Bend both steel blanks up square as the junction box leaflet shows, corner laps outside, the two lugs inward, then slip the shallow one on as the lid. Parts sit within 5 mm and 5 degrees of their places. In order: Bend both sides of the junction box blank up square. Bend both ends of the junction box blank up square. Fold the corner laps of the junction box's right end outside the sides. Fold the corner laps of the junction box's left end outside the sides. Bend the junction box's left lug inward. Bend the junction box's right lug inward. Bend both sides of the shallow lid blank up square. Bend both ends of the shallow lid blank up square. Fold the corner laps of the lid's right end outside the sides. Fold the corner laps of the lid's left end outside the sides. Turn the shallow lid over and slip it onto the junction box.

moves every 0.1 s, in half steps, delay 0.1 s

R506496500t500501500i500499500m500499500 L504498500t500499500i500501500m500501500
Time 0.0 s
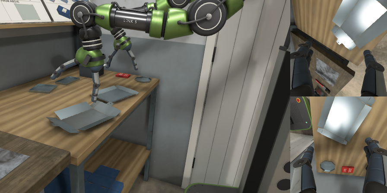C522 R474570524500600500401500511126t500425646i512574647m488574647e538483520 L443564421453588505587548490126t500575645i512426647m488426647e541501410

R500494496502504504500t500509500i500491500m500491500 L510500501500498500500t500491500i500509500m500509500
R489494489505510510500t500512500i500488500m500488500 L521504506502492498500t500488500i500512500m500512500
R474494476510522519500t500511499i500489499m500489499 L543512513504484496500t500489500i500511500m500511500
R461496461516534529500t500501500i500501500m500501500 L570520521508474493500t500498500i500500499m500500499
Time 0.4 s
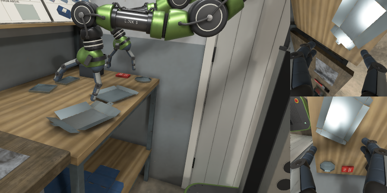C522 R471569523496600502401496515108t500437646i512562647m488562647e539485519 L446565422453588504588547494109t500564646i512438647m488438647e543503411

R456504445519548537500t500509501i500494501m500494501 L594528527509464491500t500491501i500506501m500506501
R461512433521560538500t500504500i500496500m500496500 L613534529511458489500t500497500i500504500m500504500
R472520426517568537500t500511501i500491501m500491501 L625536530513454487500t500493501i500507501m500507501
R484524421513574533500t500520500i500484501m500484501 L631536530513452485500t500482501i500515501m500515501
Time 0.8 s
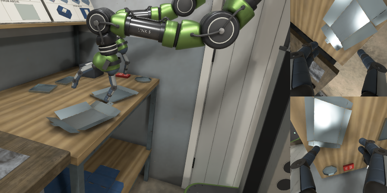C522 R464572513479596519415472545093t500445647i512556648m488556648e545493513 L464570427458591499589541518097t500557647i512443647m488443647e555512411

R496526420506576530500t500503500i500498500m500498500 L633536528513452485500t500496500i500503500m500503500
R508526419502578526500t500492499i500505499m500505499 L632536524513452483500t500489499i500508500m500508500
R518528418496578522500 L630534520513452483500t500511498i500492499m500492499
R528528418489580519500i500505499m500505499 L630532516513454481500
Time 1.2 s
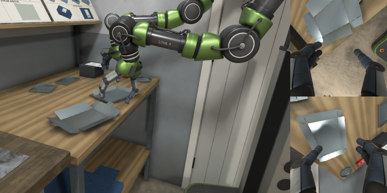C522 R464576500476592530445462574097t500443646i512557647m488557647e551500507 L484576430467594495584532544088t500552646i512447648m488447648e571520410

R535528415485580515500 L629532512513454481500
R541528414481580512500 L627530508512456479500
R547528414477578508500 L625528504512456479500
R553528414472578506500 L623526502510456479500
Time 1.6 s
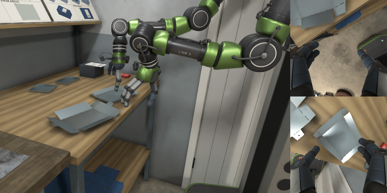C522 R470581487484594530485468593099t500441646i512558647m488558647e559506503 L504581432479598495574520565100t500559645i512442647m488442647e586524407

R559526411468576503500 L622524498510458479500
R561524411464574499500 L620522497510458477500
R563520411461570495500 L616518495510460477500
R563516413459568493500 L610516493510462479500
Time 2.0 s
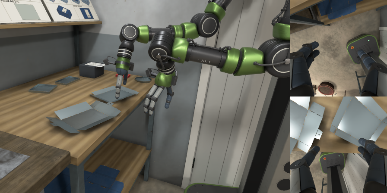C522 R480585473494598516523486596099t500441646i512558647m488558647e569512502 L523585431491600497559508581100t500559645i512442647m488442647e601526404

R556512425463558493500 L596512494509468481500
R544508442469544494500 L576510496507474485500
R529504462480528496500 L550506498503484490500
R516502479
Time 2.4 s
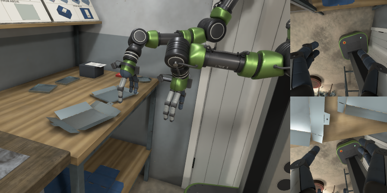C522 R486586463500600501545499589099t500441646i512558647m488558647e576516502 L534586430499600499548501588100t500559645i512442647m488442647e611526402

R507500491
hold
hold
hold
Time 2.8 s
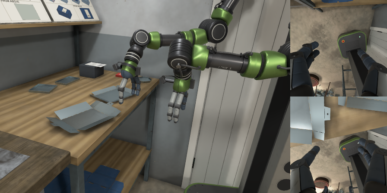C522 R487586462500600500547500588099t500441646i512558647m488558647e577517502 L535587430500600499547501588100t500559645i512442647m488442647e612526402

hold
hold
R504498502 L504498500
R504498502
L504498502
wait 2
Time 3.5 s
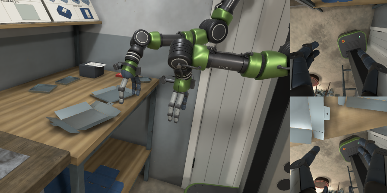C522 R487586462500600500547500589099t500441646i512558647m488558647e577517502 L535586430500600499547501588100t500559645i512442647m488442647e612526402

L502498500
L502498500
hold
B503501499
B510505498
B521509495
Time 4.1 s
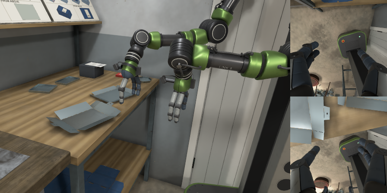C522 R486586463500600500547500588099t500441646i512558647m488558647e576517502 L534586430500600499547501588100t500559645i512442647m488442647e611526402

B531514493
B540518491
B547521489
B553523488
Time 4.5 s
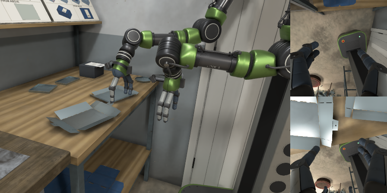C522 R472586461500600500549500587099t500441646i512558647m488558647e560517498 L520586428500600499549501587100t500559645i512442647m488442647e593526397

B556524488
B556524487
B555523487
B551522488
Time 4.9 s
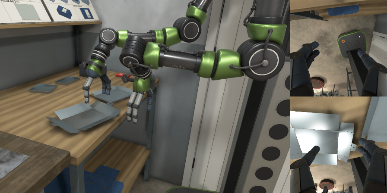C522 R448586460500600500552500586099t500441646i512558647m488558647e538517493 L494586424500600499552500585100t500559645i512442647m488442647e566526391

B546520490
B539517491
B531514493
B520509495
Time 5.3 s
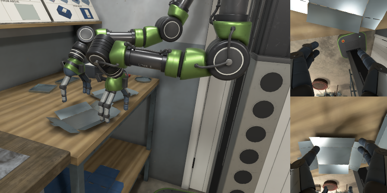C522 R427587459500600500554500584099t500441646i512558647m488558647e521517490 L472587422500600499555500584100t500559645i512442647m488442647e547526388

B509504498
hold
hold
hold
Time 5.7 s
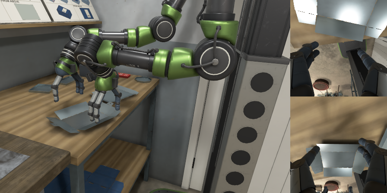C522 R425586459500600500555500584099t500441646i512558647m488558647e519517490 L470586422500600499555501583100t500559645i512442647m488442647e545526387

hold
hold
hold
hold
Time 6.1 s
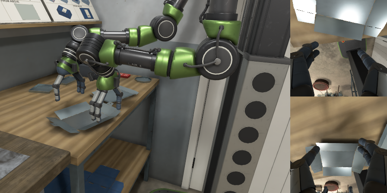C522 R425586459500600500555500584099t500441646i512558647m488558647e519517490 L470586422500600499555501583100t500559645i512442647m488442647e544526387

hold
hold
hold
hold
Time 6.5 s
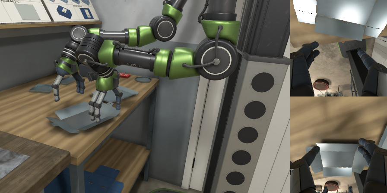C522 R425586459500600500555500584099t500441646i512558647m488558647e519517490 L470586422500600499555501583100t500559645i512442647m488442647e544526387

hold
R498518502 L498518500
R494538503 L496538503
R492558503 L494558503
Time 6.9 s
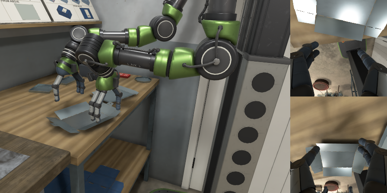C522 R425587459500600500555500584099t500441646i512558647m488558647e518516490 L470587422500600499555501583100t500559645i512442647m488442647e544526387

R489566504 L492564503502500500500
R490558504 L494558503
R496546503 L496544503
R500530502 L500532502
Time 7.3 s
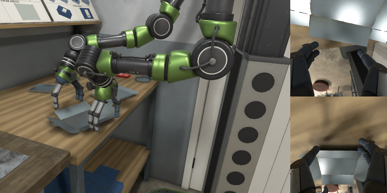C522 R423597460500600500555500584099t500441646i512558647m488558647e513514489 L469597423501600500555500583100t500559645i512442647m488442647e541526388

R504522501 L502522500
hold
L502506500
hold
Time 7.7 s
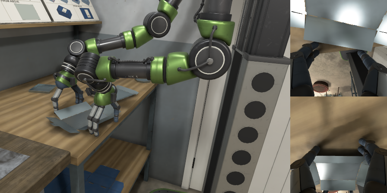C522 R423600460500600501555500584099t500441646i512558647m488558647e512513489 L468600423500600500555500583100t500559645i512442647m488442647e541526388

hold
hold
R507500495 L495500505
R512498490 L487496508502500500500
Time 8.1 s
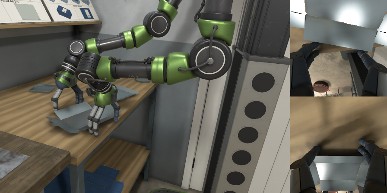C522 R423600460500600501555499584099t500441646i512558647m488558647e512513489 L468600423500600499555501583100t500559645i512442647m488442647e541526388

R518498487498500498500 L480492512
R520500486t500499499 L480490512502500502500
R520502488497500496500 L482488511503500504500
R524504488 L482486513
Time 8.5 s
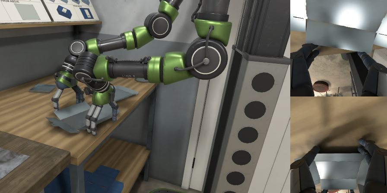C522 R424600458500600500555500583100t500441645i512558647m488558647e514514489 L466600424500600500555500583101t500559645i512441647m488442647e539526389

L482482513
R523506490t500499500 L480480514
R519506491 L476476516
R517504491 L473476519i500502500
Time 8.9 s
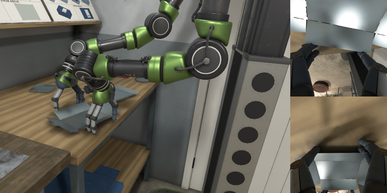C522 R424600459500600500555500583100t500441645i512558647m488559647e513514489 L466598425500600500555500583101t500559645i512441647m488442647e539526389

R517504491500498498500 L468480524
R517504493 L464490529
R515504493 L463504531503498506500
R513504494 L459516532505498507500i500503500
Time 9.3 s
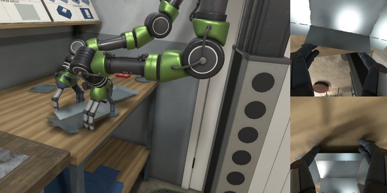C522 R424600459500600500555500583100t500441645i512558647m488559647e513514489 L463596428499600501555500583101t500559645i512440646m488442647e536526389

L459522532505498507500
Rm500498500 L464522527t500500501
R515504493t500499501 L472510523501498504500t500499501i500503501
R517504493 L479502518501498504500
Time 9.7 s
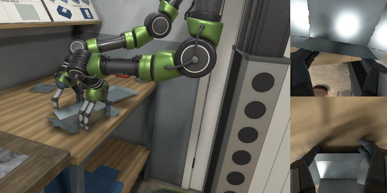C522 R424600458500600500555500584100t500440645i512558647m488558646e513514489 L458599431496600504555499583102t500560645i512442646m488442647e532526390

R521504490 L482498513
R524504488499498496500 L482496513501500504500i500503501
R526500485t500502500i500498500m500497500
R526494485t500506501i500494501m500494501 L484498511t500499500
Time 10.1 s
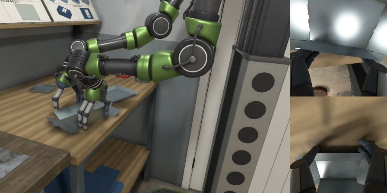C522 R424599458500600500555500584099t500441646i512557647m488558646e514514489 L457599432496600504555499583101t500560646i512441646m488442647e531526391

R529488483499500496500t500511501i500491501m500491501 L487498508i500504501
R531486480 L489498508500500502500
R537492477t500506500i500498500m500494501
R538502473t500500499i500503500m500496501 L491498506t500498501
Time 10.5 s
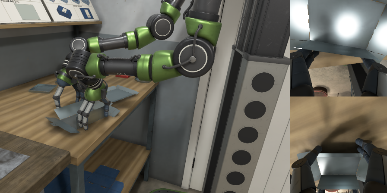C522 R426596457500600500555500584088t500448647i512550648m488557646e516516489 L457599432496600504555499583101t500559645i512441646m488442647e531526391

R541514470497500494500t500498500i500504500m500498501 L491500506
R545526468494500491500t500496500i500504500 L493500505
R547532469t500495500i500503500m500498501 Lt500499500i500505502
R548534471i500503499
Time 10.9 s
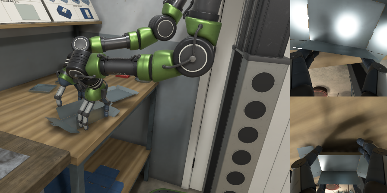C522 R431598453504600497555501583094t500445646i512555648m488558647e518516488 L458599432495600504555499583101t500559646i512441647m488442647e531526391

R536524475t500497499m500499500 L491500506498500500500
R527514481 L489498506498500498500
Ri500501500 L489498508i500505501
R519508491t500498500i500501500
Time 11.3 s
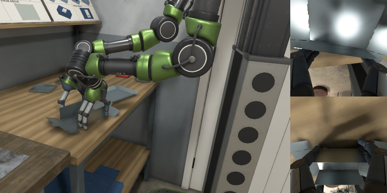C522 R433599451503600497555501583096t500444646i512556647m488559646e520517488 L458599432497600503555499583101t500559646i512442647m488442647e531526391

hold
Li500505500
Li500506500
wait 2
R515508493502500500500 L491498506498500500500t500498500
R513506494502500502500i500501500 L492498503
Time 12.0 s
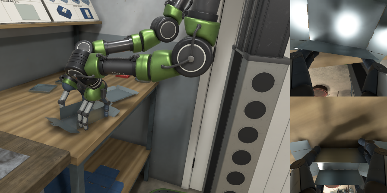C522 R433599451503600497555501583096t500444646i512557647m488558646e521518488 L458599432497600503555499583101t500559645i512442646m488442647e531526391

R514504498504506501500 L494498501498506498500
R514504502504512501500 L493500497498512498500
R517504505502522502500t500498500 L491500494498522498500i500505501
R522504508502532502500 L486500492498530498500
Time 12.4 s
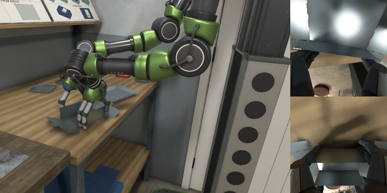C522 R434599452502600498561500580097t500443646i512557647m488558646e523518488 L457599430498600502561500580100t500559645i512443646m488442647e529526391

R524502510502538502500 L484498491498538498500
R524502510500540500500 L482498491500540500500i500504501
R524502508500534500500 L484498493500536500500
R519502505500528500500 L487498496500528500500i500503501
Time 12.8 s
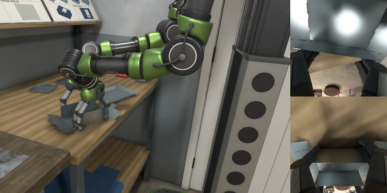C522 R436599454501600498574500568098t500442646i512557647m488558646e529521489 L455599429499600502574500568099t500558645i512443647m488442647e524525393

R514502502 L492498499500518500500t500500501
L494498501
hold
R508502497500504500500 Li500503501
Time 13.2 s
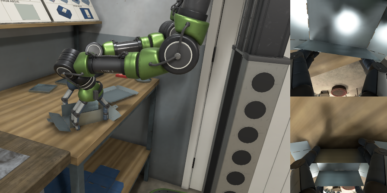C522 R437599455501600498578500562098t500442646i512557647m488558646e530521489 L454599428499600502578500562100t500559646i512443647m488442647e523525393

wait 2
Lt500498500m500502500
Lt500496500i500504500m500503500
R504500499t500498500i500501500m500500501 L500498500498502500500t500498500i500502500m500502500
R501496504502500502500t500497500i500502500m500501501 L503494495498502498500t500501500i500499500m500499500
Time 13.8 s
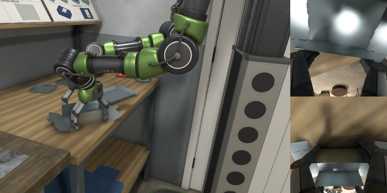C522 R437599455501600498579500562098t500442646i512558647m488558646e531521489 L454599428499600502579500562097t500557646i512443647m488444647e522525393

R497476509m500502500 L506474491t500504500i500497500m500496500
R496454513505500503500i500502500 L508452488498498498500
R503426516503494504500 L502428487498492498500
R517414515502482502500 L489416486498482498500
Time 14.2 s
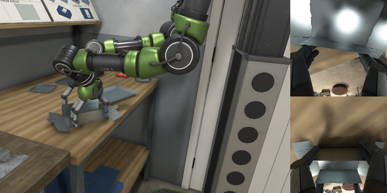C522 R436594456500600500578500562103t500440646i512560647m488560647e532522490 L455594426500600501578500562103t500561646i512440647m488440647e524525392

R542430519500462500500 L465432484498462498500
R565456521500440500500 L440456480498442500500
R582478526500426500500 L421478475500426500500
R590490527500418500500 L412490473500418500500
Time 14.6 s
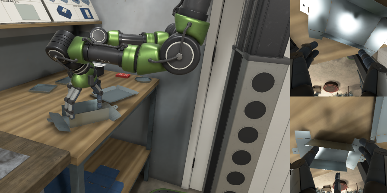C522 R444585460500600500560500580103t500440646i512560647m488560647e539524493 L447585423500600500560500580104t500561646i512440647m488440647e521525392

R593496522500414500500 L410496475500414500500
R594502516500412498500 L411500481500412500500
R592506506500412498500 L413504493500412502500
R591510498500412498500 L415508503500412502500
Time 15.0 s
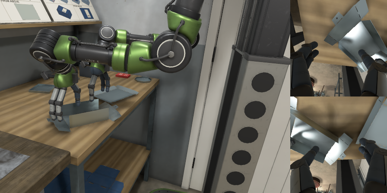C522 R459585462499600500517500599103t500440646i512560647m488560647e547525495 L433585420501600500517500599104t500561646i512440647m488440647e515524392

R588514493500412498500 L416512509500412502500
R585514489500414498500 L417514513500416502500
R575512489500426498500 L429512511500426502500
R559510492500440498500 L445508510500442502500
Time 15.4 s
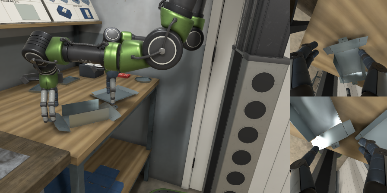C522 R473587461499600500467500594103t500440646i512560647m488560647e551526496 L418587422501600500467500594104t500561646i512440647m488440647e509522393

R538506495500462498500 L467504506501462504500
R522504498 L485502505
hold
hold
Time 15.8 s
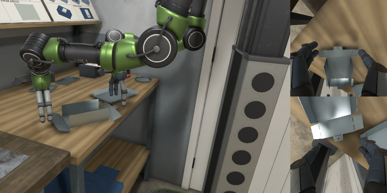C522 R476588461500600500456500590103t500440646i512560647m488560647e553526496 L415588422500600501456499590104t500561646i512440647m488440647e508522393

L500498500498500500500
hold
hold
hold
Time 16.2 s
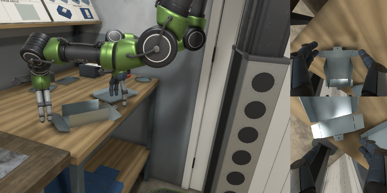C522 R476588460500600500456500590103t500440646i512560647m488560647e552526496 L415588422500600500456500590104t500561646i512440647m488440647e508522394

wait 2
R500516500t500507500i500493500m500492500 L502516500t500493500i500508500m500508500
R498532500t500511500i500489500m500488500 L504532497t500490500i500511500m500511500
R496546501t500510500i500489500m500488500 L504548497t500490500i500511500m500511500
R494550501t500501500i500499500m500498500 L503550495t500501500i500501500m500501500
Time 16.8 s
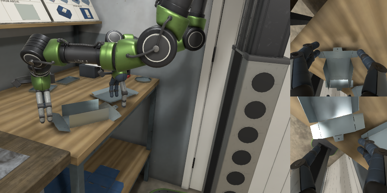C522 R476591460500600500456500590087t500447646i512552647m488552647e552526496 L415591422500600500456500590088t500554646i512448647m488448647e507521394

R494542501t500511499i500492500m500491500 L504542499t500493500i500506500m500506500
R494532499t500501500i500499500m500498500 L506532501t500498500i500503500m500503500
R495522497t500512500i500490500m500490500 L509524505m500504500
R495518495t500499500i500499500m500501500 L511518504t500497500i500503500m500503500
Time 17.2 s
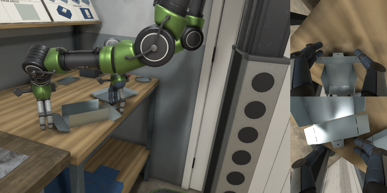C522 R475597460501600500456500590075t500454646i512547647m488545647e549526495 L415597422500600500456500590079t500549646i512453647m488453647e506521394

R491512494500500502500 L516514507t500486499i500511500m500511500
R486504492 L518510509502500498500t500498500i500502500m500502500
R484498493499500504500t500497500 L518506509i500497500m500497500
R486496492 L518502509t500507500
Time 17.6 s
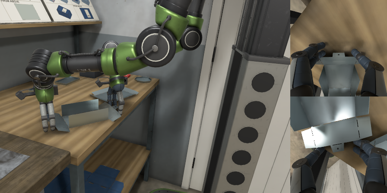C522 R474599460500600500456500590074t500454646i512545647m488546647e548525495 L417600423500600500456500590067t500543646i512459647m488458647e507521394

Ri500501499 L518498509m500495500
Rt500497499 L520494511t500506499
R489496494 L524488512t500506499m500495499
R491496495 L527482514t500506499m500495499
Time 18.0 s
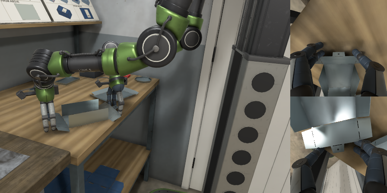C522 R474600459500600500455500590075t500454645i512547646m488546647e548525495 L417599423500600500456500590073t500545646i512454647m488456647e508522394

Rt500497500 L531480517t500506499m500495499
R493496497500502502500 L536482518500500498500m500495500
L538486522
R493496497i500498501 L540492521t500503500
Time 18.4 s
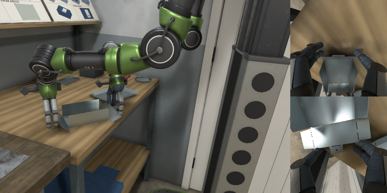C522 R474600460500600500455500589078t500451645i512548646m488546647e548525495 L420595425500600500456500590078t500549645i512454647m488454646e512523394

Rt500500501i500497501 L540496521
Rt500501501 L538502522t500501501m500499500
R491496495 L536510520t500499501i500501500
R487492494t500504500m500497500 L534520518t500493501i500504500m500505501
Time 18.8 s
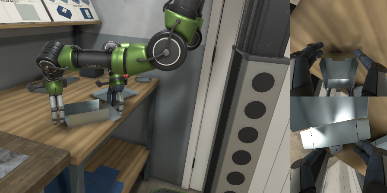C522 R474600460500600500455500589078t500451646i512547647m488546647e548525495 L424594428500600500456500590081t500550645i512454647m488451646e516524394

R484490493t500509500i500494500m500493500 L527522514t500486499i500509499m500510500
R482484491t500514499i500489500m500490500 L522520510t500481498i500513499m500516500
R480480489i500490500 L517516505t500487499i500508500
R478476488t500504500i500492500m500498500 L513508506t500499500i500501500m500510500
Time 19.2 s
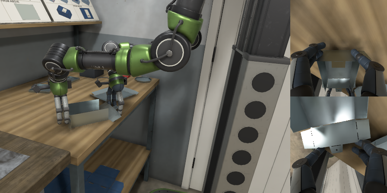C522 R473599459500600500455500589066t500459645i512548647m488539647e547525495 L427596429500600500457500590059t500534644i512464646m488454646e517524394

R475474484t500498500i500494500m500503500 L511502506t500506501i500495501m500506501
R470476481t500496500i500496500m500505500 L511496504t500507501i500494501m500504501
R468478477t500495500i500497500m500505500 L509492505t500507501i500494500m500503501
R463484476t500495501i500498500m500504500 L509490505t500507500m500502500
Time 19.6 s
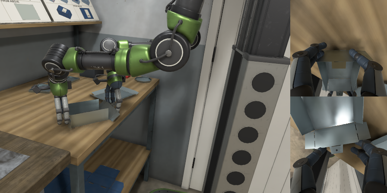C522 R470595458500600500456500590068t500459645i512547647m488541647e545525494 L427595429501600500457501590064t500538645i512460647m488455647e517524394

R463490476t500496501i500497500m500503500 Lt500506500i500496500m500501500
R465494476500500500500 L507494505t500506500
R470494479t500498500m500502500 L507496505500498502500
R472494481502498498500t500498500i500498500 L509494506498498502500t500505500m500499500
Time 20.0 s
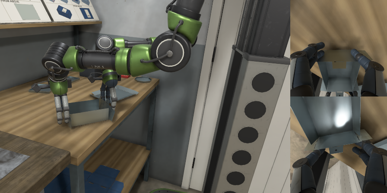C522 R465594454500600500456500590072t500456646i512547647m488544647e540524492 L427595429501600500457500590068t500541646i512456647m488455647e517524394

R479492485504498497500 L512492508497498505500i500499500
R484490489504498497500t500498500m500501500 L512490508497498505500
R488490492 Lt500505500
R493490495 L509496505500500500500
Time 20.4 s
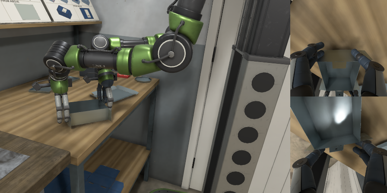C522 R464593453502600502456499590073t500456646i512548646m488545647e537523491 L427593429498600499456500590069t500541646i512456647m488455647e519524393

R502492500497500505500 L502498502501500496500
R509494503i500497500 L498496498503500495500i500499500
R511498504497500505500 L496496499
hold
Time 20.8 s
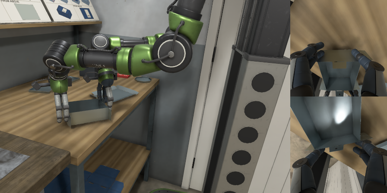C522 R464593454500600500457500590074t500454646i512546647m488545647e539524492 L426593429500600500456500590073t500545646i512455647m488455647e518524394

Rt500498500i500499500m500501500
Lt500501500i500499500m500499500
Lt500501500
hold
hold
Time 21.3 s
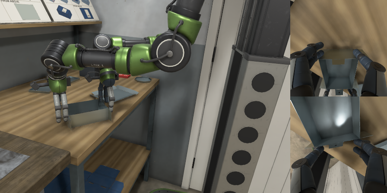C522 R465593454500600500457500590075t500453646i512546647m488545647e540524492 L426593429500600500456500590075t500547646i512454647m488454647e517524394

hold
L504498501
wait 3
R504498499t500496500i500505500m500505500 L502498500500502500500t500503500i500498500m500498500
R504498497t500487500i500513500m500513500 L500498500500504500500
R504498497500498500500t500480500i500521500m500521500 Lt500503500
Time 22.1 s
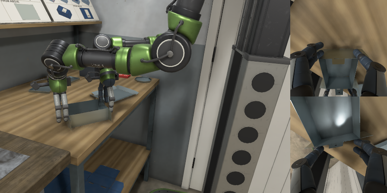C522 R465593454500600500457500590085t500448646i512551647m488550647e540524492 L426593429500600500457500590078t500548646i512453647m488453647e517524394

Rt500481499i500516500 Lt500502500
Rt500488499i500512499m500512499
R502500500500498500500i500506500
Rm500503500
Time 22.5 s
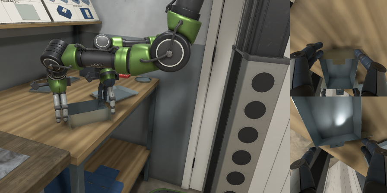C522 R465593453500600500456500590122t500429645i512569647m488568647e540524492 L426593429500600500458500591080t500550646i512453647m488453647e517524394

R502498500500498500500i500501500 Lt500499500
hold
R502498502500498500500
R500498500
R498498500500498502500 L504500501
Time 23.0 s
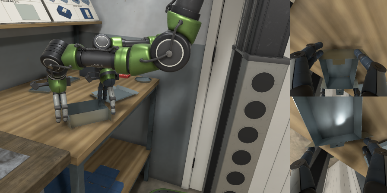C522 R465593453500600500455500589123t500429645i512570647m488570647e540524492 L426593429500600500458500591079t500549646i512453647m488453647e517524394

R495498497 L507500503
R491496494 L511502504500500498500
R488496492498500502500 L513502506
R484494491 L516502507
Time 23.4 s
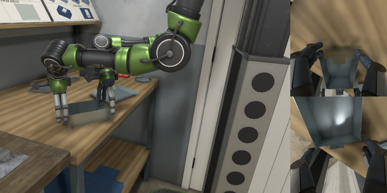C522 R464593453500600500454500589123t500429645i512570646m488570647e539524492 L426593429500600500457500590078t500548646i512453647m488453647e517524394

R482494489 Lt500501500
R478494488 L516504507m500499500
R475494486t500499500 L517504507501502496500t500503500
R475494484 Lt500504500
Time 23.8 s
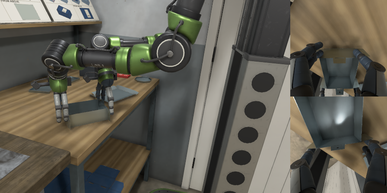C522 R463593452501600500454500589124t500429645i512571646m488570647e537523491 L426593429500600500458500591077t500546646i512453647m488453647e517524394

R477492486
Rt500499500i500498501 Lt500505500m500498500
R484494491499500504500 Lt500506499
hold
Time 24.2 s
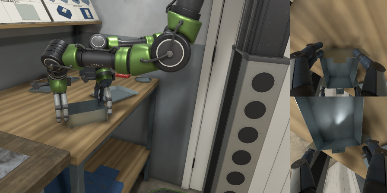C522 R462593451500600500454500589123t500430646i512571646m488570647e536523491 L426593429500600500458500591077t500547646i512453647m488453647e517524394

Lt500506499
Rt500499500 Lt500506499
Rt500499500i500497501 Lt500507499m500497499
Rt500503500i500498501m500496500 Lt500509499i500497499m500494499
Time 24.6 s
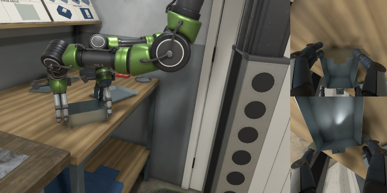C522 R462593451500600500454500589125t500428646i512571646m488570647e536523491 L426593429500600500458500591077t500548645i512453647m488454647e517524394

R484494491499504504500t500511500i500499501m500488500 L514504510500502498500t500510500i500497500
R484494489499506504500t500511500 L512504512500504498500i500498500m500492500
R481492487t500512500i500498501m500489500 Lt500510499m500491500
R481492487t500503502i500492503m500500501 L514504510m500489500
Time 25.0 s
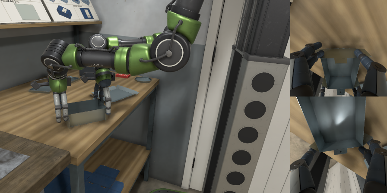C522 R461593451500600500456500590113t500436645i512576645m488557647e536523491 L426593430500600500459500591081t500550646i512450647m488455647e517524394

R483492487t500512503i500484505m500495502
R483492487t500521503i500476506m500488502 Lm500488499
R484492489t500524503i500475506m500486502 Lt500509499m500488499
R484494489498502502500t500523501i500474505m500487500 L515504505502502498500m500489499
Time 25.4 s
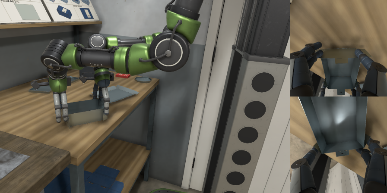C522 R460593450500600500457500590098t500445648i512572646m488548649e535523490 L426593430500600500459500591086t500552645i512450647m488449647e516524394

Rt500520499i500473503m500491499
R486496492i500472503m500493499 L511502504t500503500m500495500
Rt500519498i500471502m500491498 Lt500495500i500504500m500504500
R488494492500498502500t500520497i500470501m500489498 Lt500488500i500508500m500509500
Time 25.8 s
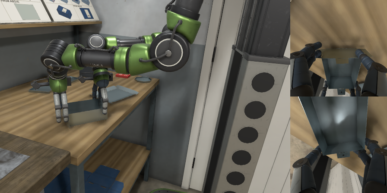C522 R460593449500600500458500591086t500450647i512566647m488541648e534522490 L426593430500600500459500591085t500551645i512452647m488447647e516524394

R493496493t500518498i500475501m500492498 L509502503t500483500i500512500m500514500
R495496497t500512499i500480501m500500499 L506500501t500487500i500507500m500513500
R500496500t500508500i500484502m500505500 L500500498500502500500t500495500i500501500m500508500
R502498502500500500500t500504500i500486502m500507500 L493498495t500503500i500496500m500505500
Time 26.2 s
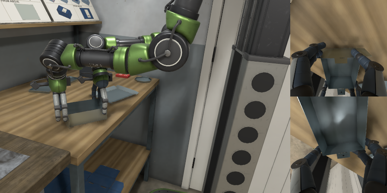C522 R459593449500600500457500590087t500449646i512567645m488541647e534522490 L425593430500600500460500592067t500540646i512460647m488453647e516524394

Rt500501500i500488502m500508500 L493498495t500506500i500494500m500502500
Rt500500501i500489502 Lt500506500i500494500m500499500
Rt500500501i500492502m500505500 Li500497500m500499500
Rt500501500i500495501 Lt500506500i500495500m500496500
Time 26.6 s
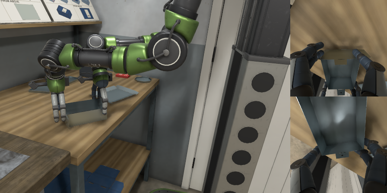C522 R459593449500600500457500591093t500445646i512564646m488548647e533522490 L424593429500600500460500592075t500546646i512454647m488454647e515523394

R504498499t500503500m500499500 Lm500496500
Rt500509500i500491501
Ri500492501m500497500 Lt500504500i500496500m500496500
Rt500502500i500497500m500499500 L496498503t500512500i500488500m500488500
Rt500498500i500501500m500502500 L493498505500498500500t500519500i500481500m500481500
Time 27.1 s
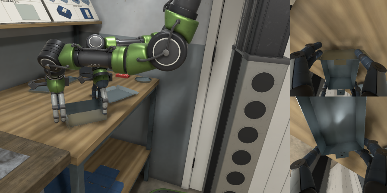C522 R459593449500600500457500590092t500447646i512565645m488547647e533522490 L424593429500600500460500592086t500552646i512449647m488449647e515523394

Rt500496500i500502500m500504500 L493498507
Rt500495500i500503500m500506500 Lt500510499i500490499m500490499
Rt500495500i500504500m500506500
R504500501t500493500i500503501m500516499 L500498500500498500500
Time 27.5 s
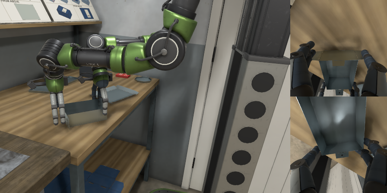C522 R459593449500600500457500590100t500442646i512568645m488551647e534522490 L423593430500600500459500591122t500570645i512431647m488431647e514523394

R509500506t500494500i500499501m500512499
R517500513i500495501
R525498524i500494501m500502500 L502498502500498502500
R531498529500502500500
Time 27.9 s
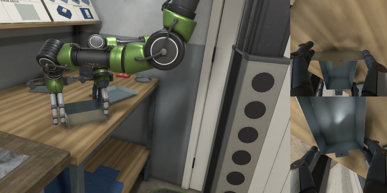C522 R461593450500600500457500590112t500435646i512566646m488564646e536523491 L423593430500600500459500591124t500571645i512430647m488430646e514523394

R527498526
hold
L502500500
hold
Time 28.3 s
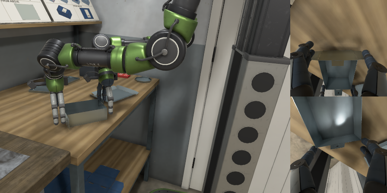C522 R464593454500600500458500591112t500435646i512564647m488564647e539524492 L423593430500600500458499591124t500571645i512430647m488430646e514523394

hold
L502498500
hold
hold
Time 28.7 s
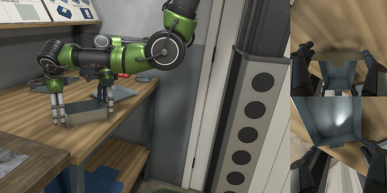C522 R464593454500600500458500591111t500435646i512564647m488564647e539524492 L423593430500600501458499591124t500571645i512430647m488430646e514523394

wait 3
R504500499500504500500t500508500i500492500m500492500 L504498499500498500500
R504500499500506500500t500512500i500488500m500488500
Rt500511500i500488500m500488500 L506498499
R502498500t500511500i500488500m500488500
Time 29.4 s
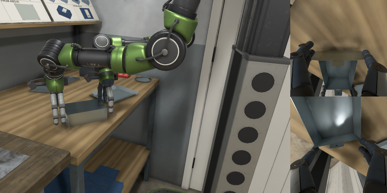C522 R464593454500600500460500592094t500444646i512555647m488555647e540524492 L423593430500600501457499591124t500571645i512430647m488430646e514523394

Rt500502500i500498500m500498500 L504498501
Rt500511500i500492500m500492500
Rt500504500i500496500m500496500
Rt500508500i500493500m500493500
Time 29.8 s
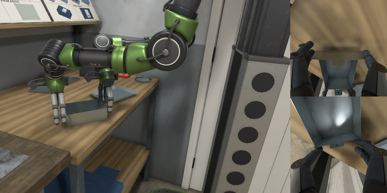C522 R464593453500600500461500592074t500455646i512546647m488546647e540524492 L424593430500600501457499590124t500571645i512430647m488430646e515523394

Rt500500499i500499500m500499500
R500498498t500499500
R497498496498502502500 L509500503
R491496494 L513500506500500498500
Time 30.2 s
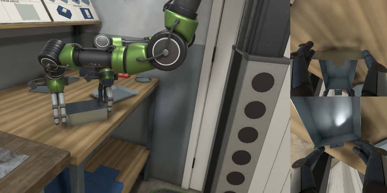C522 R464593453500600500461500592072t500454646i512544647m488544647e540524492 L424593430500600501457499590124t500571645i512430647m488430646e515523394

R488496492 L517502507
R486494492498500502500 L520502509
R487494494 L522502508500500498500
R487494494 L524502512
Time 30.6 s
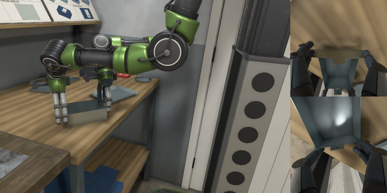C522 R463593453500600500461500592072t500455646i512545647m488544647e539524492 L425593431499600500457500590124t500571645i512430647m488430646e516524394

L529502513
L531504515t500500501
R487494494t500499499i500499500 Lm500501501
hold
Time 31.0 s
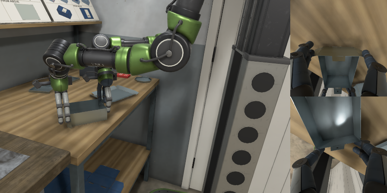C522 R463593453500600500461501592072t500455645i512545647m488544647e539524492 L427593432499600500457499590124t500571646i512430647m488429647e518524394

hold
Rt500498500
hold
R487492494499500504500 Lt500500499m500502500
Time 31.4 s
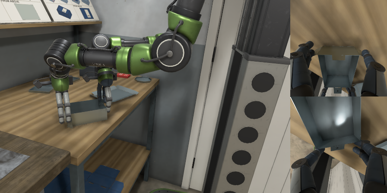C522 R463593453500600500461500592072t500455645i512545647m488544647e539524492 L427593432499600500457499590124t500571646i512430647m488429647e518524394

Rt500498500
hold
Rt500495500i500501500m500502500 Lt500496500i500504500m500501500
R486494492499502504500 L520504509499504496500t500488500i500512500
R486494492499504504500t500495500 L521504513501506496500t500487500i500512500
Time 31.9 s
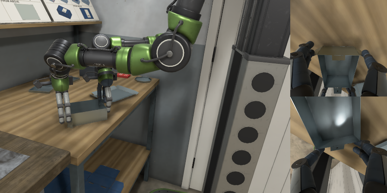C522 R463593453500600500461500592073t500454645i512544647m488545647e539524492 L427593432500600500457500590119t500568645i512435647m488428646e518524394

Rt500495500i500502500 L521504515t500487500i500511500m500502501
Ri500504500 L521504513t500492502i500502501m500511503
L521502513t500484503i500507502m500520505
Rt500496500i500505500 L520502511t500476503i500513502m500526506
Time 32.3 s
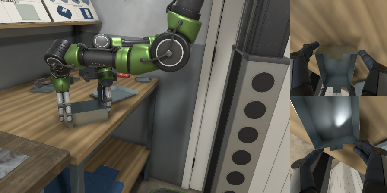C522 R463593452500600500462500592074t500453645i512543647m488546647e539524492 L427593433500600501459499591109t500561645i512444648m488427645e517524394

Ri500506500 L522502510
L522504508500502498500t500475500i500513500m500528504
R489494496i500507500 Lt500477499i500509499m500528503
Ri500508500 L519502507t500477498i500508498m500530502
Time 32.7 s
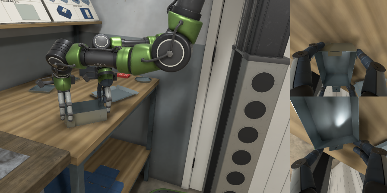C522 R463593452500600500461500592076t500451646i512545647m488546647e539524492 L429593434500600501460499592088t500551647i512460648m488432646e518524394

R491494497
Lt500486499i500499499m500523501
R494496499500504502500 Lt500492500i500494500m500519502
R498498500500504500500t500504500i500497500m500498500 L511500502500500498500t500495500i500492500m500516502
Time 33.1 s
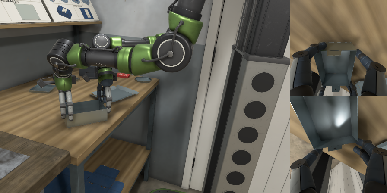C522 R463593452499600500461500592082t500449645i512551647m488546647e539524492 L429593435500600501461499592086t500550646i512462647m488433645e518524394

R505498503t500512500i500489500m500492500 L506498499t500497500i500490500m500514502
R511500506500504500500t500521499i500482499m500486499 L502498498498498500500t500498500i500490500m500513502
R512500508t500523498i500480499m500485499 Lt500499500m500509502
Rt500509499i500489499m500494499 Lt500499500i500495500m500508501
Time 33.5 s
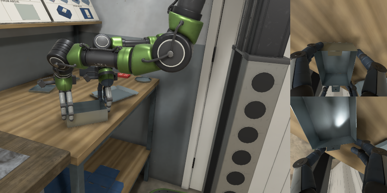C522 R464593453500600500462500593052t500467645i512538646m488534646e540524492 L429593434500600500461500592092t500553646i512452647m488435645e519524394

Rt500492501i500501501m500506501 L500498500500498500500t500499500m500509501
Rt500482502i500513501m500515501
Rt500485501 Lt500494501i500501500m500508502
Rt500492500 Lt500492501i500502500m500509502
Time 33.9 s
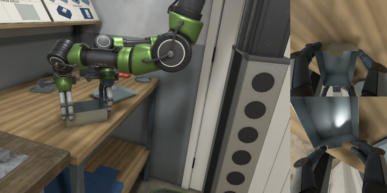C522 R465593453500600500462500593073t500454646i512545647m488545647e541524492 L429593434500600500460500592094t500555646i512450647m488436645e518524394

Lt500490501i500503500
hold
Lt500493500
Lt500494500
Lt500495500i500499500m500509501
Lt500497500i500498499
Lm500508501
Lt500498500i500497499
Li500497500m500507501
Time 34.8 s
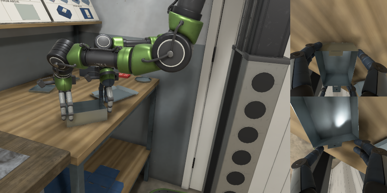C522 R465593453500600500463500593076t500453646i512546647m488546647e541524492 L429593434500600500460500592096t500555645i512449647m488436645e518524394

Lt500498500
R502498500 Lt500499500i500500501m500503500
R502498498 Lt500499500i500502500m500499500
R501498496 L500498500t500501500i500500499m500498500
R501500496500502500500 Lt500502500i500498499m500497500
R501500496 Lt500504500i500495500m500496500
R501500496 L502498500t500508500i500488500m500494500
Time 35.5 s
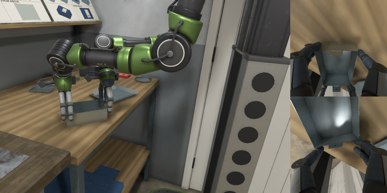C522 R465593453500600500463500593076t500453646i512546647m488546647e541524492 L429593434500600500460500592100t500557645i512448646m488433645e518524394

R501498496 Lm500499501
R501498496 Lm500504501
R501498496500502500500 L495490493i500497500m500507501
L476476478m500506501
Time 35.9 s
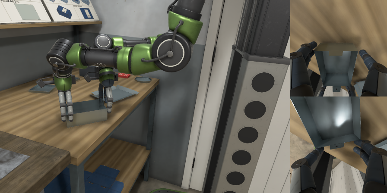C522 R465593452500600500463500593076t500453646i512546647m488546647e541524492 L429593434500600500460500592112t500564645i512438646m488432646e518524394

L476464455
L496460432500494500500
L524466419500488500500
L546472415500484500500
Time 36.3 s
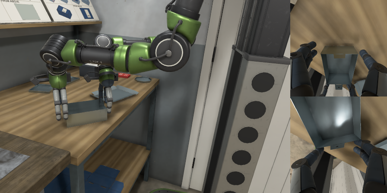C522 R464593452500600500464500593076t500453646i512546647m488546647e540524492 L427587425500600500458500591110t500564645i512437646m488437647e519524393

R500498498 L551480430500486500500
R498498498 L539488459
R495498497 L530496485498498498500
R493498497 L523500502498502498500
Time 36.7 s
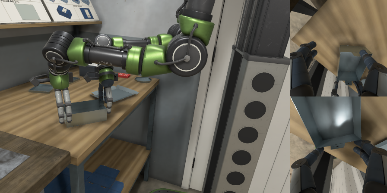C522 R464593451500600500464500593076t500453646i512546647m488546647e540524492 L433585417500600501452499588110t500564645i512437646m488437647e527526390

R493496497 L522502508
L522504510
R496496499 L524506510t500499501
L522508510499502496500
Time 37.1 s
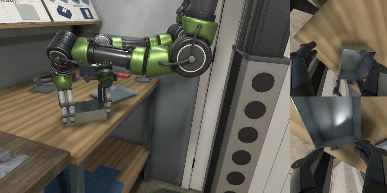C522 R464593451500600500464500593076t500452646i512547647m488546647e539524492 L435585418500600500452500588112t500565645i512437646m488437647e530526390

R498498498 L520512509
R498498500 L517516507497502496500
R500498500 L513520506t500497501
L511524502495504497500
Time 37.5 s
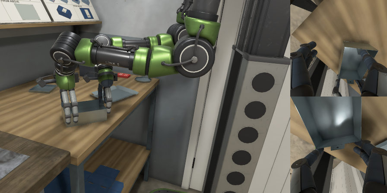C522 R464593451500600500464500593076t500453646i512547647m488546647e540524492 L437586418500600500451500587112t500566645i512437646m488437647e531526390

R500498500i500500499 L508524501
L506522499495502495500t500496501
Rt500499500
hold
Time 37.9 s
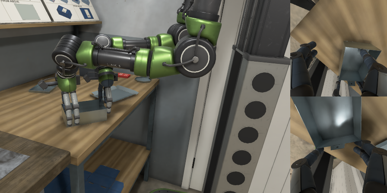C522 R464593451500600500464500593076t500453646i512546646m488546647e540524492 L437588419500600500452500588112t500566645i512437646m488437647e531526390

Lt500495501
hold
Lt500494501
Lt500494502
Ri500500501
R502500502t500496500i500504501m500504500 L498504498495502497500t500494502
R507500503500504500500t500495500i500505501 L487492498498504500500t500493502
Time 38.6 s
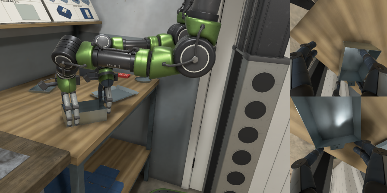C522 R464593451500600500464500593078t500452646i512547647m488547647e540524492 L437588419500600500452500588112t500565645i512437646m488437647e530526390

R501490520500508500500t500495499i500505500 L477486494498506500500
R491474550500514500500i500502500 L468488489
R482462570500516500500t500501500i500500499 L469498487t500499500
R480458571500516500500i500499500 L476514490500502500500t500503499
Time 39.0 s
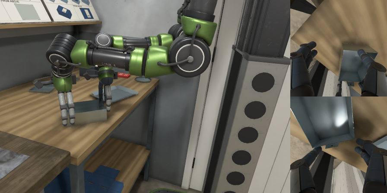C522 R462589458500600500471500596085t500448645i512551647m488550647e541524493 L432587417500600500454500589106t500559647i512437646m488437647e526526390

R485466551 L489526494t500505499
R489476528 L500528500500500502500
R492484510 L509524505
R490490500 L515516505500500500500
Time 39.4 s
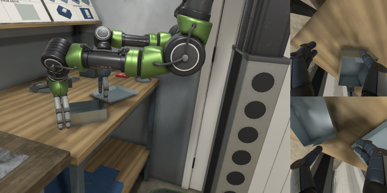C522 R460585463500600500474500596084t500449645i512550647m488550647e541524494 L432591417500600500455500589110t500564646i512437646m488437647e525525391

R487494494500502500500 L516508507500502500500
R486496492500502502500 L513502506
R484498493 L511500504500502500500
R484500493500502502500
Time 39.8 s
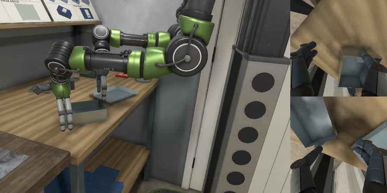C522 R458585462500600500474500597083t500450645i512550647m488550647e539524494 L433592417500600500455500589110t500564646i512437646m488437647e526525391

R483502493t500499500
R484506493 L507500503
R486510492502502502500t500498500
R491516494 L505500503
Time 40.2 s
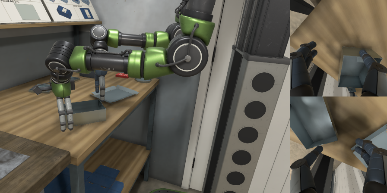C522 R457586462501600500473500596082t500450645i512550647m488550647e537523494 L433592417500600500454500589110t500564646i512437646m488437647e526525391

R495520497t500497500 L504500501t500501499
R500522500504502501500 L504500501500502500500
R504522501 L504498501
R506520501t500497501 L504498501
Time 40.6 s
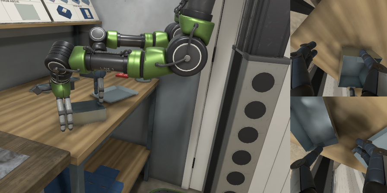C522 R456587461500600500473500596083t500450645i512550647m488550647e536523493 L433592417500600500454500589110t500564645i512437646m488437647e526525391

Rt500497501
hold
hold
R506508501t500492500i500504500m500504500 L500496500t500495500i500505500m500504500
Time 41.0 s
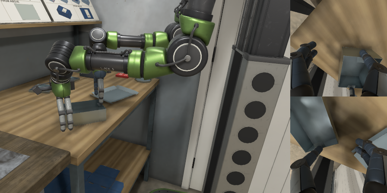C522 R456588462500600499474501596083t500450646i512550647m488550647e536523493 L433592417500600499454500589110t500564645i512437646m488437647e526525391

R504496499t500487500i500508500m500508500 L495492497t500495501i500504501m500503501
R504478499504500501500t500485500 L489478494t500487502i500510502m500509502
R500458500502500502500t500489499 L487460494t500479501i500516501m500516501
R498444513500506502500t500499500 L499440504502506502500t500479500i500517501m500517501
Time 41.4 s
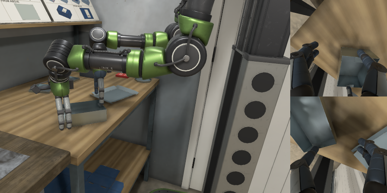C522 R456585462500600500474500596104t500436646i512557647m488557647e537523493 L431590417500600500455500589087t500551647i512447648m488446648e525525391

R495446531500512502500t500504500 L520428523501514504500t500508499i500495499m500496499
R490464559500522502500t500506500 L553434550501526508500t500516499
R482482580501530504500 L583450577502538510500
R476498596501536504500 L604470597502546512500
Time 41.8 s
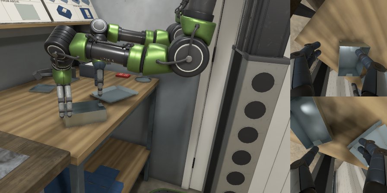C522 R454579470499600500485499599099t500441645i512558647m488557647e538524495 L439579424496600501468498595098t500558646i512443647m488443647e530526390

R474508604501540506500 L613482610502552512500
R476512606501542506500 L616494616502552512500
R480516603503544506500 L612504618502554512500
R487518600503542506500 L611514623504552513500
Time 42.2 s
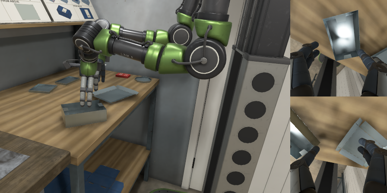C522 R450581487496600501508499600099t500441645i512558647m488557647e540524498 L456578443489599503496496600099t500559646i512442647m488442647e540526387

R493520597503542506500 L605522626504552513500
R500520593503540506500 L601532626504552513500
R506520590503540506500 L597540627504552511500
R509522588503540506500 L594548630504550511500
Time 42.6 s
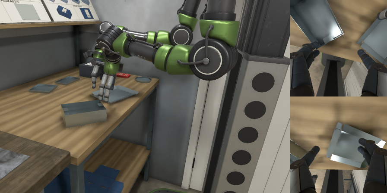C522 R449584500494600503527499596099t500441645i512558647m488557647e542525500 L469582460484598507520496598099t500559646i512442647m488442647e542526384

R513522583503540506500 L588554631504548511500
R516524578503538506500 L581556628504546511500
R519522572503534506500 L576556619504544510500
R516516558501528504500 L562546599503536508500
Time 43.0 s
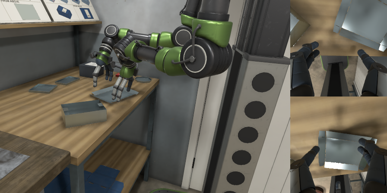C522 R451587513493600505547499588099t500441645i512558647m488557647e546525501 L482590480480597513545497589100t500559646i512442647m488442647e537526388

R514512542501520504500 L547536573503526506500
R508506523500512502500 L528520544503516504500
L514510522
R502500502
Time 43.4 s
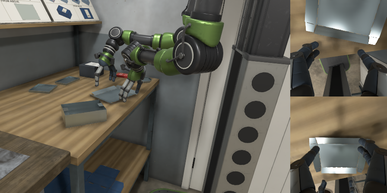C522 R453589518492599506555499584099t500441645i512558647m488557647e548525501 L488595490480597516555498583100t500559646i512442647m488442647e534526393

hold
hold
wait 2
L500500498
R499498496
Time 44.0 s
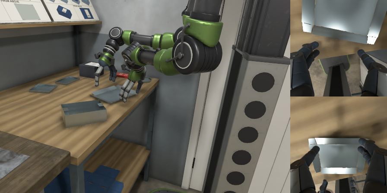C522 R453589518492599506555499584099t500441645i512558647m488557647e548525501 L488595490480597517555497583100t500559646i512442647m488442647e534526393

hold
hold
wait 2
R502522500 L500502502505500507500
R500546502 L499508504511498514500
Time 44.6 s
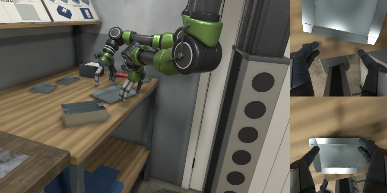C522 R452589518492599506555499584099t500441645i512558647m488557647e548525501 L488595490480597517555497583100t500559646i512442647m488442647e534526393

R502558502 L497512505516498522500
R502556502 L495512505518500523500
R506546499 L493508505515500518500
R508538497502500498500 L493504507
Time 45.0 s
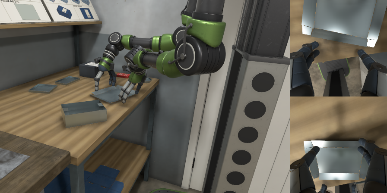C522 R452598518492599506555499584099t500441645i512558647m488558647e546525502 L487597491469592525555496583100t500559646i512442647m488442647e536526390

R511532496 L491502508
R514538498 L488500510
R516542497497500496500 L482496515
R516544497 L479488518
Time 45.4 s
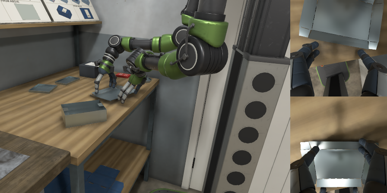C522 R452600518492599508554498584101t500440645i512559647m488559646e546525502 L485597492467591527555496583100t500559646i512442647m488442647e535526391

R516540497t500501501 L477472520500500502500
Rm500498502 L477458518
R514538500 L477452518
Ri500499499 L477452518
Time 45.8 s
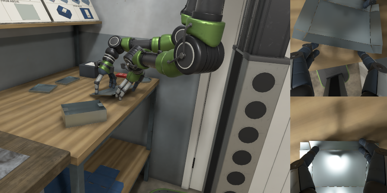C522 R452600518492599507554499584101t500440645i512558647m488559645e545525502 L482592495466590527555496583099t500559646i512442647m488442647e534526393

R514538498t500502502 L477454518
Rm500498503 L475452521
Ri500501500 L475454521t500501500
Rm500497503 L473458521
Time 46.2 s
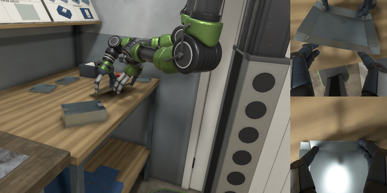C522 R452600518493600506554499584101t500440645i512557646m488559646e545525502 L480586497466590526556496583099t500559646i512442647m488442647e532526395

L473462521
R514536498t500503501 L475466521
R514532498500500498500 L484478513t500501499
R511524496 L497494505
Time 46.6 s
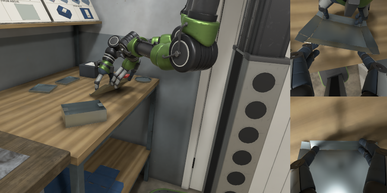C522 R452600518493600506554499584101t500440646i512558646m488559646e545525502 L476581499466590526556497583100t500559646i512442647m488442647e531525398

R510518496500500500500 L514514489i500499499
R508510497 L532532476502500498500
R506506499500500502500t500503501 L545542466499500496500
R504500499m500496502 L550546461494500491500
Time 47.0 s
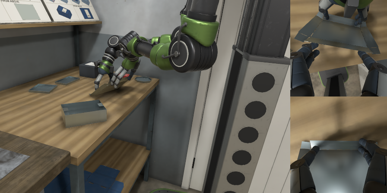C522 R452599518493600507554498584101t500441646i512558646m488559647e545525502 L478583498467591526555496583101t500560645i512442646m488442647e533526395

R504496499i500497501m500498501 L546544463487500482500t500499501i500500501
R504492499t500507500i500493501m500495500 L538540471477500472500
R502490500t500512500i500489501m500491500 L525528481472500466500
R500484500t500514500i500488501m500489500 L511516492469500463500i500501500
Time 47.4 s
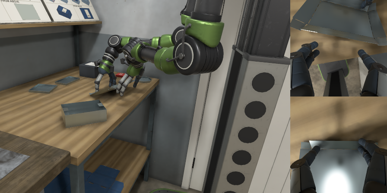C522 R453599518493599507554498584093t500445646i512556647m488556648e546525502 L485590492476595519555497583101t500559646i512441647m488442647e533526395

R500470500t500493499i500503500m500504499 L500504500469500463500
R502460500t500488499i500509499m500507499 L496498503471500464500
R502464500i500510499m500508499 L496494503479500473500
Rt500496499i500504499m500503499
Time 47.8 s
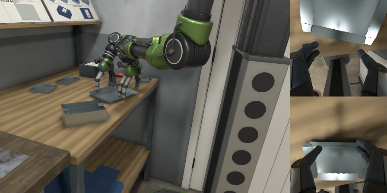C522 R452594519492599507554499584098t500441646i512557647m488557647e547525501 L486592492497600502555500584100t500559646i512442647m488442647e526524405

Ri500501500
L502498498
hold
hold
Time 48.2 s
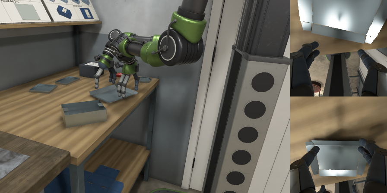C522 R452592519492599507554499584100t500441645i512558646m488558646e547525501 L486591492500600500555500584100t500559646i512442647m488442647e525524406

R487502508490500490500 L489502506497500496500
R477504518480502477500 L478502514495500493500
R464504529472502466500 L469502522492502491500
R461506533469502463500 L466504524490502490500
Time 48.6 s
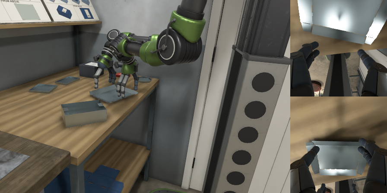C522 R450593520501600499555500584100t500441645i512558646m488558646e538523505 L484592494503600498555500584100t500559646i512442647m488442647e521522410

R465506531469502461500 L468510524492502489500
R474506523471502462500 L475516519492500491500
R486506513471502464500 L486526511
R498508502474502468500 L494536503
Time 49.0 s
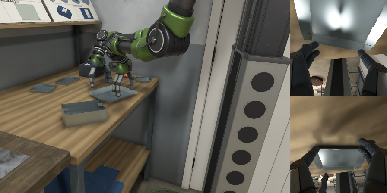C522 R445595524519597484556503583100t500441645i512558646m488558646e519515515 L479594497508600494555501583100t500559646i512442647m488442647e515519418

R507506495479500475500 L501538496
R511504492487500484500 L505538493500500500500
R510500490 L505532491
R512500490 L506530489498502500500
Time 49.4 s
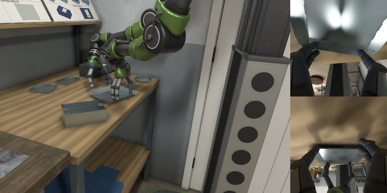C522 R446596524532591474557504582100t500441645i512558646m488558646e510509520 L479599497508599493555501583100t500559646i512441646m488442647e514518420

R516500487 L508536486498502498500
R518498485 L509542484
R517488483 L511542482m500500499
R519478482 L511540482i500502502
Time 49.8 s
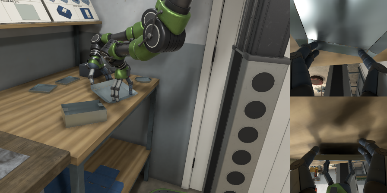C522 R449595522532591473557504582100t500441645i512558646m488558646e513511518 L479600497508599493555501583101t500559645i512441645m488442647e513518420

R521468482 L511540482495500497500
R520460484500500498500 L513540481
R520458484 Li500503502
R520460484 Li500503503m500500501
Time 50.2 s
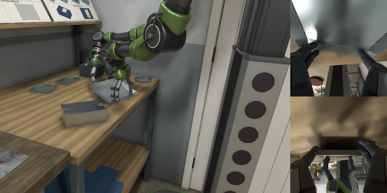C522 R452590519532591473557504582100t500441645i512558646m488558646e519515515 L479600497507600494555501583101t500560645i512441645m488442646e514518420

R521462482
R523462482
R525462479t500500501 Lt500499501i500504503
R525464479 L511540482i500504503
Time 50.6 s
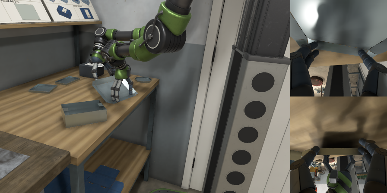C522 R455584517532591474557504582100t500441645i512558646m488558646e524518512 L479600497507600494555501583101t500560645i512441646m488442647e514518419

R523470480 L509538484t500498501
R520478484498498498500 L509534484i500504503
R509492492m500500501 L506528489
R494504503 L505520491497500496500i500505503
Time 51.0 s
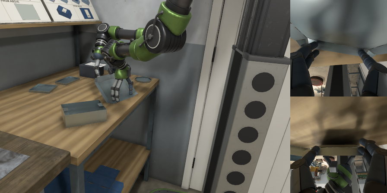C522 R457580515532591473557504582100t500441646i512558646m488558646e528520510 L479600497507600493555502583101t500560645i512441646m488442647e514518420

R478520516 L503514493
R464530529500498502500 L501508496500500498500
R456538536503500506500 L501504496
R456538536508500511500t500500499m500500499 L502500498t500496501i500501500m500502500
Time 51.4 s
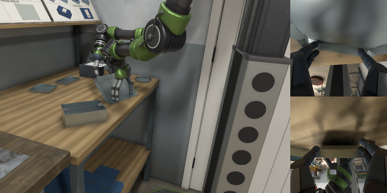C522 R453584518532591473557504582100t500441646i512558646m488558647e522517513 L479599497507599492555503583101t500560646i512442648m488442647e514518420

R461536531516500520500 L502496498t500491501i500504500m500506501
R470532526523500528500 L502492498t500485501i500509500m500510501
R482520515529500536500 L501488496t500485501i500511501m500511501
R495510505531500537500 L504482497502500500500t500494500i500506500m500506500
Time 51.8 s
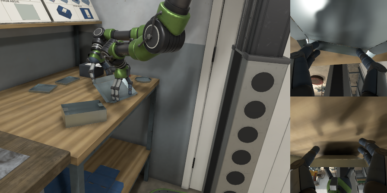C522 R447590523523595480556503583100t500441645i512558646m488558646e522517513 L478599497508599492555502583085t500549647i512447648m488447647e514518420

R504502497531500537500 L504470497t500511499i500495499m500495499
R507496493531500535500 L504460497t500514499i500491499m500490499
R507496493 L502464498i500492499m500492499
R505496495513500514500 L500476498t500505499
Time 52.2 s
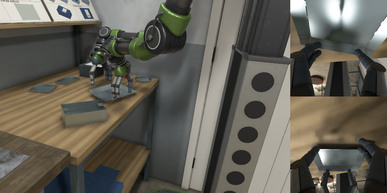C522 R447590523504600496556501583100t500441645i512558646m488558646e535522507 L479594497508599493555501583095t500556646i512445647m488443647e515519418

hold
hold
R502500498
hold
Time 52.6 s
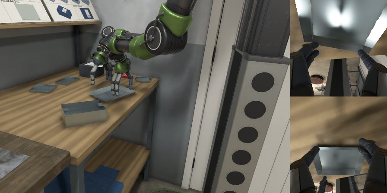C522 R447590523500600500556500583100t500441645i512558646m488558646e536523506 L479592497508599493555501583100t500559645i512442647m488442646e515519418

hold
hold
hold
R501500496 L504500497
hold
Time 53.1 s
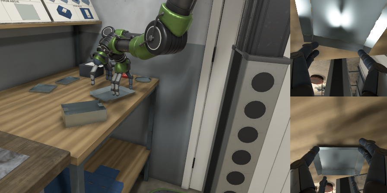C522 R447590523500600500556500583100t500441645i512558647m488558646e536523506 L479592497508599493555501583100t500559645i512442647m488442646e515519418

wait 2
R502518500 L523512480508502509500
R500538502 L540524464515502516500
R504552499 L539538467515502516500
R509550494 L521540482
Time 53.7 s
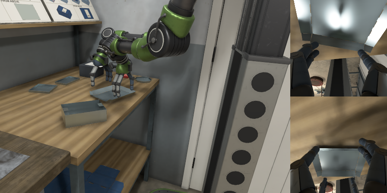C522 R447594523500600500556500583100t500441645i512558646m488558646e536523506 L482594495503600497556500583100t500559645i512442647m488442646e521522411

R514538489 L500530500505500505500
R516524487500500500500 L489518508503500504500
R516514487 L484504513
R520508486498500498500 L484496513503500504500
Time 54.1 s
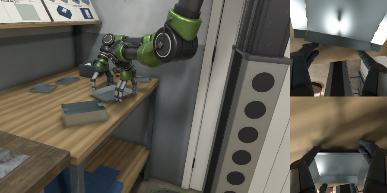C522 R448599522500600500556500583100t500441645i512558646m488558646e536523506 L483599494500600500556500583101t500559645i512442647m488442646e521522411

R524508484497500496500 L482492515
R527508481t500500501m500499501 L479488518
R529508479 L475486519
R530506476 L473486521i500501500
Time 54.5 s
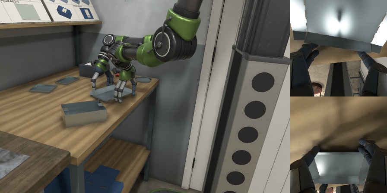C522 R448599522499600500556500583100t500441646i512558646m488559646e537523506 L483599494500600500556500583101t500559645i512441647m488442646e521522411

R534506474t500499500 L470486524505498505500
R536508473 L470488524
R538512471m500497500 L470494524i500502500
R538518471 L471500521
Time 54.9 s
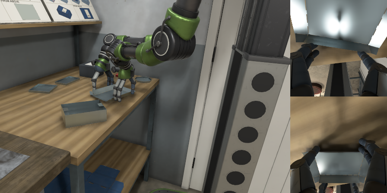C522 R449598521499600500556501583100t500442646i512558646m488560646e538523505 L481598496499600501556499583100t500559645i512441646m488442646e520521412

R538522471 L473502521t500501501
R538524473t500498499m500496501 L475504519i500503501
R536524475m500495501 L478504516
R529518481499498494500t500498500 L478500516
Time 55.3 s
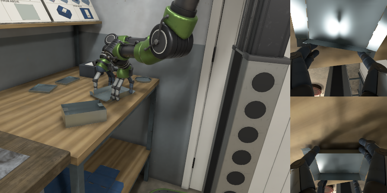C522 R452599519500600499556501583101t500441645i512558646m488560646e541524504 L479598497499600501556499583101t500559646i512440646m488442646e518521414

Rm500495502 Lt500501500
Rm500495502 Li500504502
Rm500494502 Li500505502
Rt500499500
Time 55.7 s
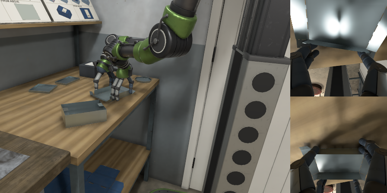C522 R452599519500600499556500583101t500440645i512558646m488559647e540524504 L479598498500600501556499583101t500559646i512440646m488442646e518520415

hold
Rm500494501
Lt500501499i500506501
R520516486m500493501 L486502511
R514512489497500496500t500500501 L489504506503500504500
R511510492497504496500t500501500 L491506497503504504500t500501500i500506502
R509508492500510498500 L490508488502510502500
R508506490500520498500 L486508478502520502500i500506502
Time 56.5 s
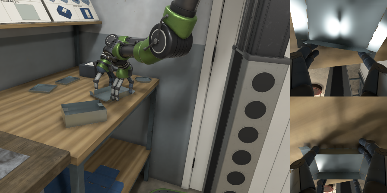C522 R452599519501600499558500582101t500440645i512558646m488559646e540524504 L478599497498600501558500582101t500560645i512442647m488442646e518521414

R510506488500528498500m500493501 L481504471502528500500
R514502485500534498500 L478502467500532500500t500499501i500504501
R515502483500536500500 L476500466500536500500
R515502483500536500500 L474500466500536500500i500503500
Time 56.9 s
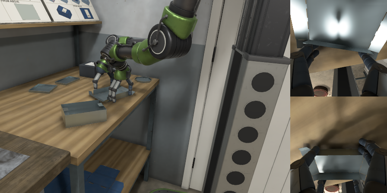C522 R453599518502600499568500574100t500441645i512558646m488558647e544525503 L476599493499600502568500574101t500561645i512444647m488442646e517521413

R515502483500536500500 L472500466500536500500t500498500
R515502481498536500500 L472500468500536500500i500502500
R515502481498536500500 L472498470500536500500
R515502481500536500500m500495501 L472498470500536500500
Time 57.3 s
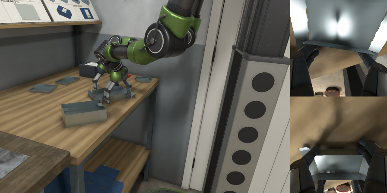C522 R454599517501600499580500560100t500441645i512558647m488557647e548525501 L472599487499600502580500560100t500560645i512443647m488442646e514520414

R515502479500536500500 L470498471500536500500
R517502479500536500500 L471498473500536500500i500502500
R514502477498534500500 L471500475500534500500
R515502479498530500500m500496501 L476500478500530500500
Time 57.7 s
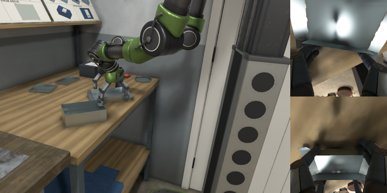C522 R456599514501600499591500541100t500440645i512558647m488557647e553526499 L467599482499600502591500541100t500559645i512443647m488442646e510519415

R511502482500524500500 L481498483500524500500i500502501
R510502486500516500500 L486498490500516500500
Lt500499501
Rt500501501m500497501 Li500501500
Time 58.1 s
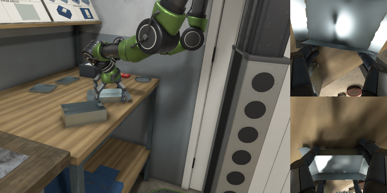C522 R457599513501600498595500532100t500440645i512558646m488557647e555526498 L465599479500600502595500532100t500559645i512442647m488442646e508518416

hold
Rm500497500
hold
Rt500499500i500502500m500499500 Lt500501500i500499500m500498500
R504500497m500501500 L502498498i500498500
R502496502502500500500 L503494493
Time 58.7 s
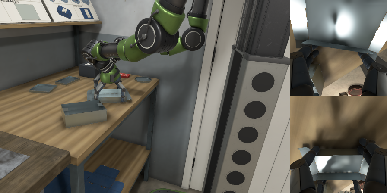C522 R457599513501600498595500531101t500440646i512560647m488557647e556526498 L465599479500600502595499531102t500560646i512442647m488440647e508518416

R501480508t500499500m500502500 L504480487498500500500t500502499i500498500
R502464512504498501500 L501466484496498501500i500498500
R516450511502484502500m500502500 L485454486496484499500
R537450504502468502500 L466452492498468498500
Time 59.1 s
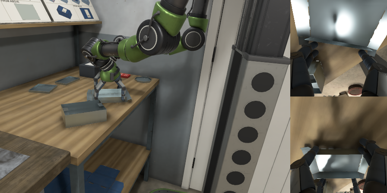C522 R457595514500600500594500533103t500439646i512560647m488559647e557526498 L464595477500600501594500533104t500561645i512440647m488440647e510519414

R560462497500448500500 L443462500500448500500
R578478490500434500500 L426478505500434500500
R587490489500424500500 L414488509500424500500
R591494486500420500500 L411494512500420500500
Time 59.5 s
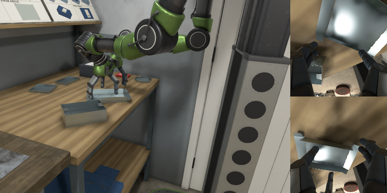C522 R468591514500600500580500561103t500439646i512560647m488559647e563526496 L454591478500600500580500561105t500562645i512440647m488440647e506518414

R586496481500418500500 L415496515500418500500
R579498476500418500500 L425496521500418502500
R569498467500418500500 L434498528500418502500
R560498463500418498500 L443498534500418502500
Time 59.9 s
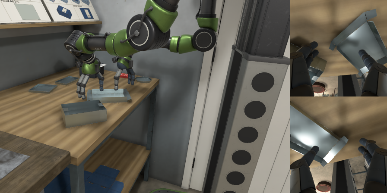C522 R481590511499600501546500589103t500439646i512560647m488559647e569525493 L441590481501600499546500589105t500562645i512440647m488440647e501515415

R556498458498418498500 L448498538502420502500
R554500458498420498500 L450498539502422502500
R546500463498432498500 L458498536502432502500
R537500469500446498500 L466498528500444502500
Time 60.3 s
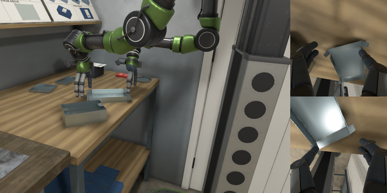C522 R489590504499600500504500600103t500439646i512560647m488559647e571525493 L433591487501600500505500600105t500562645i512440647m488440647e498513418

R523498482500466498500 L479498518500464502500
hold
R505498495
R504500497500498500500
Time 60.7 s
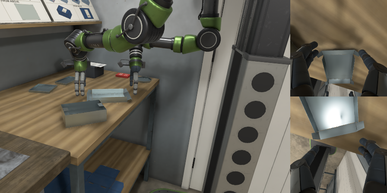C522 R492590502500600500489500599103t500439646i512560647m488559647e571525493 L430590490500600500489500599105t500562645i512440647m488440647e497512420

hold
hold
R500512498t500503500i500496500m500497500 L504510497t500495500i500504500m500504500
R500524500t500511500i500488500m500489500 L503524495t500487500i500511500m500512500
R498534500i500488500m500489500 L503534495t500487500i500512500m500512500
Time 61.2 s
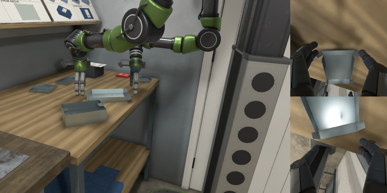C522 R492591502500600500489500599100t500441646i512558647m488558647e571525493 L430591489500600500489500599100t500559645i512442647m488442646e497512420

R498536500t500510500i500495500m500490500 L503536495t500498500i500501500m500501500
R498534500t500503500i500495500m500496500 L504532497t500492500i500505500m500506500
R496528499t500499500i500499500m500501500 L506528497t500497500i500503500m500504500
R495522497t500505500i500494500m500496500 L508522499t500492500i500505500m500506500
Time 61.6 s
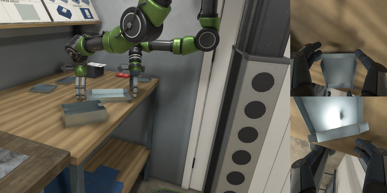C522 R491597502500600500489500599079t500451646i512548647m488547647e570525494 L430597489500600500489500599081t500548645i512450647m488451647e496511421

R493516497t500502500i500498500m500499500 L512518500t500484499i500513500m500513500
R491510495t500507500i500494500m500494500 L514512500t500501500i500502500m500501500
R487504496500500502500t500500499i500501500m500501500 L516508501i500499500
R485498497i500501500m500501500 L520506500500502498500m500494500
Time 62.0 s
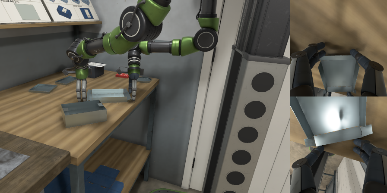C522 R490600502500600500489500599072t500455646i512544647m488544647e568525494 L432600489500600500489500599065t500541645i512458647m488459647e496511421

R481494497501500504500t500497500i500502500 L524506500t500505500m500495500
R477492498t500497500 L528506499499502496500t500505500m500495500
R473492499501502506500i500501500 L533508500499502494500
R469492499501502508500t500497500 L535508500t500506500m500495500
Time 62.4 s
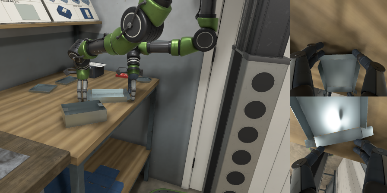C522 R489600502501600500489500599074t500454645i512546647m488546647e568525494 L432600490499600500489500599072t500544645i512455647m488456647e497511421

R467490500 L536508500
Rt500496500 L539506501499502492500t500507500m500495500
R465490498 L541506501t500507500
R467492500 L541504501t500508500
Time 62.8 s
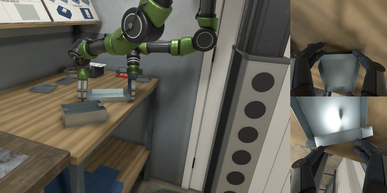C522 R489599502501600500489500599074t500454645i512546647m488546647e568525494 L433599490499600500489500599072t500544645i512455647m488455647e497512421

R469492499t500495500 L541502501m500494500
R473494499 L543502503t500509500m500494499
R478496500499500506500t500495500 L543506503499500494500t500509500
R482496499t500495500 L541508503t500509500
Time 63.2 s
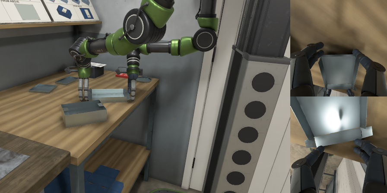C522 R489599502500600500489500599075t500453646i512546646m488546647e568525495 L435597490500600501489499599076t500547646i512455647m488453646e499513420

R488498500 L537510502
R494498499500500502500 L529506503498502498500t500503500m500499501
R498498498 L525506502498502500500t500494500i500504500m500506501
R498498498 L520506500t500486499i500509499m500511500
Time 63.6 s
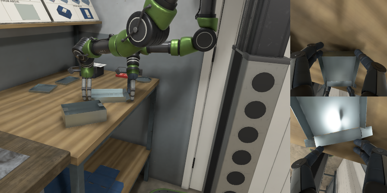C522 R489600502500600500489500599076t500452646i512545647m488546647e568525494 L438597491500600500489500599080t500550646i512455647m488452646e502514419

Lt500481498i500513499m500516499
Lt500485499i500508500m500514500
Lt500496500i500500501m500509500
Ri500502501 Lt500504500i500495500m500506500
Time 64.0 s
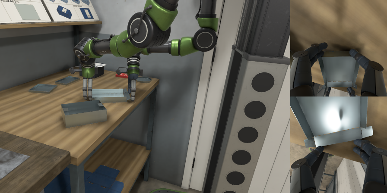C522 R489600502500600500489500599076t500452646i512546646m488546647e568525494 L438598491500600500490500600058t500535645i512465647m488455646e502514419

Lt500506501i500494500m500504501
R492498499 Lt500508501i500494500m500502501
R496500499t500498500i500501500 L508500501i500495500m500501500
R500502500500500500500 L504500499502498500500t500507500i500496500
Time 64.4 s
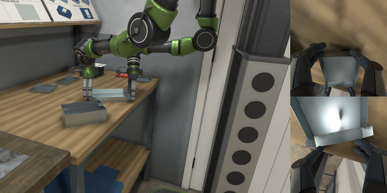C522 R489600502500600500489500599077t500452646i512546647m488546647e568525494 L438598491500600500490500600065t500538645i512458647m488455647e502514419

R498500500t500502500i500499500m500498500 Lt500507500
R496500499t500506500i500496500m500495500 L508500501i500498500m500499500
R489498498500500502500t500510499i500494499m500493499 L514502502500498498500
R483494497501500504500t500507500m500496500 L521504502499500496500t500503500
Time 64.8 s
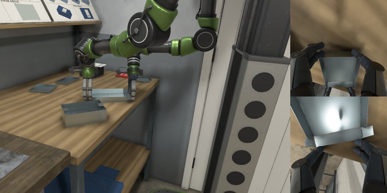C522 R490600502500600500490500599072t500455646i512546647m488543647e568525494 L438598491500600500490500599070t500543645i512456647m488456646e502515419

R477492498t500502500i500496500m500499500 L527506501i500499500
R473490499499500506500t500498500i500497500m500502500 L531508501
R471488499t500497500i500498500m500503500 L533508500499500494500
R469486499499498508500t500497500m500503500 L535510502t500504500
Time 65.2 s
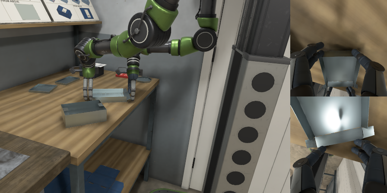C522 R489600502501600500490500599068t500459645i512546646m488542647e568525494 L439598491499600500490500599070t500543645i512455647m488455646e503515419

R467484498t500496500i500498500m500503500
R465482498
R465482498i500498500
R465482496m500501500 L533510500
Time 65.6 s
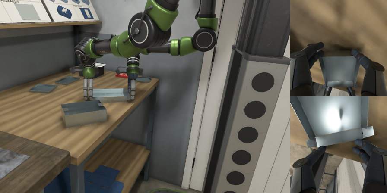C522 R489599502501600500490500599070t500458645i512547646m488544647e567525495 L439598491500600500489500599070t500542645i512455647m488455646e502515419

R465486496t500496500 L529508501
R466492494501500506500m500501500 L524508500499502496500
R468498493 L518506499
R470504493 L512504500500500498500
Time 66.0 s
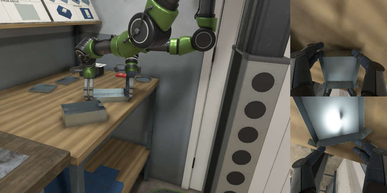C522 R486597501499600500489500599071t500457645i512546646m488545647e566526495 L439598491500600500489500599071t500543645i512455647m488455646e503515419

R472506493500500500500
R477506494 L510506500
R483506495 L508508499
R489508496t500497501 L506508499
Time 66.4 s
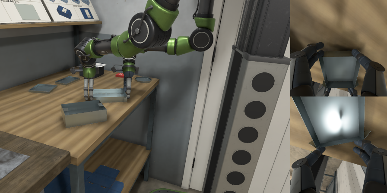C522 R484597501500600500489500599071t500457645i512547646m488545647e564526496 L439598491500600500489500599071t500543645i512455647m488455646e502514419

R500510498500500500500 L500508498500500500500
R508512499 L493508497
R510510500 L493506497
Rt500498500 L495502497500502502500
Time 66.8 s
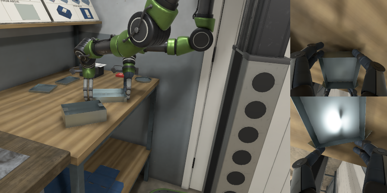C522 R484599501500600500489500599073t500455646i512546646m488545647e564526496 L438599491501600500489500599074t500546645i512455647m488455646e501514420

R508500499500502500500
Ri500501500m500501500 Lt500501500i500499500m500499500
Rt500499500i500501500 L502498498500500500500
hold
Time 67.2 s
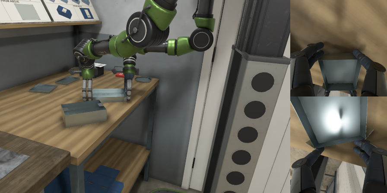C522 R485599501500600500490500599074t500454646i512546646m488545647e565526496 L438599491500600500490500600075t500547646i512455647m488454646e501514419

hold
hold
hold
R502500500
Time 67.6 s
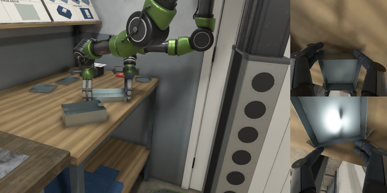C522 R485599501500600499490500600075t500453646i512546646m488546647e565526496 L438599491500600500490500600076t500547646i512455647m488454646e501514420

hold
hold
hold
R500498500
hold
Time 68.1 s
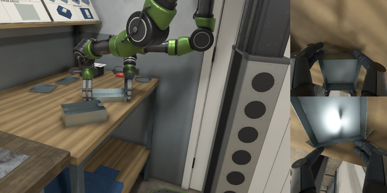C522 R485599501500600499490500600075t500453646i512546646m488546647e565526496 L438599491500600500490500600076t500547646i512455647m488454646e501514420

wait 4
R502500500
hold
hold
R502498502t500491500i500509500m500509500 L501498504t500502500i500497500m500498500
R503498504t500483500i500517500m500517500 L501498508500502500500
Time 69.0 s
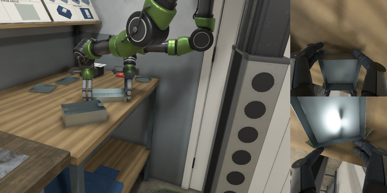C522 R485599501500600499490500600076t500453646i512546646m488546647e564526496 L438599491500600500490500600076t500547646i512455647m488454646e501514420

R503498504502498500500t500481500i500522500m500522500 Li500498500
Rt500484500 L501498504
Rt500491499
Rm500503500
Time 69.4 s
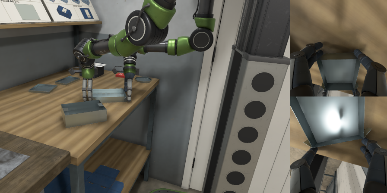C522 R485599502500600500489500599120t500431646i512569647m488568647e564526496 L438599492500600500491500600079t500549646i512452647m488452646e500513421

hold
R502498498500498500500
hold
hold
hold
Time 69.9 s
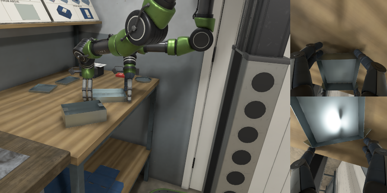C522 R485599502500600500489500599123t500429645i512570646m488570647e564526496 L438599492500600500491500600079t500549646i512452647m488452646e500513421

hold
R502500498500498500500
hold
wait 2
R500498498
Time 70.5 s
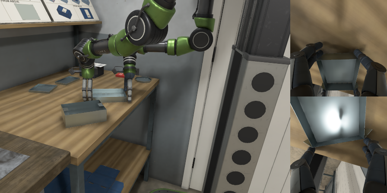C522 R485599502500600500488500599123t500429645i512570646m488570647e564526496 L438599492500600500491500600079t500549646i512452647m488452646e500513421

R496498499500498500500 L504498499
R491498497 L506500499
R485498497 L508500501
R481498495500500502500 L508500499
R481496495 L508500499
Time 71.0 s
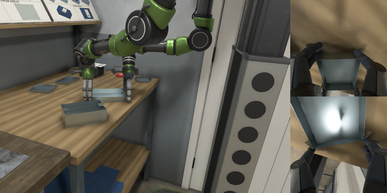C522 R483599502500600500487500599123t500429645i512570646m488570647e562526496 L438599492500600500491500600079t500549646i512452647m488452646e501513421

R481498495
R481498495
R481498495
R479496496t500501501 L508500499500502498500
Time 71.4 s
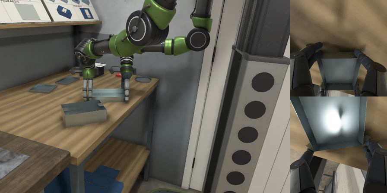C522 R481599501500600500486500599126t500427645i512571646m488570647e560526497 L438599492500600500491500600080t500549646i512452647m488452646e501513421

hold
R485496497t500503502i500497501
Rt500504502 Lt500501500
Rt500505502i500496502 Lm500499501
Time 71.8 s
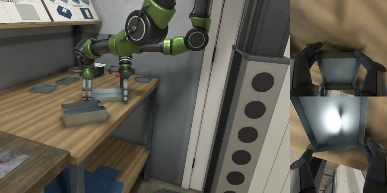C522 R480599501500600500486500599126t500426645i512573645m488570647e559526497 L437599492500600500491500600080t500549646i512452647m488452646e500513421

Ri500495502
Rt500506502
Ri500493503 Lm500499500
Rt500506502
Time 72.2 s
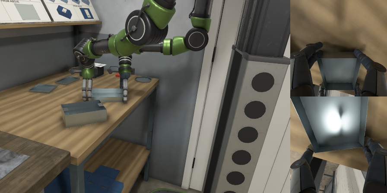C522 R479599501500600500486500599126t500427645i512573646m488570647e559526497 L437599492500600500491500600080t500549646i512452647m488452647e500513421

Rt500506502i500492503
Rt500506502
Rt500507502i500491503
Lm500499499
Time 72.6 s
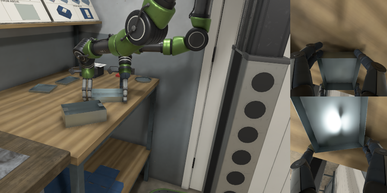C522 R479599501500600500486500599126t500428645i512573646m488570647e559526497 L437599492500600500491500600080t500549646i512452647m488452647e500513421

Ri500490503
Ri500490502
Ri500489502
Lm500498500
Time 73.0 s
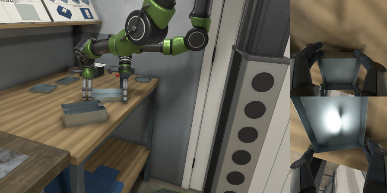C522 R479599501500600500486500599125t500428645i512571646m488570647e559526497 L438599492500600500491500600080t500549646i512452647m488453646e500513421

Rt500507502
hold
Rt500503501i500495502m500495500 L510500498t500503500i500498500m500496500
R487498496500506502500i500496501m500497500 L506500501500504498500
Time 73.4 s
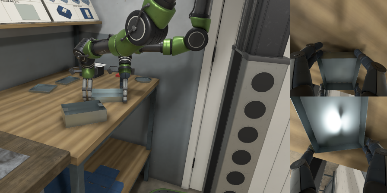C522 R479599501500600500486500599124t500428645i512571646m488569647e559526497 L438599492500600500491500600080t500549646i512452647m488452647e500513421

R485498495500508500500t500513503i500489503m500493502 L503500504i500498500m500495500
R483496493t500523505i500481504m500487503 L505500503t500503499
R483496495500504502500t500528505i500476505m500483504 L508502501500504498500
R483496495i500475505 L512502498t500504499m500495499
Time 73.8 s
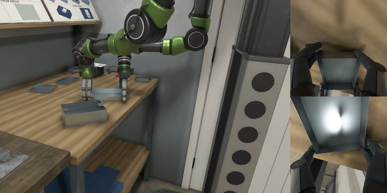C522 R478599500500600499489501599106t500438648i512568647m488556650e558526497 L437599493500600500493500600084t500551645i512450647m488450647e499512422

R487496494t500520501i500474503m500490500 L514502498
R487496494t500518501i500473503
R489496496t500518501i500470503m500496500 Lt500501500
R491496497m500499500 L512502498m500497500
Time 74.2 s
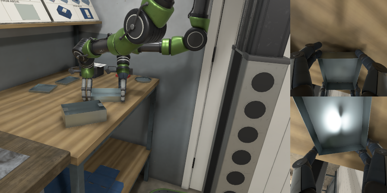C522 R477599499501600500490500599100t500441647i512569646m488547650e558526497 L437599493500600500493500600085t500552645i512450647m488449646e499512422

R495498497 L508502497
R500498498500500502500 L499500496500502500500
R502498498 L493498495
Lt500501501m500498500
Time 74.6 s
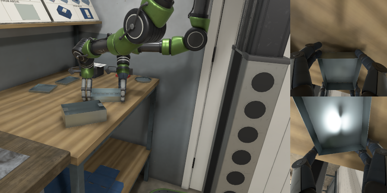C522 R477599499500600500490500600100t500440647i512569646m488547650e558526497 L437599493500600500493500600085t500552645i512450647m488449646e499512422

hold
L498498498m500502500
Lt500499500
L500498498t500498500
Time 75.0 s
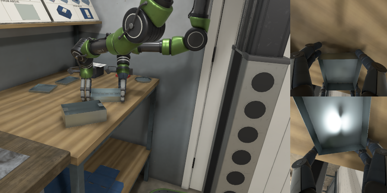C522 R477599499500600500490500600100t500441647i512569646m488547650e558526497 L436599492500600500494500600086t500553646i512450647m488448646e498511422

Rt500516501
Lm500501500
Rt500515502i500474504 Lt500502500i500497500m500499500
Rt500507501i500489503 L498498502t500511500i500489500m500490500
Rt500500501i500501500 L495498505t500519500i500481500m500485501
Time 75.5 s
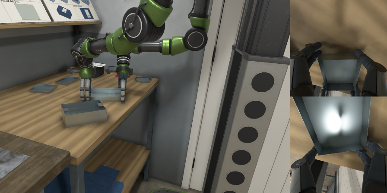C522 R477599499500600500490500599101t500440647i512569646m488547650e558526497 L435599492500600500494500600097t500558646i512444647m488444647e498511422

Rt500499500i500502500m500502500 L493498507i500483500m500486501
Rt500498500i500503500m500504500 Lt500510499m500489499
Rt500497501i500503501m500505501 Lm500495499
Rt500493500i500503501m500514500 L502498498500498500500
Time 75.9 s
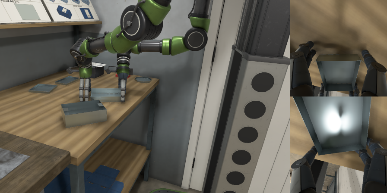C522 R477599499500600500490500599109t500436647i512574646m488551651e558526497 L434599493500600500494500600124t500571645i512430647m488431646e496510424

R506500501t500493499i500500501m500516498 L502498498m500499500
R515500503t500494499i500497501m500515497
R526500510500502500500t500496499i500497500m500510497
R537498514t500498499i500498500m500506498 L502498498500498500500
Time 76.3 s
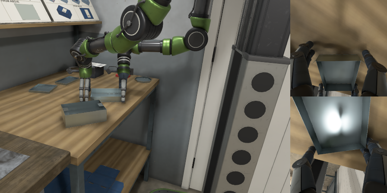C522 R479599500500600500490500600123t500429646i512572647m488567648e560526497 L434599493500600500493500600124t500571645i512430647m488430646e496510424

R535498512m500504498
R524498508502502500500
hold
hold
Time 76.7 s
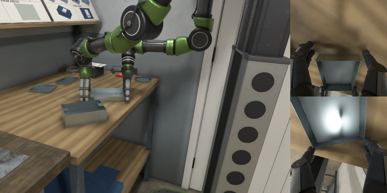C522 R483599502500600500491500600125t500428646i512571647m488571647e563526496 L435599493500600500492500600124t500571645i512430647m488430646e496510424

hold
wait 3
L502496500
hold
hold
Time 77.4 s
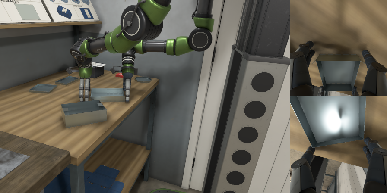C522 R483599502500600500491500600125t500428646i512571647m488571646e563526496 L434599493500600500492501600124t500571645i512430647m488430646e496510424

hold
R502500498500504500500t500501500i500499500m500498500
R502500498500508500500t500510500i500491500m500490500 L504498497502498500500
Rt500512500i500489500m500488500
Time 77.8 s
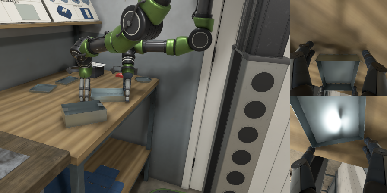C522 R483599502500600500493500600119t500431646i512568647m488567647e563526496 L434599494500600500492500600124t500571645i512430647m488430646e496510424

Rt500511500i500490500m500488500
Rt500511500i500490500m500489500
Rt500511500i500490500m500488500
Rt500511500i500490500m500489500
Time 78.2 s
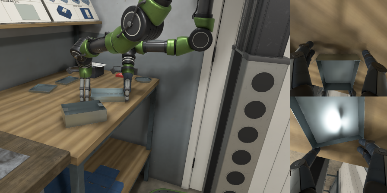C522 R483599502500600500495500600089t500447646i512555647m488552647e564526496 L435599493501600500491500600124t500571645i512430647m488430646e497510423

Rt500504500i500490500m500495500
Rt500504500i500496500m500496500
Ri500496500
Rt500503500i500499500m500497500
Rt500510499i500492499m500491499
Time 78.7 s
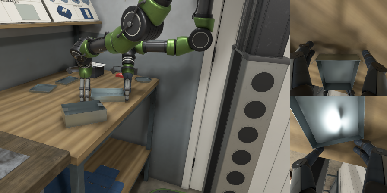C522 R483599502500600500495500600074t500454646i512546647m488545647e564526496 L435599493501600500491500600124t500571645i512430647m488430646e497510423

R500498498t500502500i500498500m500498500
Rt500498500m500502500
Ri500502500 L504498499
R500498498 L506498499
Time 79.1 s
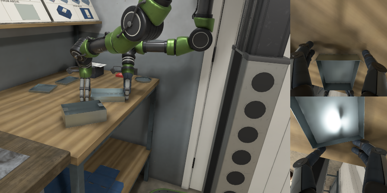C522 R483599502500600500495500600070t500456646i512543647m488543647e563526496 L435599493501600500491500600124t500571645i512430647m488430646e497510423

R496498499 L512500500
R491496497 L518500501
R491496497 L522500500
R493496497500502502500 L523500502
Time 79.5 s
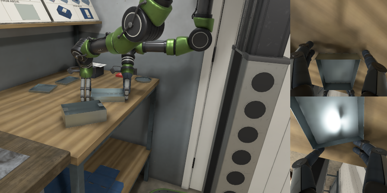C522 R482599502500600500495500600072t500454646i512544647m488544646e563526496 L437599494501600500491500600124t500571645i512430647m488430646e498512422

R496498499 L523500502
L521498502
Rt500501499 L522500500
Ri500501500 L524500500t500499501
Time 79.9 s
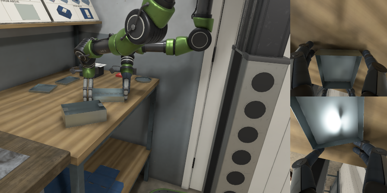C522 R482599501500600500496500600073t500454646i512544647m488544646e563526496 L439599494500600500491500600126t500573645i512430647m488429646e500513422

R496498499 Lt500498501
Lt500497501
L516502499m500504502
Lt500495502m500505502
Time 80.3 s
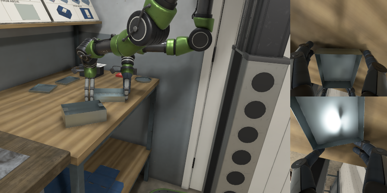C522 R482599501500600500495500600072t500455645i512545647m488544646e563526496 L440599494500600501491499600126t500574645i512430647m488426645e502513421

Rt500499501 Lt500495502m500506502
Lt500495502m500507502
Lt500495502m500507502
Ri500499500 Lt500494502m500507503
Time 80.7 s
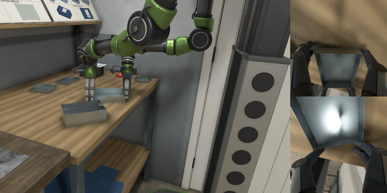C522 R482599501500600500495500600072t500455646i512545647m488544646e563526496 L440599495500600501491499600126t500573645i512430647m488427646e502514421

Lm500508503
Rt500499500
Lt500494502m500509502
Lm500509502
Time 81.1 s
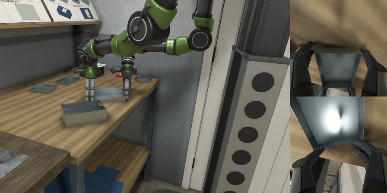C522 R482599501500600500495500600072t500455646i512545646m488544646e563526496 L440599495500600501491499600126t500572645i512430647m488428646e502514421

Lm500509502
Rt500499500 Lt500494502
Lt500493502m500509503
hold
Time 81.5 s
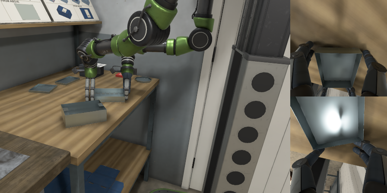C522 R482599501500600500495500600072t500455646i512545646m488544646e563526496 L440599495500600501491499600126t500572645i512430647m488429646e502514421

Rt500496500i500502500m500502500 L510502500498502498500t500498501i500508500m500504501
R495498497500504502500 L511502502498504498500t500495502i500503501m500506502
L513502504498506498500t500485504i500509503m500513504
R493498497t500496499i500503500 L515502503t500474505i500514504m500521505
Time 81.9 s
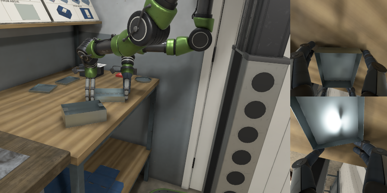C522 R482599501500600500496500600074t500454646i512545646m488546646e563526496 L440599495500600501492499600122t500571646i512435648m488428646e501513422

R491496497 L519502503t500473504i500516503m500524505
R489496498t500496499 L518504501i500512501m500524504
Rt500497500i500503500 L516504501t500482501i500508500m500525503
L516504501m500528503
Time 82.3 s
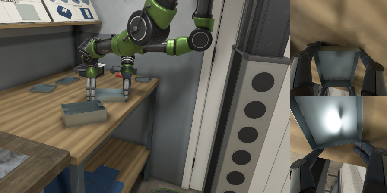C522 R482599501500600500497500600076t500452645i512545647m488546646e563526496 L441598496500600500493500600102t500559648i512450651m488431647e502513422

Ri500504500 L514504502t500483500i500504499m500529503
R494496499t500498500 L512502500t500482500i500504499m500530503
R500498500 L508500501t500481500i500504499m500532503
R508498501500502500500i500504500 L504500499
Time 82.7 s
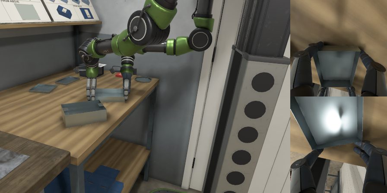C522 R482599501500600500497500600076t500452645i512546647m488546646e563526496 L442599496500600500494500600099t500559647i512455650m488431646e502513422

R511498502 L502498500500500500500t500483501i500498500m500525503
R510500500 Lt500489502i500494500m500521504
Ri500501500 Lt500494501i500491499m500518503
Rt500501500i500498500 Lt500496501i500491499m500516503
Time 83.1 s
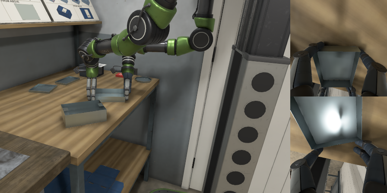C522 R483599501500600500497500600080t500450645i512549647m488546646e564526496 L442599496500600500494500600102t500560646i512451649m488431646e502513422

Rt500502500 Lt500492502i500497500m500523504
Lt500486502i500503501m500525504
Lt500480502i500508501m500526504
R502496498t500492500i500508500m500509500 Lt500490501i500503500m500513502
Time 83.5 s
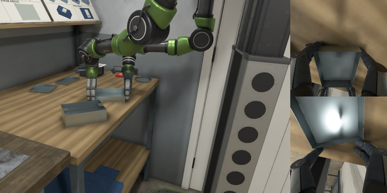C522 R483599501500600500497500600077t500452645i512547647m488546646e564526496 L442599496500600500494500600103t500562646i512449650m488433646e501513422

R504490497t500483500i500516500m500518500 Lt500501500i500496499m500499500
R504484497t500476500i500521500m500524500 Lt500503500i500493499m500499500
R506478497t500484500i500514500m500516500 Lt500504500i500492500m500498500
R506474497t500490500i500511500m500510500 Lt500504500i500494500m500497500
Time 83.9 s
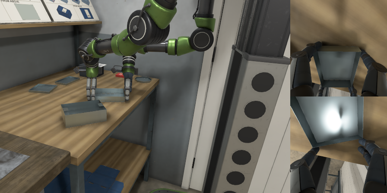C522 R484597501500600500498500600121t500429646i512567647m488569647e565526495 L442599496500600500494500600109t500564646i512446649m488430646e502513422

R506472497500498500500i500506500m500504500 Lt500508500i500487500m500495500
R506470497 Lt500508500i500486499m500496501
R506470497 L502498498i500488498m500500501
R503472495 L497486496t500503499i500493498
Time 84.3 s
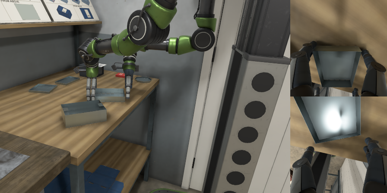C522 R484593501500600500497500600126t500426646i512573647m488573647e566526495 L442599496500600500494500600126t500573646i512431648m488425646e501513422

R499476496500498500500 L495468493
R495480495 L493448481504500499500
R489484496500496500500 L497432460508498497500
R487488496 L506426430515494493500
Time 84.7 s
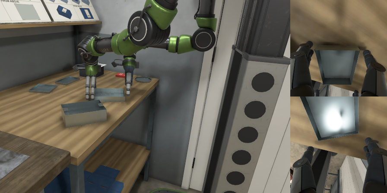C522 R484590501500600500496500600126t500426646i512573647m488573647e566526495 L441594495500600501494499600126t500574645i512428647m488427646e503515419

R483494497 L519426399525488490500
R483496495500498500500 L531428375532484486500
R481498495 L539430361536482486500
R479498494500496502500 L541432355538482485500
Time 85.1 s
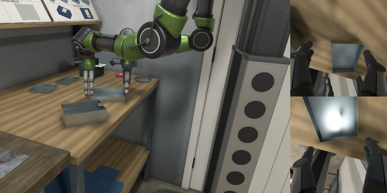C522 R481589500500600500494500600126t500426646i512573647m488573647e563526496 L443583480505599514487487598126t500574645i512428647m488427646e515523403

R473498495500496502500 L543440352538480483500
R462498494500494500500 L545450350540480483500
R454498494500494500500 L544458348540480483500
R450500493500492500500 L544464346540480483500
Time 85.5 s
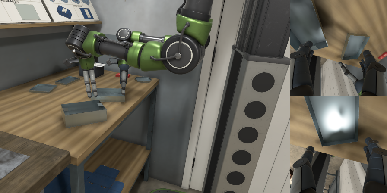C522 R477589499500600500492500600126t500426646i512573647m488573647e558526498 L450573458510593535475468591126t500574645i512428647m488427646e531526391

R448498493500492500500 L544468346542478483500
R452498494500492500500 L541472355538480483500
R458498493500494500500 L539476373534482486500
R469498495 L530482405525488490500
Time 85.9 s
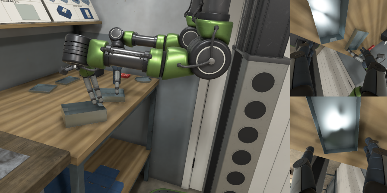C522 R468589498500600500488500599126t500426646i512573647m488573647e550526499 L456568435513582556462452579126t500574645i512428647m488427646e543526389

L519488444515492493500
hold
hold
L504500497500500500500
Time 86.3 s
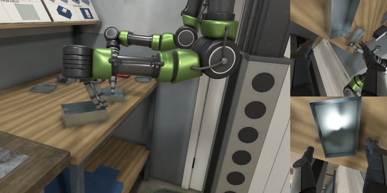C522 R465589498500600500487500599126t500426646i512573647m488573647e547525500 L459566426513576563457447573126t500574645i512428647m488427646e544526391

hold
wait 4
R502500502 L500500502
hold
hold
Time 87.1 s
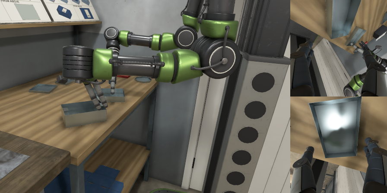C522 R465589498500600500487500599126t500426646i512573647m488573647e547525500 L459566426513577563457447573126t500574645i512428647m488427646e544526390

hold
R500518502
R501536504500498500500
R501548504
R500548502
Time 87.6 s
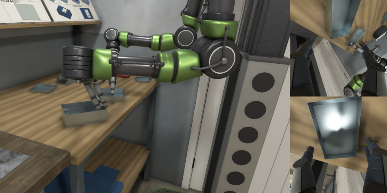C522 R465592499500600500486500599126t500426646i512573647m488573647e546525500 L459566426513577563457447573126t500574645i512428647m488427646e544526390

R502540500
R502532500
R502520500
R502510500500500502500
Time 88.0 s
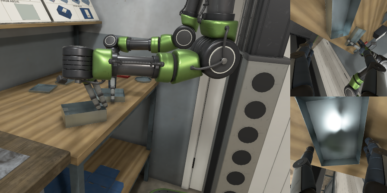C522 R465599499501600500486500599126t500426646i512573647m488573647e545525500 L459566426513577563457447573126t500574645i512428647m488427646e544526390

hold
hold
hold
Rt500504500i500496500m500496500
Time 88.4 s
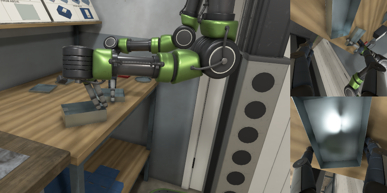C522 R465599499500600500486500599126t500426646i512573647m488573647e545525500 L459566426513577563457447573126t500574645i512428647m488427646e544526390

Rt500512500i500489500m500488500
Ri500489500
Rt500510499i500490499m500490499
Rt500502500i500499500m500498500
Rt500513503i500492502m500490502
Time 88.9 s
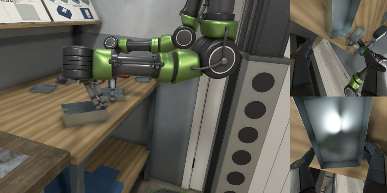C522 R465599499500600500486500599109t500436645i512563646m488563646e545525500 L459566426513577563457447573126t500574645i512428647m488427646e544526390

Rt500525504i500483504m500482504
Rt500528503i500479503m500478503
Rt500529501i500476502m500474502
hold
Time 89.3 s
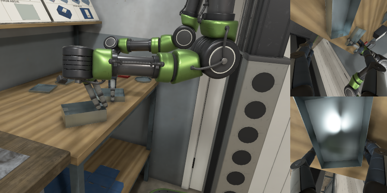C522 R465599499500600500486500599106t500439646i512563647m488563647e545525500 L459566426513577563457447573126t500574645i512428647m488427646e544526390

hold
R502490500t500527501 Lt500501500i500498499m500499500
R502480500
R502454500
R502430500498502498500 L502498500502500500500
R501412494489506496500 L501496506506500499500
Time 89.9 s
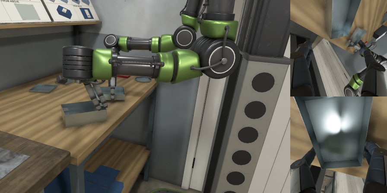C522 R465594499500600500486500599106t500439646i512563647m488563647e546525500 L459566426513576563457447573126t500575645i512426646m488426646e544526390

R502408486478512492500 L500496510511500496500
R502418475463520488500 L498494521519498495500
R502432467451526484500 L497492527527498491500
R502444463442530482500 L495490531531498491500
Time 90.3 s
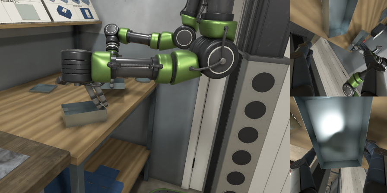C522 R465581495505599484496517599106t500439646i512563647m488563647e545525501 L458565428515570570455442568126t500575645i512426646m488426646e543526390

R501450461438532481500 L496488533533498490500
R503452459435532479500 L496488533535498490500
R503452459435532479500 L498488533535498490500
R505454459436532481500 L498490533535498490500
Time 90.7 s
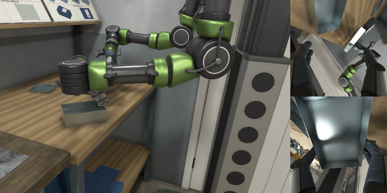C522 R465573488509586451516548586106t500439646i512563647m488563647e544525502 L457563434518556581451434556126t500575645i512426646m488426646e540526390

R505454459438532481500 L496490533535498490500
R505456457438532481500 L496490535535498490500
R505456457438534481500 L496490535533498490500
R505456457438534481500 L496490535533498490500
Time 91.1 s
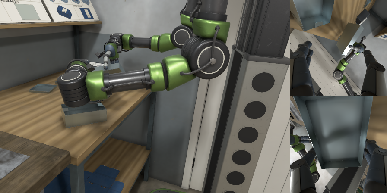C522 R465566480506564423535570562106t500439646i512563647m488563647e547525502 L456562440520538590446427543126t500575645i512426646m488426646e537526389

R505456457438534481500 L496490533533498490500
R506456454435532479500 L496490535535498490500
R506456454436532481500 L496490535535498490500
R506458454436532481500 L496490535535498490500
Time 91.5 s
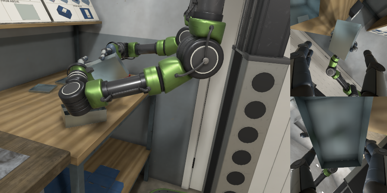C522 R466558473496534406552581527106t500439646i512563647m488563647e553526500 L456560446521520596442424529126t500575645i512426646m488426646e533526389

R506458454438532481500 L496490533533498490500
R507464460446528483500 L497492529529498491500
R507472470457524485500 L498492525523500494500
R507482481474516490500
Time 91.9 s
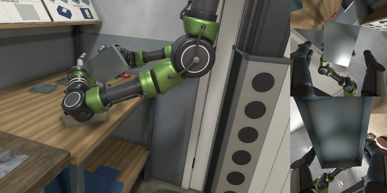C522 R466551466482504402562578491106t500439646i512563647m488563647e561526497 L455558451521502598438423515126t500575645i512426646m488426646e529526390

hold
hold
R502498500
R502498500498500500500
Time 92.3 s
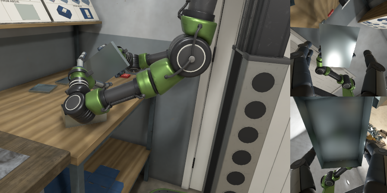C522 R466551465479501402563577487106t500439646i512563647m488563647e563526496 L455558451521500598437423513126t500575645i512426646m488426646e527526390

hold
hold
L506498525
L509496549
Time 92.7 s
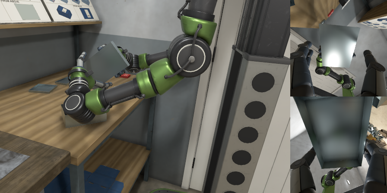C522 R466551465479500402563576487106t500439646i512563647m488563647e563526496 L455558452521500598437423513126t500575645i512426646m488426646e527526390

L513496563
L512498559
L512498543
L507500527500500500500
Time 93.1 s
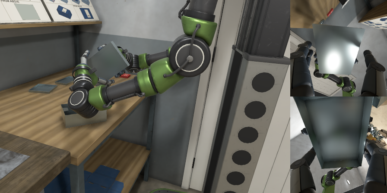C522 R466551465479500402563576487106t500439646i512563647m488563647e563526496 L456557462521500598437423514126t500575645i512426646m488426646e528526391

L504498513
hold
hold
hold
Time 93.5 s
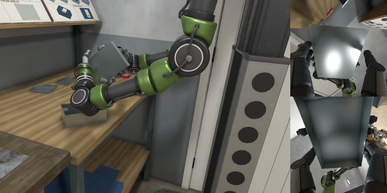C522 R466551465479500402563576487106t500439646i512563647m488563647e563526496 L456557463521500598437423514126t500574645i512427646m488427647e528526391

Lt500495500i500505500m500505500
Lt500487500i500513500m500513500
Lt500488500i500512500m500512500
Lt500488500i500508500
L502498500t500499501i500501501m500501501
Lt500490503i500510503m500510503
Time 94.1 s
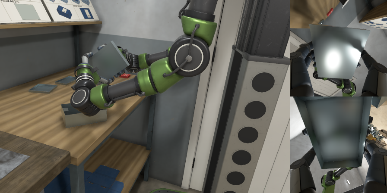C522 R466550465479500402563577487106t500439646i512562647m488562647e563526496 L457557463521500598437423514110t500562645i512435646m488435646e528526391

Lt500479503i500520504m500520504
Lt500474502i500524503m500524503
hold
Lt500474501i500525502m500525502
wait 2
R502500500t500514502i500488502m500487502
Rt500501500i500500501m500500501
Rt500499500i500502500m500502500
Rt500498500i500502500m500502500
Rt500497500i500503500m500503500
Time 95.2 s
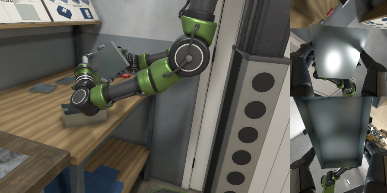C522 R466551465480500402563577487113t500435646i512566647m488566647e563526496 L456557463521500598437423514107t500560646i512436647m488436647e528526391

Rt500492501i500507500m500507500
Rt500491500i500505500
Rt500494500i500503500
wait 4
R504498511i500501500
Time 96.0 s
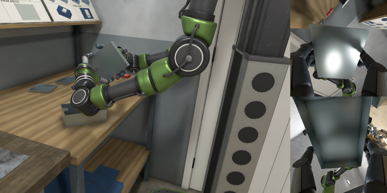C522 R466551465479500402563576487126t500427646i512571647m488572647e563526496 L456557463521500598437423514107t500560646i512436647m488436647e528526391

R510498535
R515498562
R519498586
R518498580
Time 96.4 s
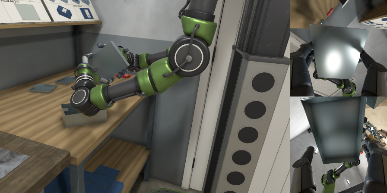C522 R468551473479500402563577487126t500427646i512572647m488572647e562526496 L457557463521500598437423514107t500560646i512436647m488436647e528526391

R514498554
R509500527
hold
hold
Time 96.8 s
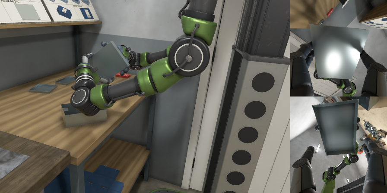C522 R469551480479500402563576486126t500427646i512572647m488572647e560526496 L456557463521500598437423514107t500560646i512436647m488436647e528526391

hold
R502500500502500500500 L499498496494500501500
R502502502506500499500 L497498494484500503500
R503504504510500500500 L494496487470500505500
R503508506516498499500 L491494483459502509500
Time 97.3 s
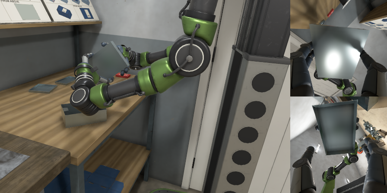C522 R469551480479501402563576488126t500427646i512572647m488572647e561526496 L456558463521505598438423517107t500560646i512436647m488436647e530526390

R503510508522498498500 L488494478445502512500
R502516512528498497500 L483494475433500514500
R503520520534498496500 L481494471427500515500
R503524526540498495500 L478494469424498517500
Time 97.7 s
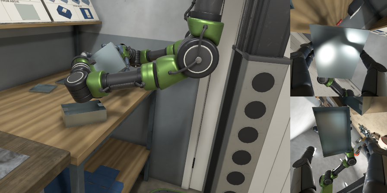C522 R469553481480513403564577497126t500427646i512572647m488572647e561526496 L454558459521534592443428540107t500560646i512436647m488436647e535526389

R504524534544498496500 L476498470424500517500
R505526540548498496500 L479504471424500517500
R506526544548498496500 L479514471424500517500
R506526548548498494500 L479524471424500517500
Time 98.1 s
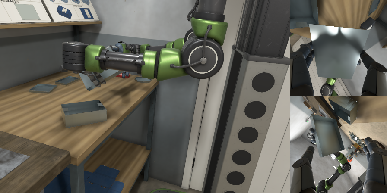C522 R470558487482536408566574516126t500427646i512572647m488572647e561526496 L450559455516570570449446567107t500560646i512436647m488436647e535526389

R505524550544498494500 L479536473424500517500
R505520552542498495500 L479544473424500517500
R506518556542498497500 L479550475424500517500
R506518558540498497500 L481552475424500517500
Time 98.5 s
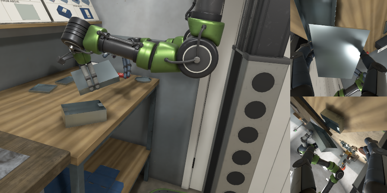C522 R470563496485559421568565535126t500427646i512572647m488572647e560526496 L446567449508595531453476585107t500560646i512436647m488436647e532526391

R506514556538498495500 L482548477430500516500
R507512550532498496500 L484542478438500515500
R507508539526500497500 L489532484451500513500
R505506528518500499500 L492524487465500508500
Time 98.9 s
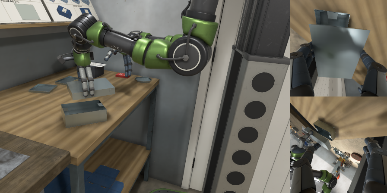C522 R471565504486572432568557546126t500427646i512572647m488572647e558526497 L444574445501600499454502589107t500560646i512436647m488436647e528526393

R505504515512500498500 L497512492479500506500
hold
R502500502
R502498500 L502500498
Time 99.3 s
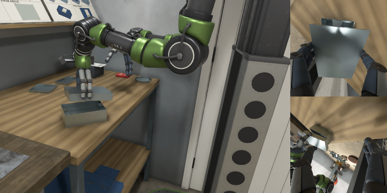C522 R471566507487576437569553550126t500427646i512572647m488572647e558526497 L443576444498599487454511588107t500560646i512436647m488436647e527525394

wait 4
R502498498
hold
hold
L494514491502500498500
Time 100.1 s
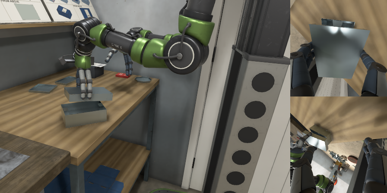C522 R471566507487576437569553550126t500427646i512572647m488572647e558526498 L442576444498599486454511588107t500560646i512436647m488436647e527525394

L487530484503500495500
L483536483
L483532485
L488524490
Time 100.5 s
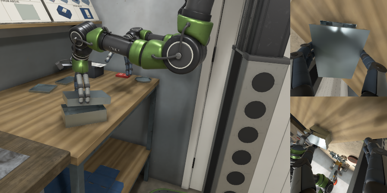C522 R471566507487576437569553550126t500427646i512572647m488572647e558526497 L440582442500599487454511588107t500560646i512436647m488436647e526525394

L493520493
L490512492
L484508491
L484504491503500495500
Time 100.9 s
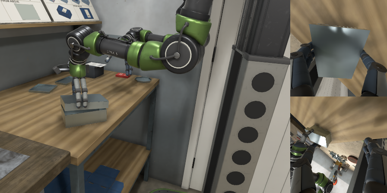C522 R471566507487576437569553550126t500427646i512572647m488572647e558526497 L438584441500599488454511588107t500560646i512436647m488436647e524525395

L491508494505500491500
L495508493506500489500
L499508492506500489500
R502498498 L505506485
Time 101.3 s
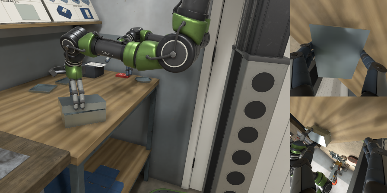C522 R471566507487576437569553550126t500427646i512572647m488572647e558526497 L437586440505599490455511589107t500560646i512436647m488436647e521525395

L512502478
L512504478506500501500
L509506484511500506500
L506510491516500507500
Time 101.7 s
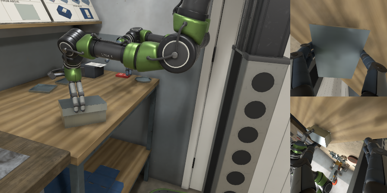C522 R471566507487576437569553550126t500427646i512572647m488572647e558526497 L438587437506600493455508589107t500560646i512437647m488436647e524525394

L505512493518500509500
L503510495
hold
hold
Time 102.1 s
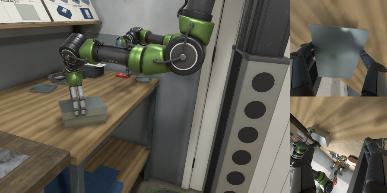C522 R471566507487576437569553550126t500427646i512572647m488572647e558526497 L438588436502600501455500589107t500560646i512437647m488436647e527525392

hold
hold
L502506500
L502514500
L502518500
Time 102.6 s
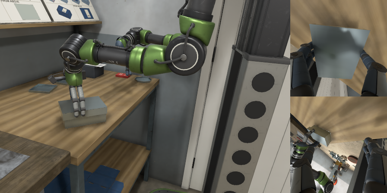C522 R471566507487576437569553550126t500427646i512572647m488572647e558526497 L438589436502600501455500589107t500560646i512437647m488436647e527525392

L502516500
L502512500
L502508498
L502506498
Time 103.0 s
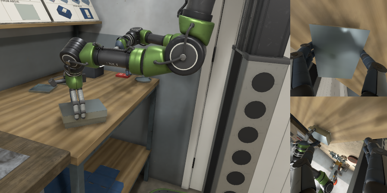C522 R471566507487576437569553550126t500427646i512572647m488572647e558526497 L438592437502600501455500589107t500560646i512436647m488436647e526525392

L502504498
hold
hold
L500500498500500500500
hold
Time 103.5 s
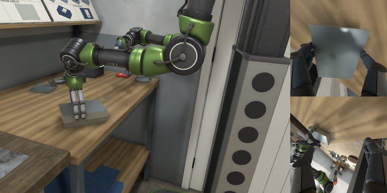C522 R471566507487576437569553550126t500427646i512572647m488572647e558526498 L438592437502600500455501589107t500560646i512437647m488436647e526525393

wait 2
Lt500484501i500515502m500515502
Lt500497501i500503501m500503501
L502500500t500501500i500499500m500499500
Lt500502500i500498500m500498500
Lt500503500i500497500m500497500
Lt500507500i500494500m500494500
Lt500510500i500493500m500493500
Li500496500m500496500
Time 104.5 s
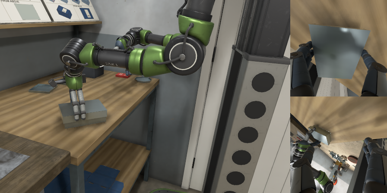C522 R471566507487576437569553550126t500427646i512572647m488572647e558526497 L438592437502600501455500589126t500572646i512427646m488427647e526525393

hold
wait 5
L502494498502500502500
L502482498
L504466497
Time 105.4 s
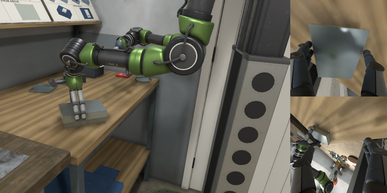C522 R471566507487576437569553550126t500427646i512572647m488572647e558526497 L438591436501600501455499589126t500574646i512427646m488427647e527525392

L504448499
L504432497
L505420493500500502500
L509416482501500504500
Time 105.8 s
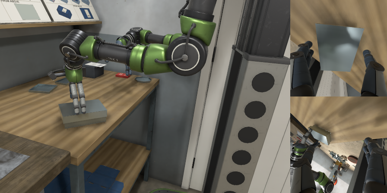C522 R471566507487576437569553550126t500427646i512572647m488572647e558526497 L439580436501600502455499589126t500574646i512427646m488427647e528526392

L516422467502500510500
L523430455502500514500
L527438448503500516500
L524446453503500516500
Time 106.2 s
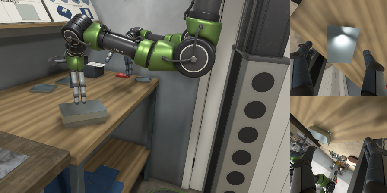C522 R471566507487576437569553550126t500427646i512572647m488572647e558526497 L441569430493600503455494589126t500574646i512427646m488427647e535526390

L516464467
hold
hold
hold
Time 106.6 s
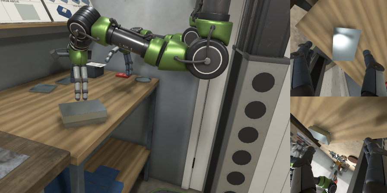C522 R471566507487576437569553550126t500427646i512572647m488572647e558526498 L443566427490599504455492589126t500574646i512427646m488427647e539526389

hold
hold
hold
hold
hold
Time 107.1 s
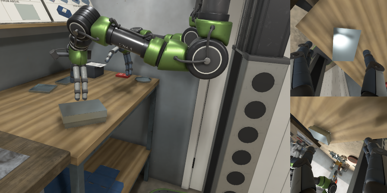C522 R471566507487576437569553550126t500427646i512572647m488572647e558526497 L443566427490599504455492589126t500574646i512427646m488427647e539526389

hold
hold
hold
hold
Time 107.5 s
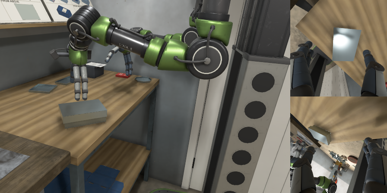C522 R471566507487576437569553550126t500427646i512572647m488572647e558526497 L443566427490599504455492589126t500574646i512427646m488427647e539526389

hold
hold
hold
hold
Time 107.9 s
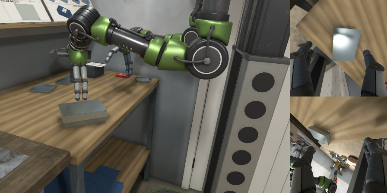C522 R471566507487576437569553550126t500427646i512572647m488572647e558526497 L443566427490599504455492589126t500574646i512427646m488427647e539526389

done
